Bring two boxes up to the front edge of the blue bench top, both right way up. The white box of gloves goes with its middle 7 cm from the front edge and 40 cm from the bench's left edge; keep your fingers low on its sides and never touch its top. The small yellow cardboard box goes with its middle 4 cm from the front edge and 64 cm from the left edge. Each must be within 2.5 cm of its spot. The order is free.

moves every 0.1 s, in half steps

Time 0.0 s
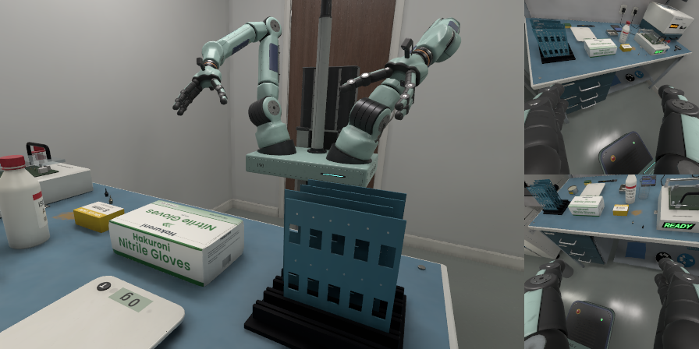C515 R445510520492568427406519527152t500408677i515590678m485590678e507429630 L573501453424554465444472578153t500592677i515409678m485409678e668445553

hold
R499506486500496503500t500504500i500497500m500497500 L491506489497502497500t500496500i500504500m500504500
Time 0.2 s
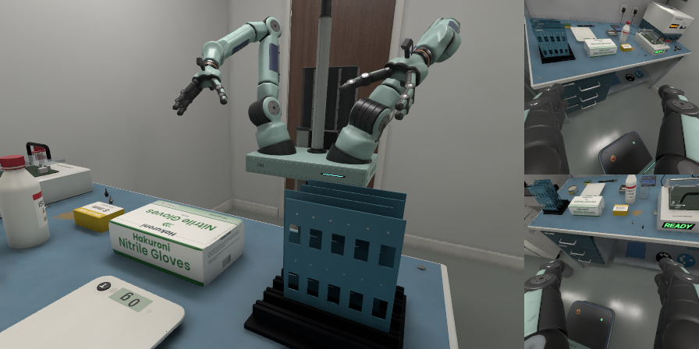C515 R445510520492568427405518527152t500408677i515590678m485590678e507429630 L573501453424554465444472578153t500592677i515410678m485410678e668445553

R498514463502492506500t500507500i500493500m500493500 L477516475492508494500t500493500i500508500m500508500
R497526436504486512500t500510500i500490500m500490500 L458530454487514487500t500490500i500510500m500510500
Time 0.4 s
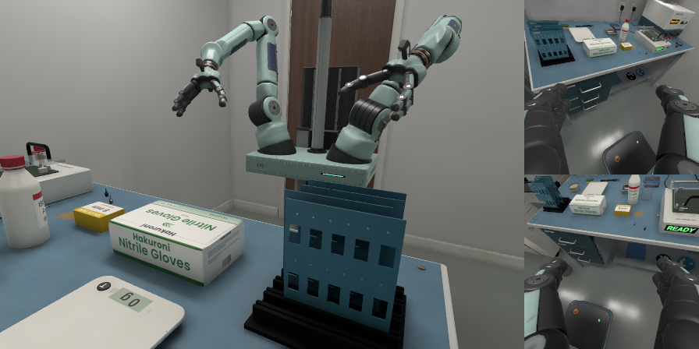C515 R444512515493568427404515523148t500414677i515584679m485584679e503428628 L570504449424555466447477581148t500586677i515416678m485416678e667444549

R496534413505480516500t500510500i500490500m500490500 L444540437482516481500t500490500i500510500m500510500
R495536406505478519500t500509500i500490500m500490500 L437544433481518480500t500491500i500510500m500510500
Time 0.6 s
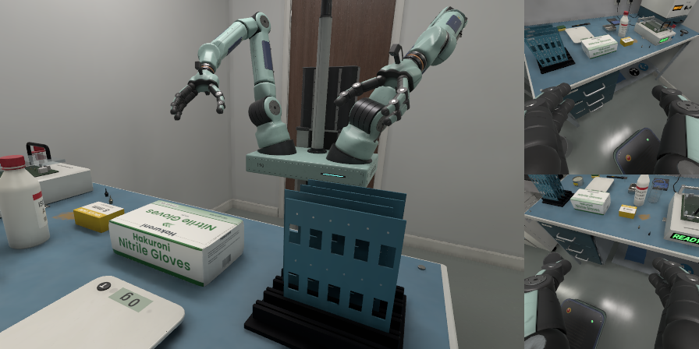C515 R444516505495570428402509515135t500421677i515578679m485578679e494426622 L563508442426559467451486586135t500580677i515423678m485423678e664440537

R495536406505478519500t500507499i500490499m500490499 L438542434479518481500t500493500i500510500m500510500
R498534412505478519500t500506499i500497499m500497499 L444540437479516481500t500494500i500504500m500504500e424462410
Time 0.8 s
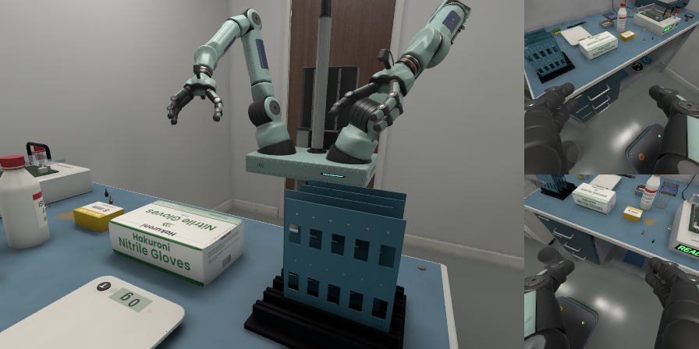C515 R444519498496571429400503509126t500424677i515573678m485573678e484425614 L558512437427561468455493589126t500576677i515427678m485427678e658436525

R497530417504480517500t500506500i500497500m500497500 L448538442480516482500t500494500i500504500m500504500e405458425
R495528421503482516500t500500502i500495501m500495501 L449536444483514483500t500499501i500504501m500504501e393460435
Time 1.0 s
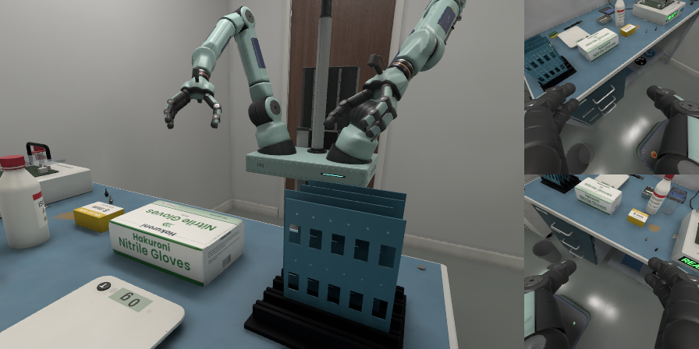C515 R444522489497572431400497501121t500428677i515571678m485571678e476425606 L553516431430564468461503592121t500572677i515429678m485429678e648431517

R496528426503482516500t500496500i500498500m500498500 L451534447483514485500t500504500i500501500m500501500e386466446
R499526426503482516500t500500499i500499500m500499500 L454532447483514485500t500501499i500501499m500501499
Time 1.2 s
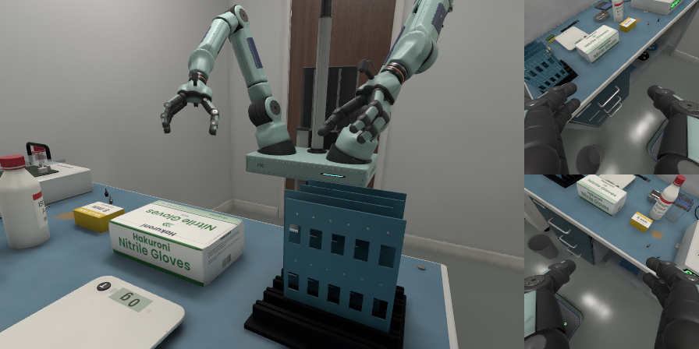C515 R443526479497573432401490493120t500426677i515568678m485568678e470425598 L546521423432566468468512594121t500574677i515431679m485431679e635427511

R497526427503484516500t500503500i500499500m500499500 L455534449483514485500t500498500i500500499m500500499
R498528422503482516500t500516501i500489501m500489501 L449536446482514484500t500484501i500510501m500510501
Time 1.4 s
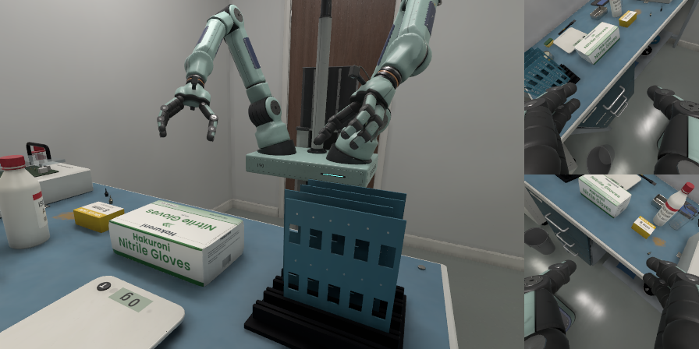C515 R443529471497574432402484486117t500429677i515568678m485568678e465427590 L541525418434568468474520595118t500572677i515432678m485432678e622425506

R497532414504480517500t500502500i500500499m500500499 L445540439480516482500t500498500i500499500m500499500
R497536404505478519500i500503499m500503499 L440544433481518480500t500501499i500498500m500498500
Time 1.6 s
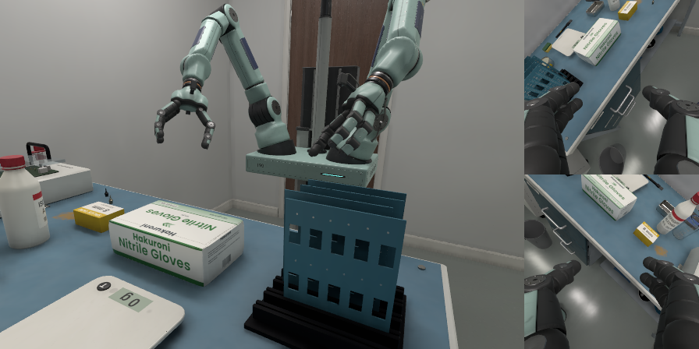C515 R442533461498575434405478478108t500434677i515564678m485564678e461429581 L535529411437571467482528594110t500567678i515434679m485434679e609425500

R497538399505476519500 L435546429478520479500
R495540399506476521500 L432546429478520479500
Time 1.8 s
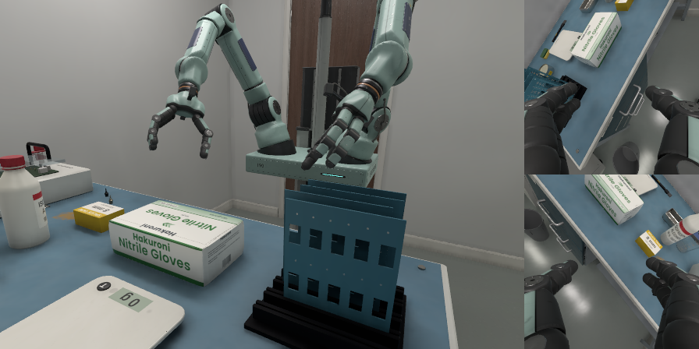C515 R442537450499576435409472469115t500430677i515568678m485568678e458432569 L528534403440573467492536593116t500570677i515432678m485432678e598428493

R495538399505476522500i500501500m500501500 L433544428478520479500
R493536397505476522500 L433540428477520478500
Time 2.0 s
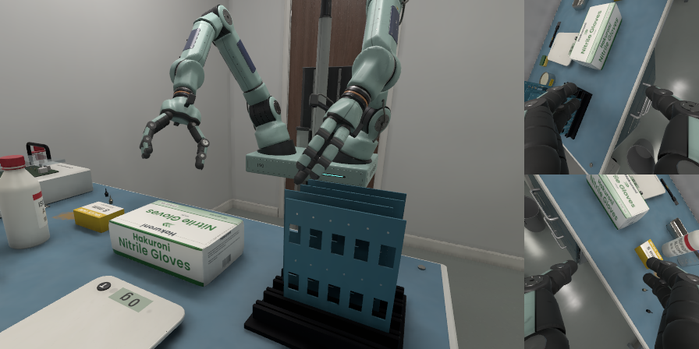C515 R442541439499578437415466459116t500430677i515568678m485568678e457436557 L521539395444575465503543590116t500570677i515432678m485432678e587432487

R489534395505476522500 L433534428475520479500
R485530396505476522500 L432530426475520479500
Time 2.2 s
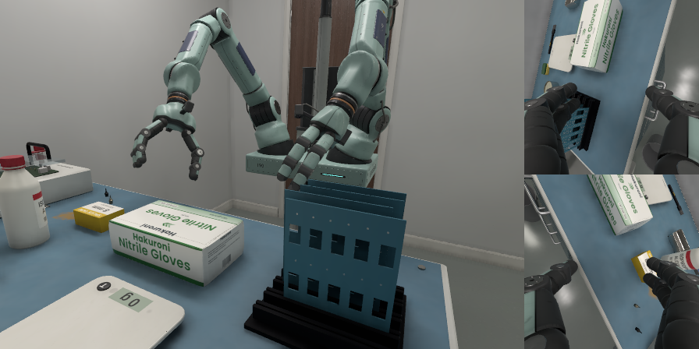C515 R441544430498579438420462453116t500430677i515569678m485569678e456441546 L515542389446576464511549587116t500570677i515432678m485432678e578437482

R484524395505474522500 L434524425475520479500
R482520396505474522500 L436520428478520479500
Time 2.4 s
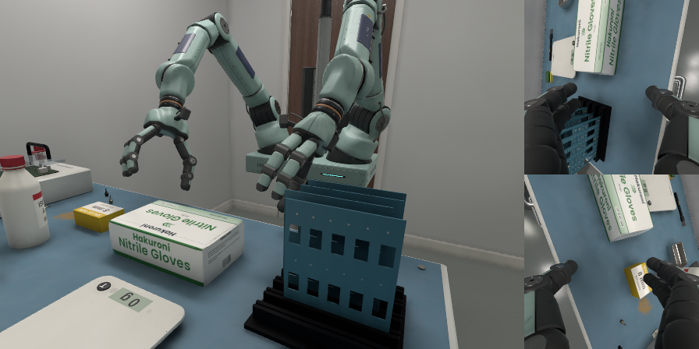C515 R438548416498580441431456443116t500430677i515569678m485569678e456447536 L506546379450577461525556579116t500570677i515432678m485432678e569443478

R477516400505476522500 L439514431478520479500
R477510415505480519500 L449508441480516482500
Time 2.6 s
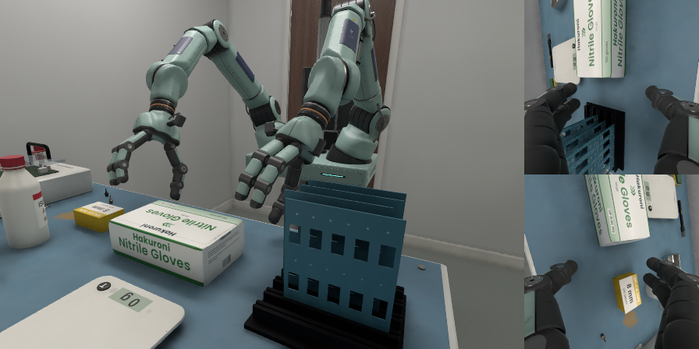C515 R436550405497582442440453436116t500430677i515569678m485569678e456455527 L500548372453578459535559573116t500570677i515432678m485432678e561450475

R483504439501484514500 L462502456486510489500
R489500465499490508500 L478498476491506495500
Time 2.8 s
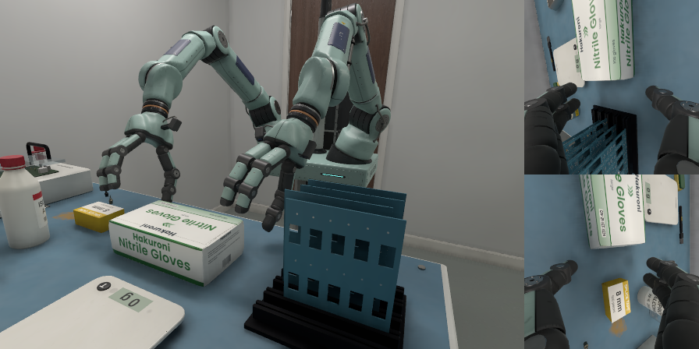C515 R434550400497582443446451432116t500430677i515569678m485569678e456461521 L496548368455578457539560569116t500570677i515432678m485432678e556455473

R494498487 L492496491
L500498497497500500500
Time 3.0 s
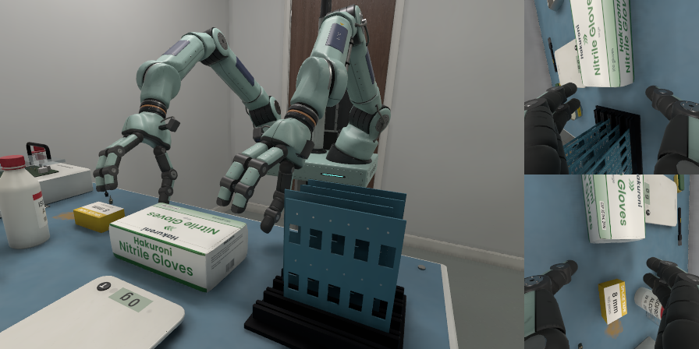C515 R434550399497582443447450432116t500430677i515569678m485569678e456462519 L496548367455578457540561568116t500570677i515432678m485432678e556456472

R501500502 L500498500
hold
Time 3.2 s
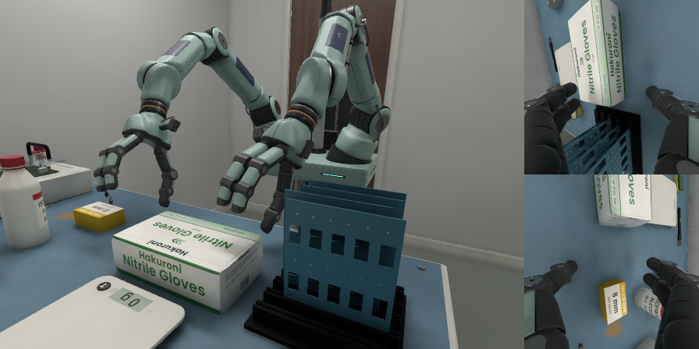C515 R434550399496582443447450432116t500430677i515569678m485569678e456462520 L496548367455578456540561568116t500570677i515432678m485432678e556456473

hold
R504500486498500501500 L501502492495506497500
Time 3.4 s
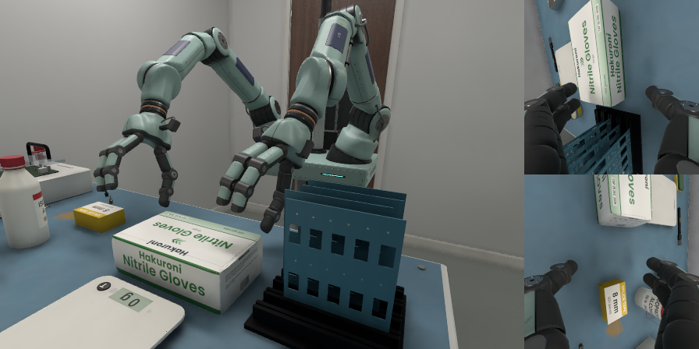C515 R434550399496582443447450432116t500430677i515569678m485569678e456462520 L496548367455578456541562567116t500570677i515432678m485432678e556456473

R508504472496500501500 L501504479489510493500
R514508460494500499500 L500506469485514491500
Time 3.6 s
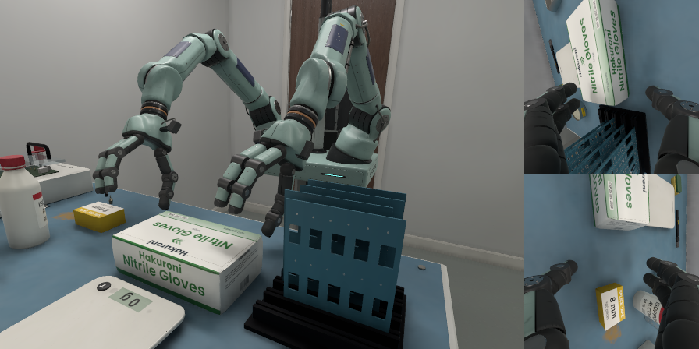C515 R435551395496581441447449433116t500430677i515569678m485569678e456464518 L496549364455577455546563563116t500570677i515432678m485432678e556457471

R515506452493500501500 L502508465484516490500
R516506450491500502500 L501508463483516488500e499522480
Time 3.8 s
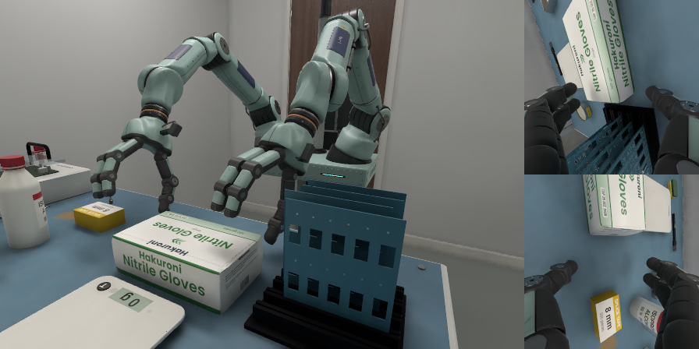C515 R437551389496579439447447434116t500430677i515569678m485569678e458467515 L496550360455576453552565556116t500570677i515432678m485432678e557459469

R516506450491500502500 L501508463483516488500e499522480
R512508454493500501500 L498506466484516490500e502522480
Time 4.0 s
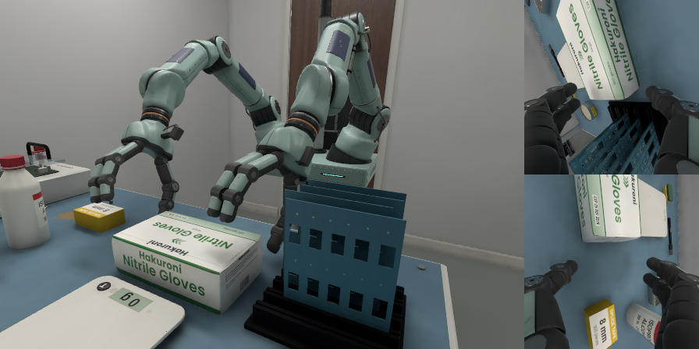C515 R438552384496578437447445436116t500430677i515569678m485569678e459470511 L496550356456575451558566548116t500570677i515432678m485432678e556461467

R509508457493500501500 L498506466486512493500e502524480
R497508456 L490510462491508495500e492534478
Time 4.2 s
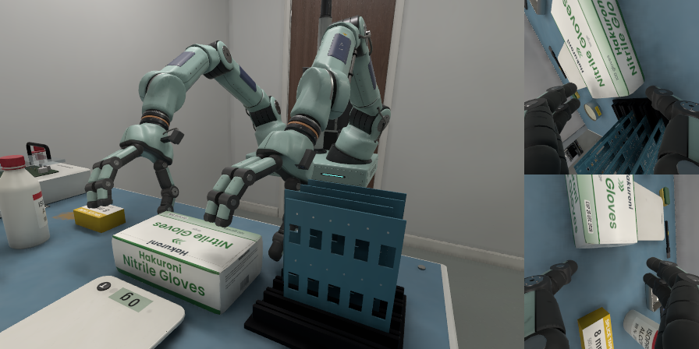C515 R439553381496576436447444436116t500430677i515569678m485569678e460474508 L496551354456574450561566543116t500570677i515432678m485432678e556464465

R486508455497500500500 L481510458e485544476
R483510457 L478510461497502500500e482548478
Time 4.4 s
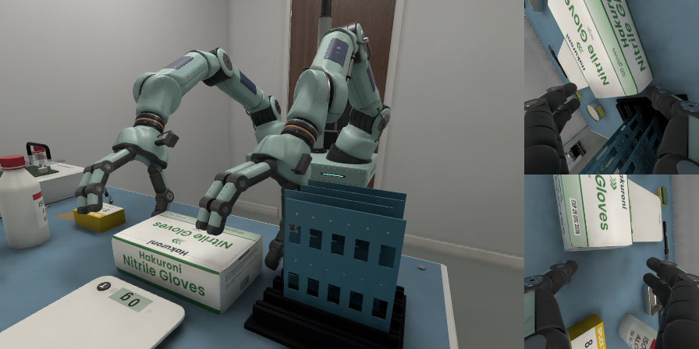C515 R438553376496576435447443437116t500430677i515569678m485569678e461480505 L494552349456574449563566541116t500570677i515432678m485432678e554469462

R489510465 L480508470
R503504475 L485504484
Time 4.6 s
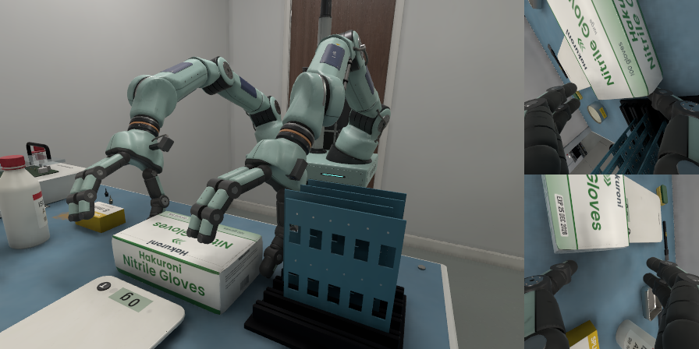C515 R436555371496576435447443437116t500430677i515569678m485569678e462487501 L491553345456573449563566540116t500570677i515432678m485432678e553474460

R515500483 L485500497
R520498486 L485498507
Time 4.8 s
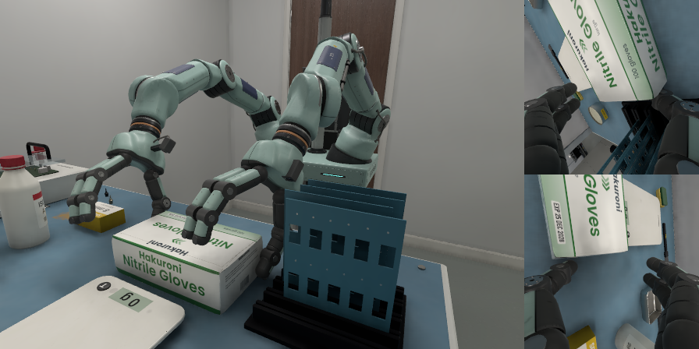C515 R438555369496576435447443437116t500430677i515569678m485569678e463489500 L490553345456573449563566540117t500571677i515432678m485432678e552475460

R521498491 L486498509
R520500502 L493500516
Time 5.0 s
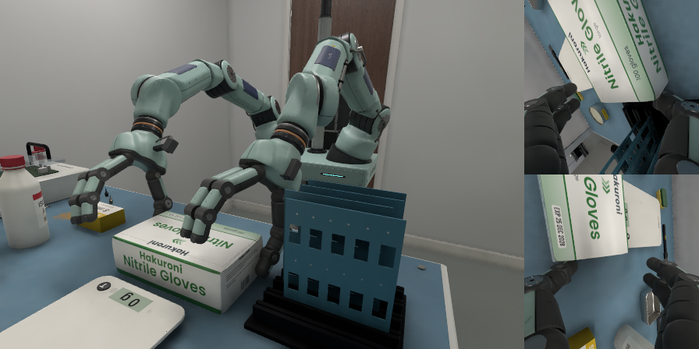C515 R439555369495576435448443437115t500431677i515569678m485569678e464489499 L489553345456573448564566540118t500572676i515432678m485432678e551475460

R520500515 L499500527t500498500
R524500532500502497500 L506500542504498502500t500497500
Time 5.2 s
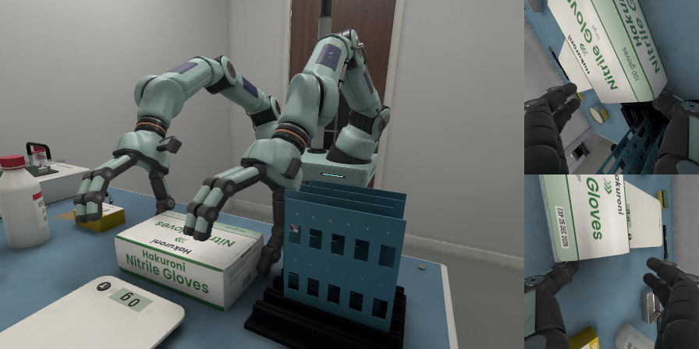C515 R440555371495576435449442437113t500433677i515569678m485569678e464486500 L490553348456573448564566539117t500571676i515432678m485432678e552473461

R529498546502502496500 L510500554506498501500
R534498557502502496500t500496499 L515500565
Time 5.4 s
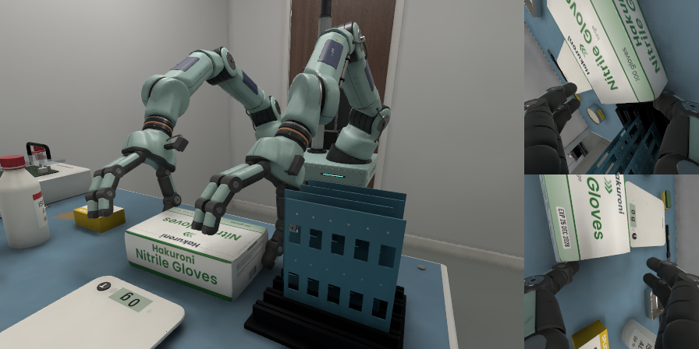C515 R442555375495576436449443436113t500433677i515569678m485569678e463479504 L492553352457574449564565540118t500571676i515432678m485432678e553468464

R536500563503502495500t500495499 L520500572506498501500t500497501
R537500568 L521500576
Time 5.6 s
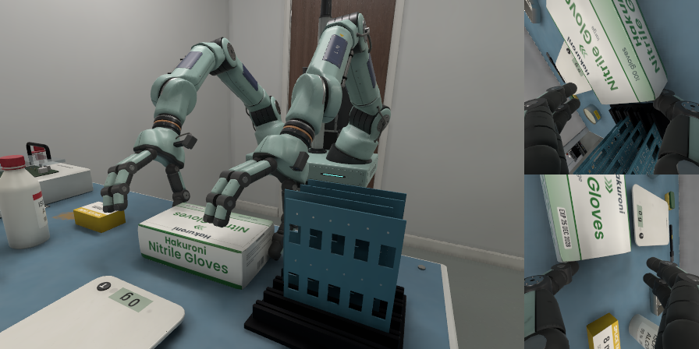C515 R446555383495577436448444436114t500432677i515569678m485569678e463471508 L495553360457575449565565540118t500572676i515432678m485432678e556461467

R536500569505502496500t500495499 L519500577507498499500
R538500569505502496500t500495499 L521502576t500496501
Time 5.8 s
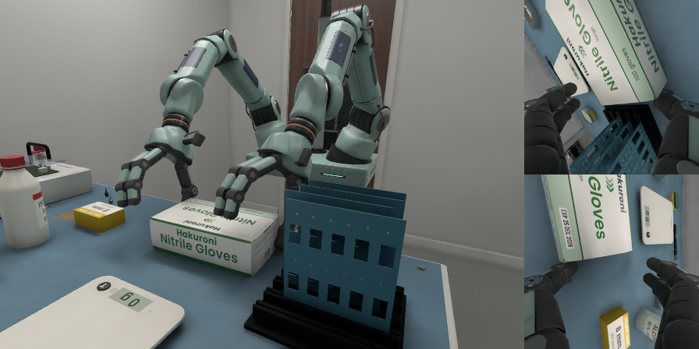C515 R448555391495578437448444435115t500431676i515569678m485569678e464464512 L498554368458576450565564541118t500571677i515432678m485432678e559455470

R537500568505502496500t500495499 L519502574507498499500
R536500563 L518502570
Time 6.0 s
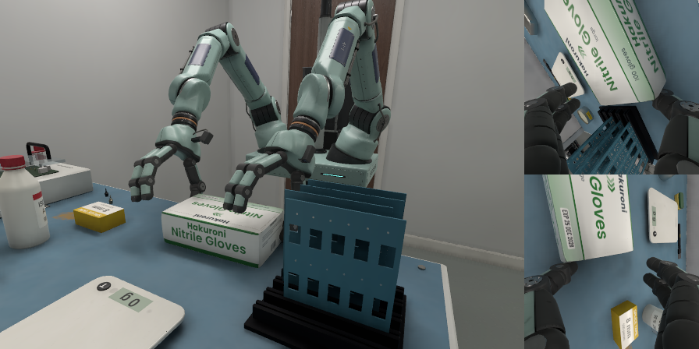C515 R452555398495579438449445434116t500430676i515569678m485569678e466458516 L501554375459576451566563542117t500571677i515432678m485432678e563451473

R533500556503502495500 L515500565506500501500t500496500
R527500543t500496500 L510500554506500501500
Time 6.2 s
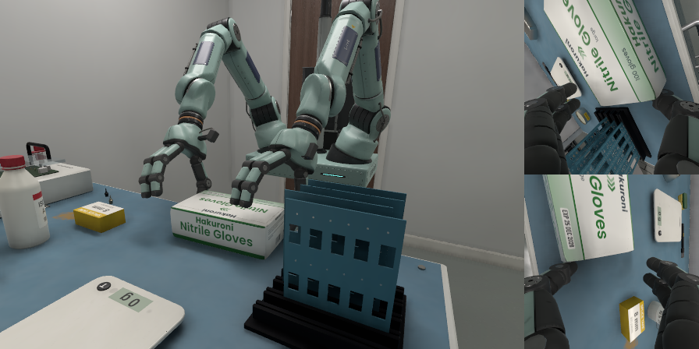C515 R454555404495579439448446434117t500430676i515569678m485569678e467454520 L503554381459577451566562542117t500571677i515432678m485432678e566447475

R521500529502502496500 L506500539
R515500516502502496500 L498500523
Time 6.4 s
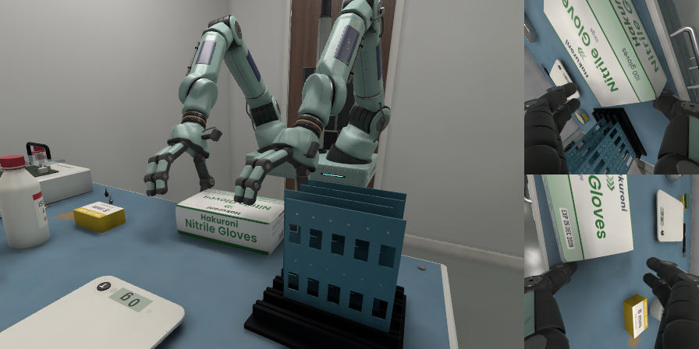C515 R455555406495580440448446433116t500430677i515569678m485569678e468452522 L505554383459577452567562542117t500571676i515432678m485432678e568445477

hold
Lt500495501
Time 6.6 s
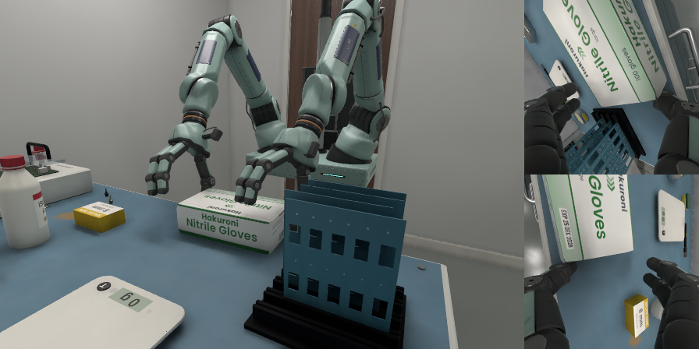C515 R455555407495580440448447433117t500429677i515569678m485569678e468451522 L505554384459577452567561542117t500571676i515432678m485432678e568445477

hold
hold
R506498501499504496500t500498500 L495498507t500494501
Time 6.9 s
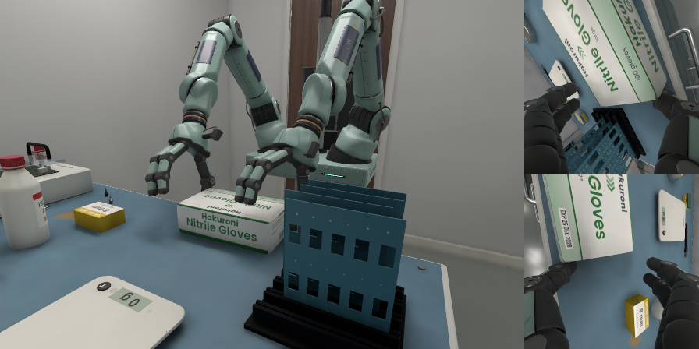C515 R455555407496580440448447433118t500428676i515569678m485569678e468451522 L505554384459578452567561542117t500571677i515432678m485432678e568445477

R495494504498510494500 L511490501t500494500e504494507
R479486509497518490500t500499500 L529478497e516486510
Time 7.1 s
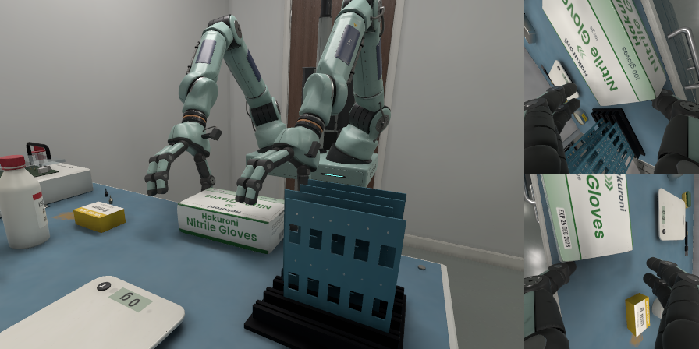C515 R455555407496580440447447433119t500428676i515569678m485569678e468451523 L505554384459578452567561542116t500570677i515432678m485432678e568444478

R460478517496526485500t500501500 L542462504e531474519
R446476523496532483500t500502500 L549452519t500502500e537462532
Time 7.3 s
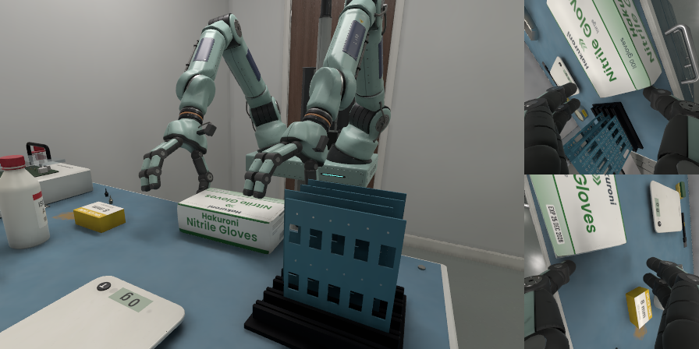C515 R451553409494579440438450440119t500427676i515569678m485569678e467450524 L510550384458578452566562543112t500565677i515432678m485432678e571441479

R448482519496534483500t500503500 L548438536t500504500e537452552
R455490511496534483500 L548428549t500504500e537448568
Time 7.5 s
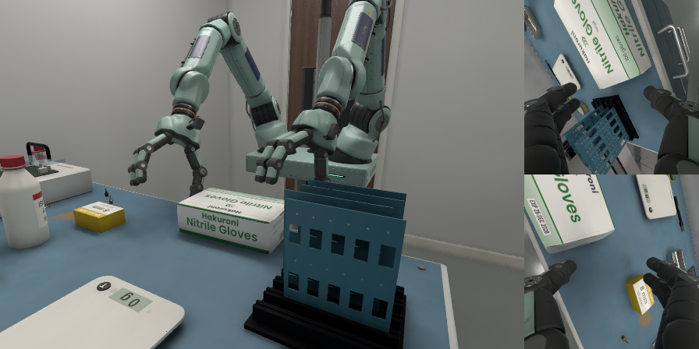C515 R446551410492579439430452447118t500428676i515569678m485569678e466448526 L514545386458577452566562543113t500567677i515432678m485432678e576436484

R461496503496534483500 L549426553e538450575
R463498502497536484500 L545430551e537458573
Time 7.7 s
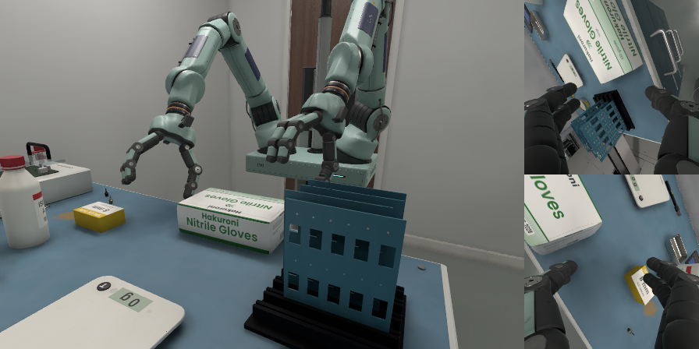C515 R440550411489579440418458460116t500430676i515569678m485569678e467448526 L520535393458577452565562543115t500569677i515432678m485432678e581431492

R466500499496534485500 L534446539e528470560
R466502499495534484500 L524464527e517482540
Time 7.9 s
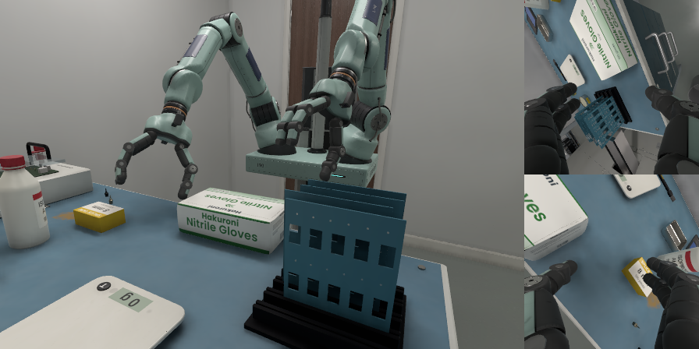C515 R437550411486579440412463472116t500430676i515569678m485569678e468449525 L524529398458577452565562543116t500569677i515432678m485432678e585427499

R465502498496534483500 L512482511e506490521
R466502499497534484500 Le498498507
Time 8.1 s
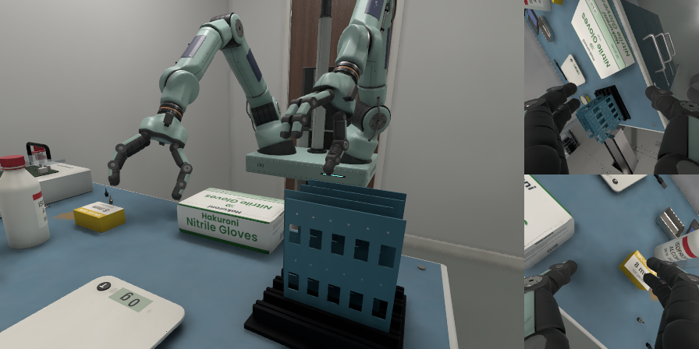C515 R433551411484579441406469484116t500430676i515569678m485569678e469449524 L526526399458577452565562543116t500569677i515432678m485432678e586426501

R466502499496534485500 L500500500
R466500499495534484500
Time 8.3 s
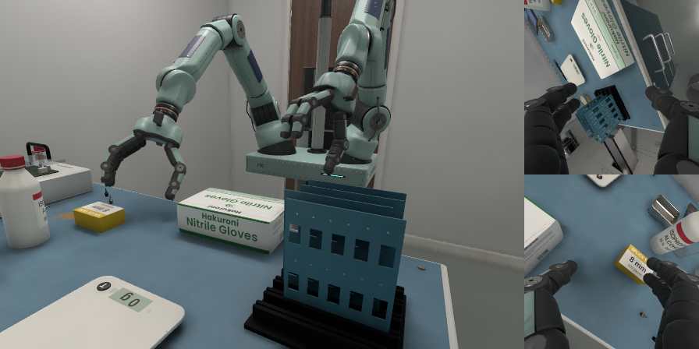C515 R429551411481579442403474497116t500430676i515569678m485569678e471450522 L526527399458578453566562543116t500569677i515432678m485432678e586426502

R464500501496534483500
R464500501497534484500
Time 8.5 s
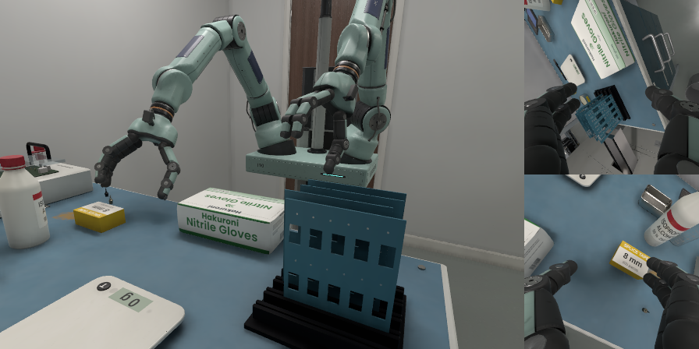C515 R425551411479580443402481510116t500430676i515569678m485569678e471451521 L526526400458578453566562543116t500569677i515432678m485432678e586426502

R466500499497534484500
R467500498495534484500
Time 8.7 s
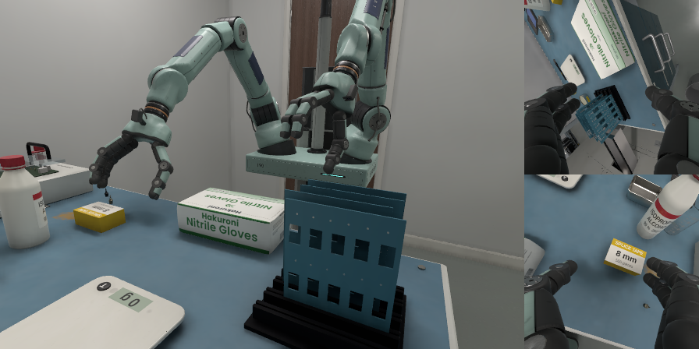C515 R421551411477581445403487522116t500430676i515569678m485569678e473452519 L526526399459578453566562543116t500569677i515432678m485432678e586426502

R466502499496534485500
R469502500497530487500
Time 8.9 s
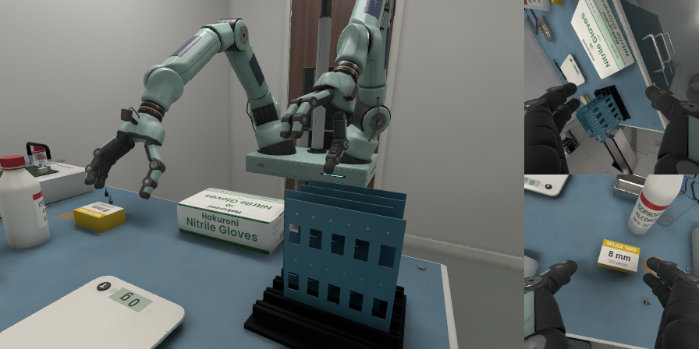C515 R418551411475581447406494535116t500430676i515569678m485569678e474454517 L526526400459578452566562543116t500569677i515432678m485432678e586426502

R476500499498524488500
R484500500498516491500
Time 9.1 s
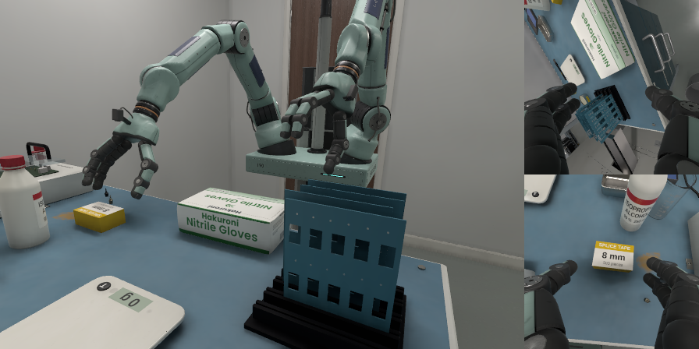C515 R415551411474582449410498543116t500430676i515569678m485569678e474455515 L526526399459578453566562543116t500569677i515432678m485432678e586426502

R492498499497508497500
hold
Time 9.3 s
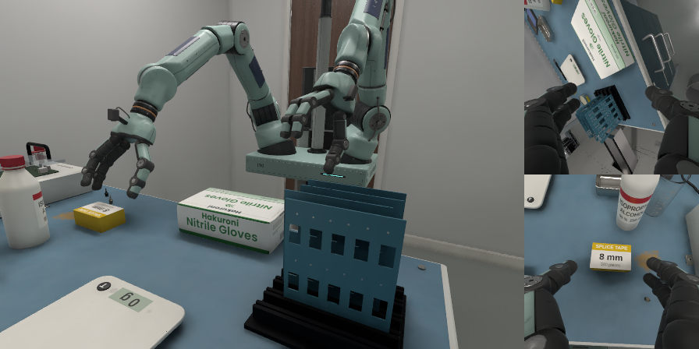C515 R414551411474582449411500546116t500430676i515569678m485569678e474456515 L526526399459578453566562543116t500569677i515432678m485432678e586426502

hold
hold
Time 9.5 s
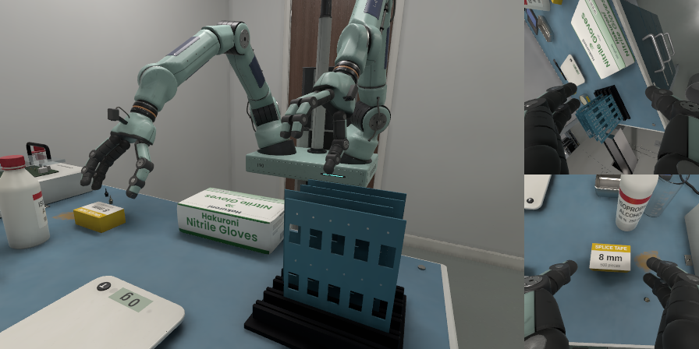C515 R414551411473582449412500547116t500430676i515569678m485569678e474456515 L526526399459578453566562543116t500569677i515432678m485432678e586426502

R495516491t500501500i500497500m500497500
R489534480t500505500i500494500m500494500
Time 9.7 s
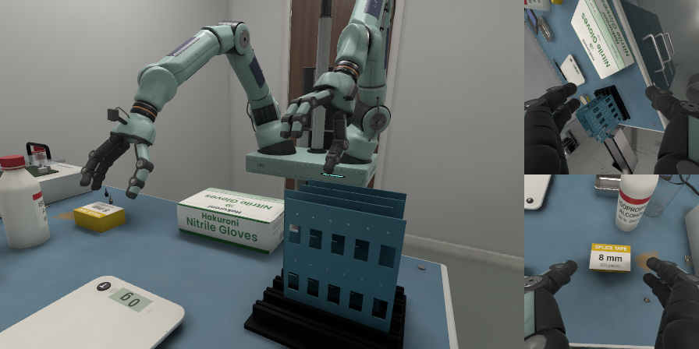C515 R413552410473582449412500547116t500430676i515568678m485568678e474457514 L526526400458578452566562543116t500569677i515432678m485432678e586426502

R486546473t500508500i500491500m500491500
R486544473t500510500i500490500m500490500
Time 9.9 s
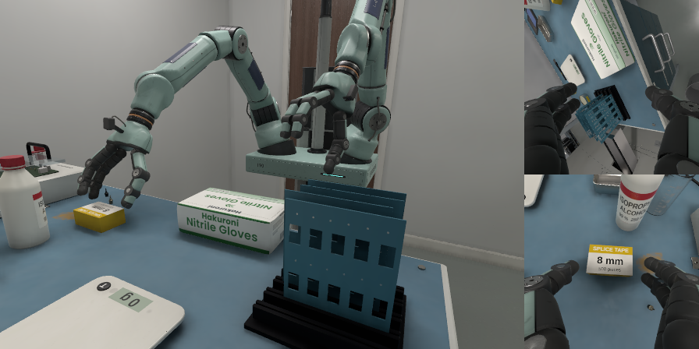C515 R412557407473582449412500547107t500434676i515563678m485563678e472461511 L526527399459578453566562543116t500569677i515432678m485432678e586426502

R488538476t500509500i500489500m500489500
R489530480500500500500t500507500i500489500m500489500
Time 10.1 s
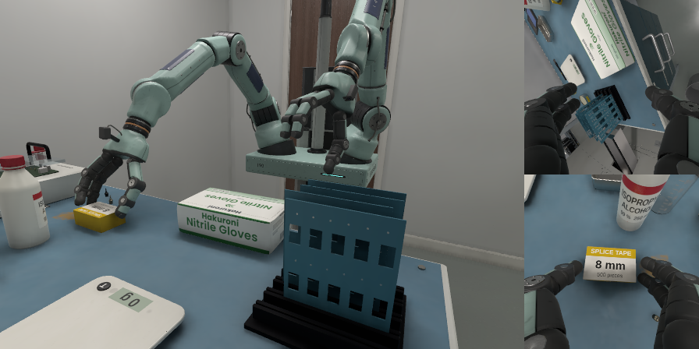C515 R410561405473582449412500547094t500440676i515557678m485557678e471466508 L526526399459578452566562543116t500569677i515432678m485432678e586426502

R494518489t500506500i500488500m500488500
Rt500501500i500499500m500495500
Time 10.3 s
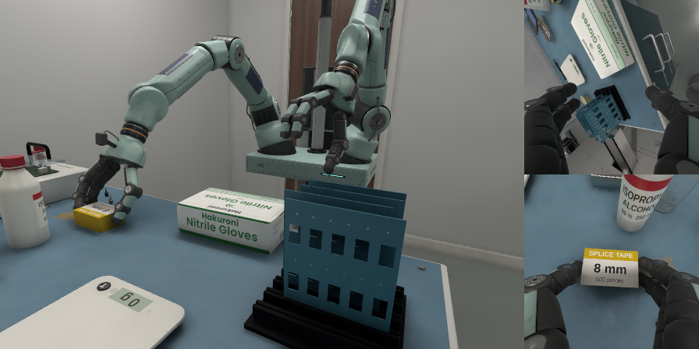C515 R409564403473582450412500547087t500442676i515551678m485551678e470468507 L526527399459578453566562543116t500569677i515432678m485432678e586426502

Rt500498500i500499500m500499500
Rt500502500i500498500m500498500
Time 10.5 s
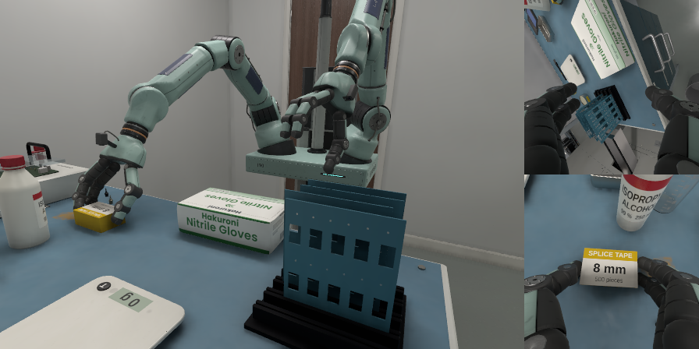C515 R409564404473582449412500547088t500441676i515552678m485551678e470468507 L526526400458578453566562543116t500569677i515432678m485432678e586426502

Rt500506500i500495500m500496500
hold
Rt500509500i500492500m500492500
hold
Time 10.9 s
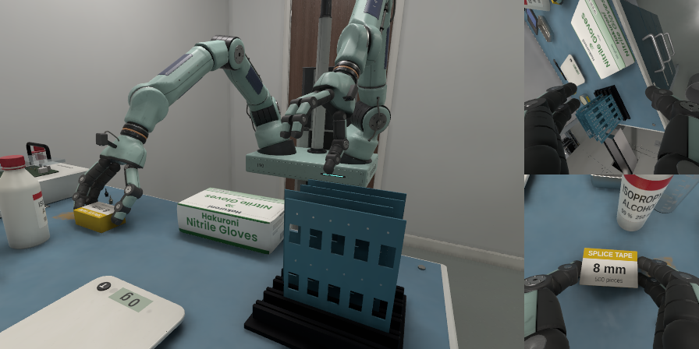C515 R410564403473582449412500547086t500442676i515551678m485550678e470468507 L526526399459578453566562543116t500569677i515432678m485432678e586426502

hold
R500498500
R504486505
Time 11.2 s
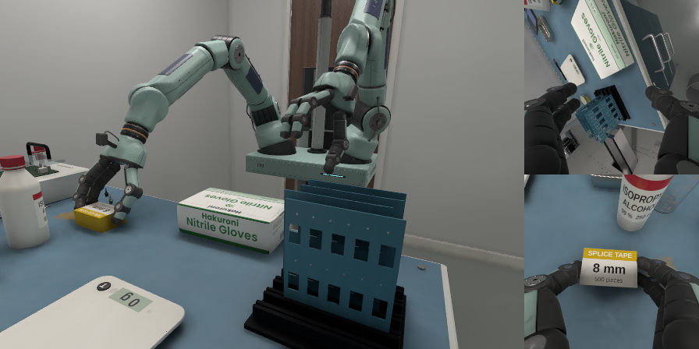C515 R410564403473582449412500547085t500442676i515550678m485549678e470468507 L526526399459578453566562543116t500569677i515432678m485432678e586426502

R506472508
R509462511
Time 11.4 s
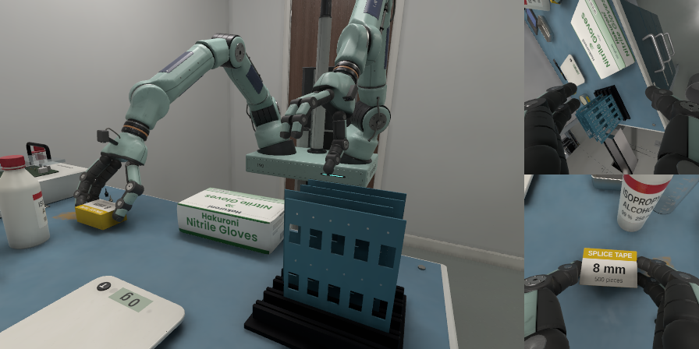C515 R410561404473582449411500547085t500442676i515550678m485549678e471466508 L526527399459578453566562543116t500569677i515432678m485432678e586426502

R509464511
R507478505
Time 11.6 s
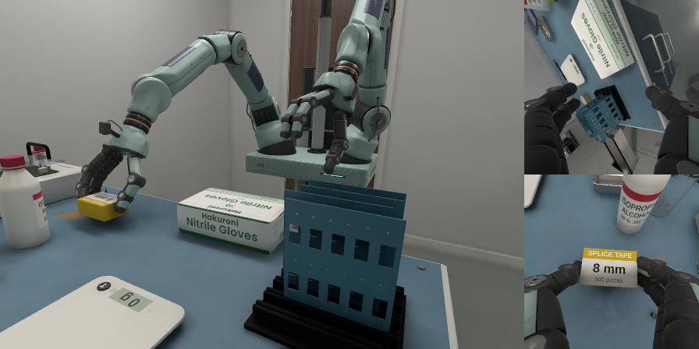C515 R411557405473582449411500547085t500442676i515550678m485549678e472463510 L526526399459578453566562543116t500569677i515432678m485432678e586426502

R501492502
hold
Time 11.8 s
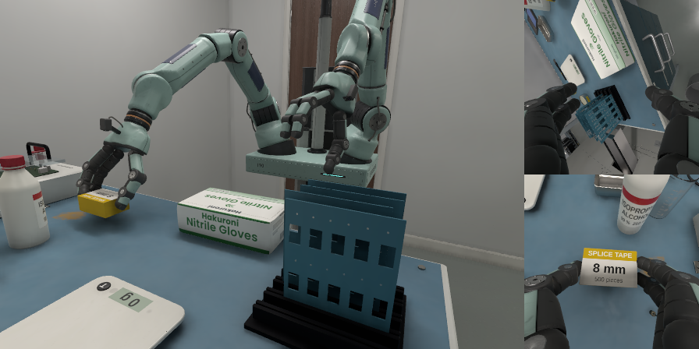C515 R412556406473582449412500547085t500442676i515550678m485549678e473463510 L526526399459578453566562543116t500569677i515432678m485432678e586426502

hold
R514498514
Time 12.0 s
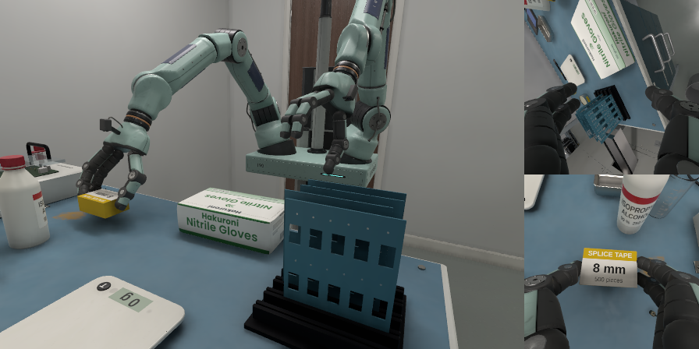C515 R412556406473582449412500547085t500442676i515550678m485549678e473463510 L526527399459578453566562543116t500569677i515432678m485432678e586426502

R530498530
R545496546
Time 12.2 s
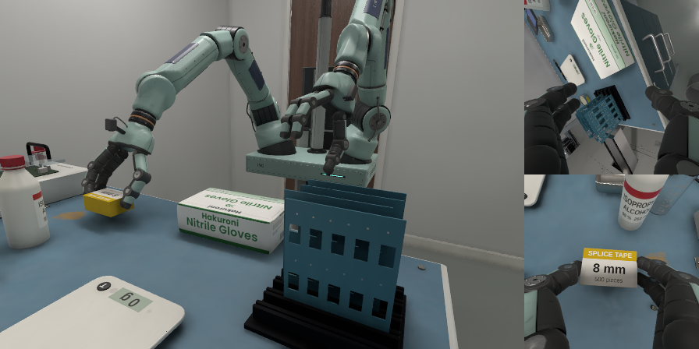C515 R413556408473582449412500547085t500442676i515550678m485549678e474459512 L526527399459578453566562543116t500569677i515432678m485432678e586426502

R554496557
R559498563
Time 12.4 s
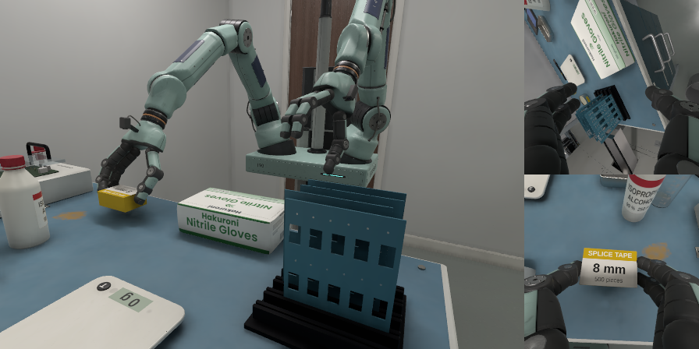C515 R419556413473582449412500547085t500442676i515550678m485549678e478453516 L526527399459578453566562543116t500569677i515432678m485432678e586426502

R560498564
R556502560
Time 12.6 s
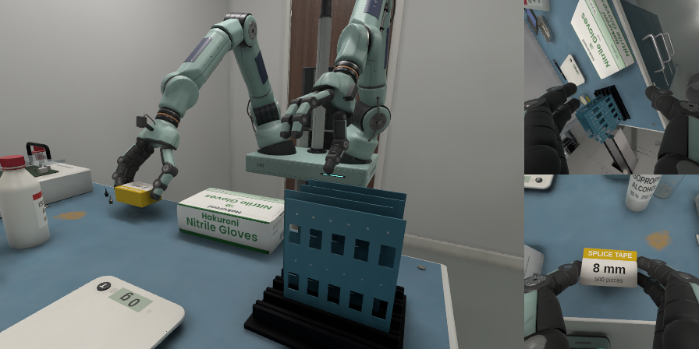C515 R427556422473582449411500547085t500442676i515550678m485549678e481448520 L526527399459578453566562543116t500569677i515432678m485432678e586426502

R549508553
R534522539
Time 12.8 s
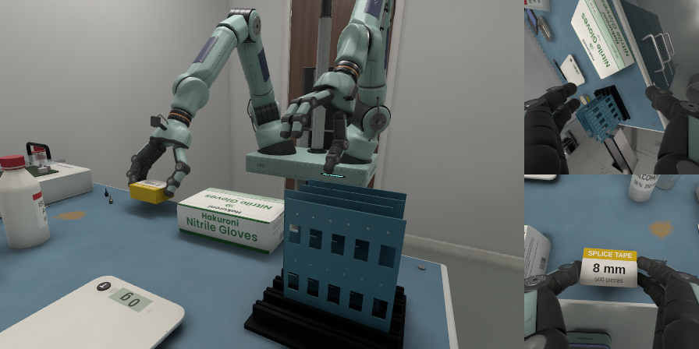C515 R431556426473582449412500547085t500442676i515550678m485549678e484444524 L526526399459578453566562543116t500569677i515432678m485432678e586426502

R524530527
R515532516
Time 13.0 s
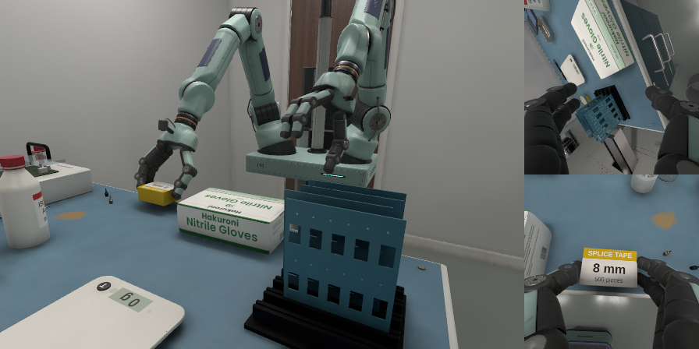C515 R435560431473582449412500547085t500442676i515550678m485549678e485443524 L526526399459578453566562543116t500569677i515432678m485432678e586426502

R508526509
R502516506
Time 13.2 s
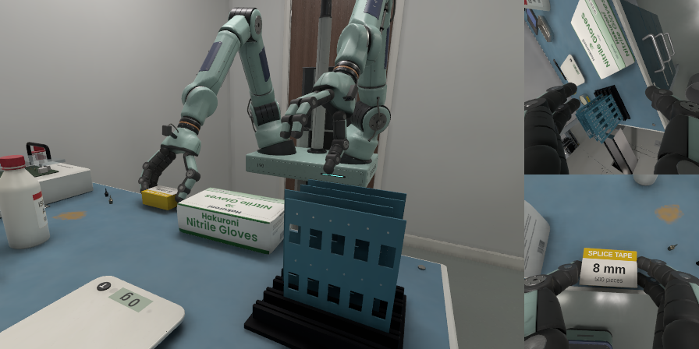C515 R436562431473582449412500547085t500442676i515550678m485549678e485444523 L526526399459578453566562543116t500569677i515432678m485432678e586426502

hold
hold
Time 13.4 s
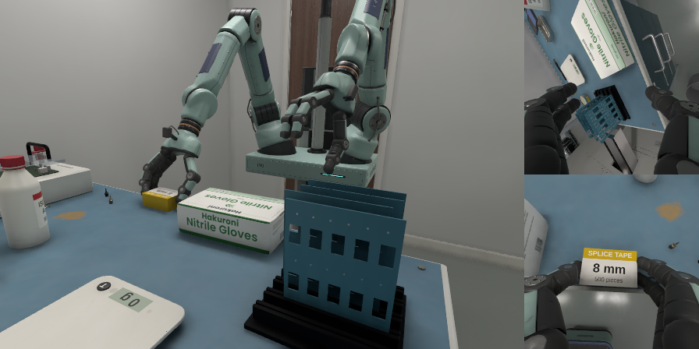C515 R436563432473582449412500547085t500442676i515550678m485549678e484444523 L526526399459578453566562543116t500569677i515432678m485432678e586426502

hold
Rt500504500i500497500m500497500
Rt500501500i500499500m500499500
Rt500499500i500501500m500501500
hold
Rt500499500i500501500m500501500
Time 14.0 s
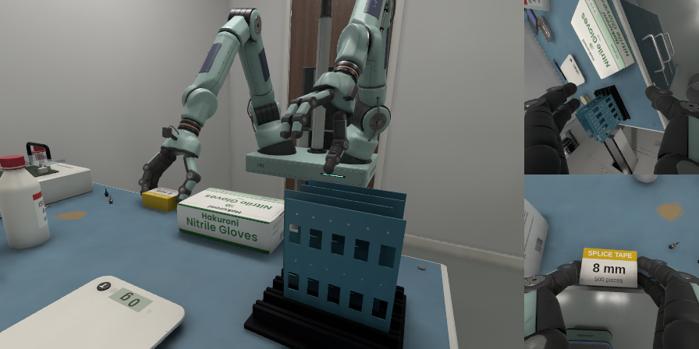C515 R436563432473582449412500547088t500440676i515551678m485551678e484444523 L526526399459578453566562543116t500569677i515432678m485432678e586426502

Rt500499500i500501500m500501500
Rt500495500i500506500m500506500
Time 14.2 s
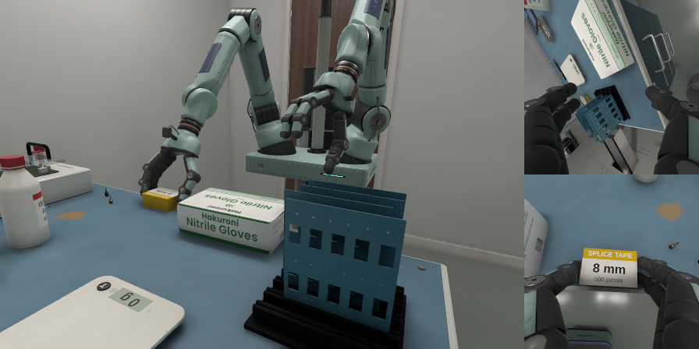C515 R436563432473582449412500547089t500440676i515551678m485551678e484444523 L526526399459578453566562543116t500569677i515432678m485432678e586426502

Rt500492500i500511500m500511500
Ri500511500m500511500
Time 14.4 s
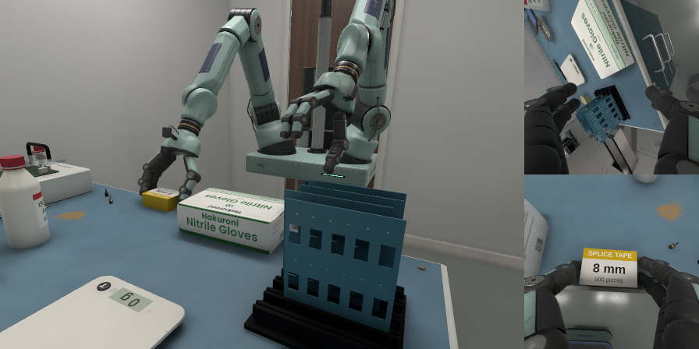C515 R436563432473582449412500547098t500436676i515557678m485556678e484444523 L526526399459578453566562543116t500569677i515432678m485432678e586426502

Rt500497500
Rt500501500
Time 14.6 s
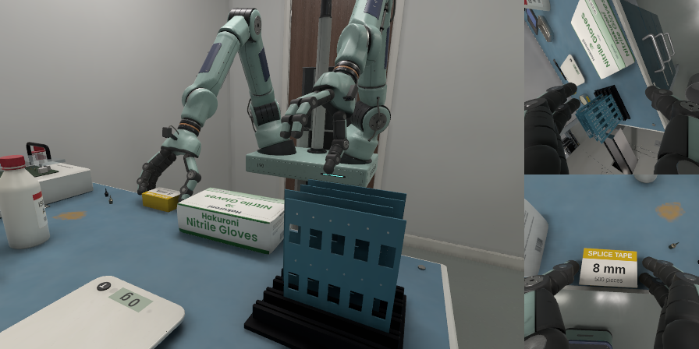C515 R436563432473582449412500547107t500433676i515562678m485562678e484444523 L526526399459578453566562543116t500569677i515432678m485432678e586426502

Rt500502500
R503494503t500502500
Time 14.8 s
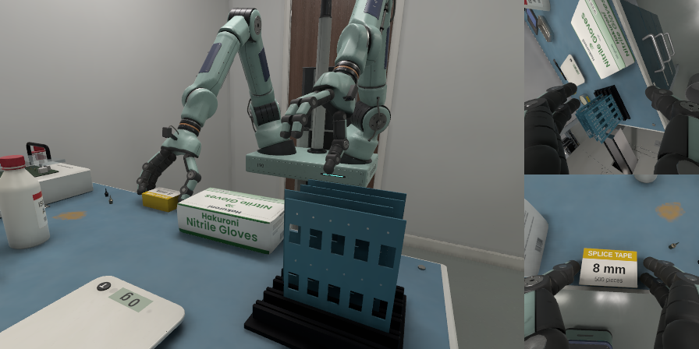C515 R436563432473582449412500547107t500434676i515563678m485563678e484444523 L526526399459578453566562543116t500569677i515432678m485432678e586426502

R505484509
R511468520
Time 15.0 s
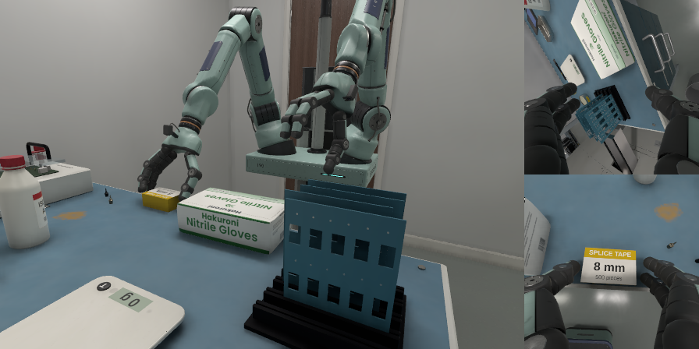C515 R437561433473582449412500547106t500435676i515563678m485563678e485443524 L526527399459578453566562543116t500569677i515432678m485432678e586426502

R517452530
R522438539
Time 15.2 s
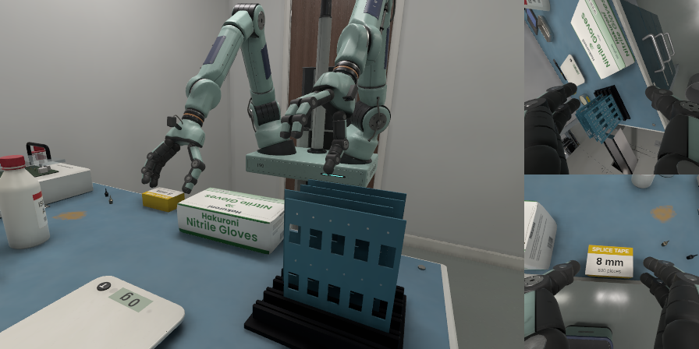C515 R438557436473582449411500547106t500435676i515563678m485563678e487439529 L526527399459578453566562543116t500569677i515432678m485432678e586426502

R525428547
R524428548
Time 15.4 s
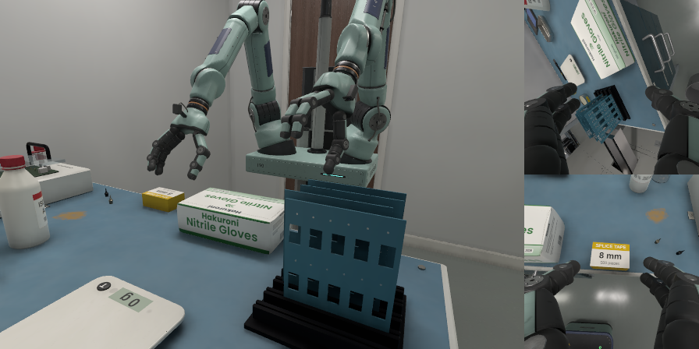C515 R442547442473582449411500546106t500435676i515563678m485563678e491434535 L526527399459578453566562543116t500569677i515432678m485432678e586426502

R523432544
R519444536
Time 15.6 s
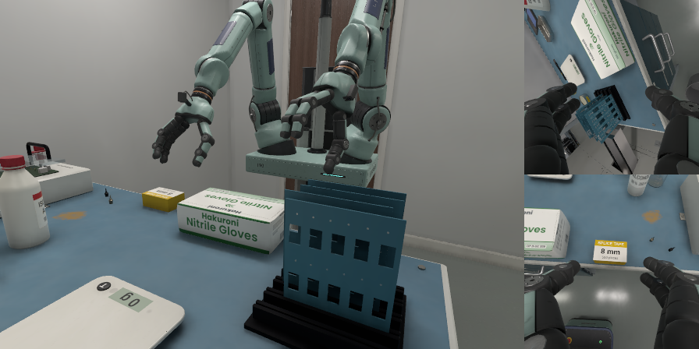C515 R443542446473582449411500546106t500435676i515563678m485563678e495430543 L526526399459578453566562543116t500569677i515432678m485432678e586426502

R513458525e519480542
R507476515
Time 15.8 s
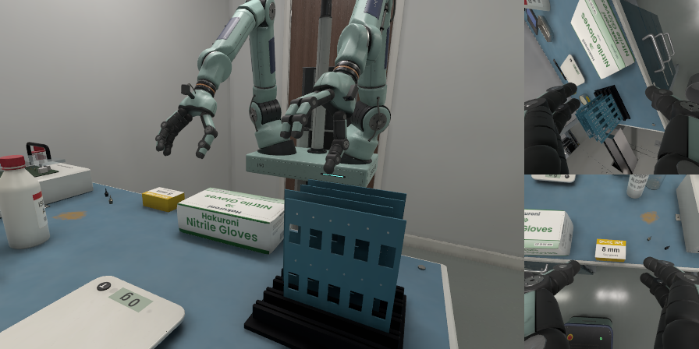C515 R445537449473582449411500546106t500435676i515563678m485563678e497427547 L526526399459578453566562543116t500569677i515432678m485432678e586426502

R502490506
hold
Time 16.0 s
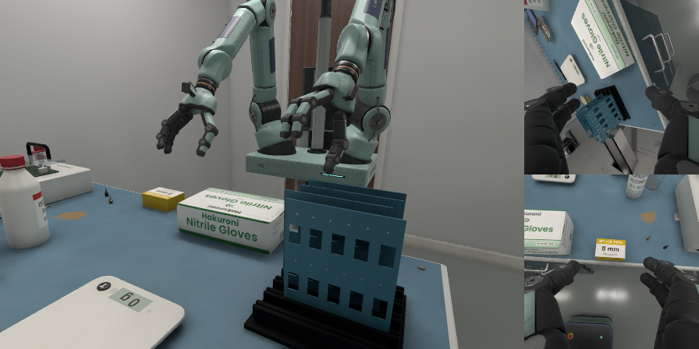C515 R445536450473582449412500547106t500435676i515563678m485563678e497427549 L526526399459578453566562543116t500569677i515432678m485432678e586426502

hold
hold
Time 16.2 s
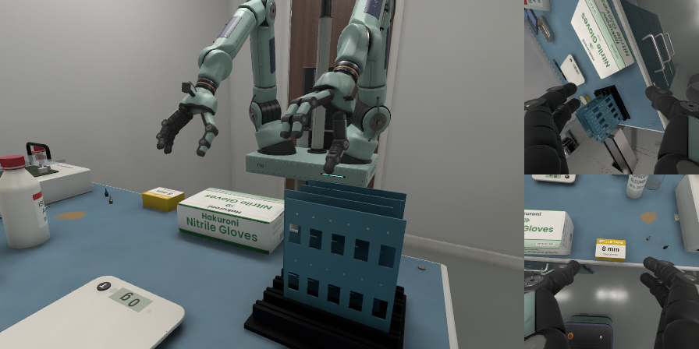C515 R445536449473582449412500547106t500435676i515563678m485563678e498427549 L526526399459578453566562543116t500569677i515432678m485432678e586426502

hold
hold
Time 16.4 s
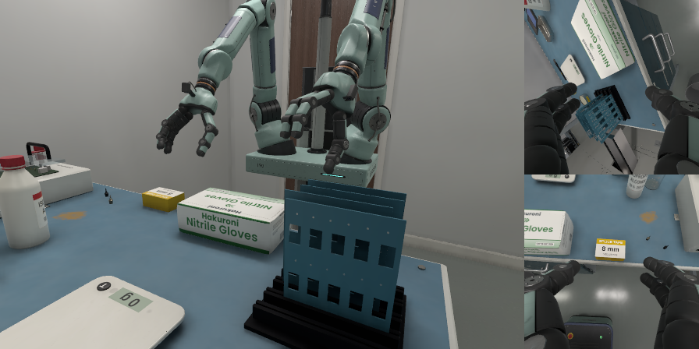C515 R445536449473582449412500547106t500435676i515563678m485563678e498427549 L526526399459578453566562543116t500569677i515432678m485432678e586426502

hold
hold
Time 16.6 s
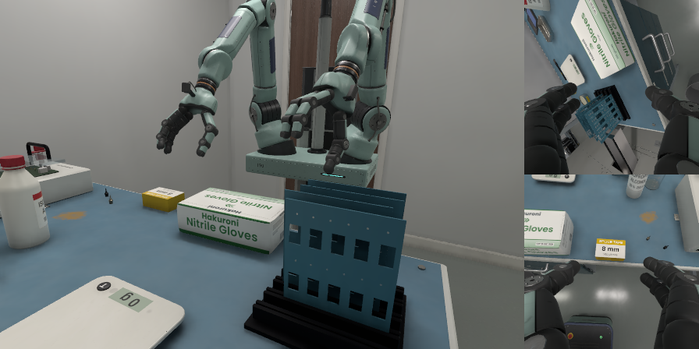C515 R445536449473582449412500547106t500435676i515563678m485563678e498427549 L526526399459578453566562543116t500569677i515432678m485432678e586426502

hold
hold
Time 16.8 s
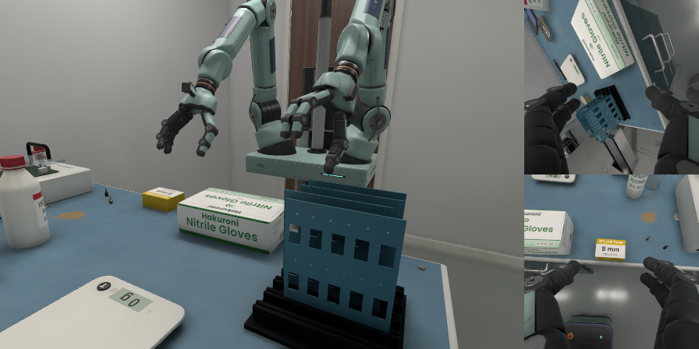C515 R445536449473582449412500547106t500435676i515563678m485563678e498427549 L526526399459578453566562543116t500569677i515432678m485432678e586426502

done
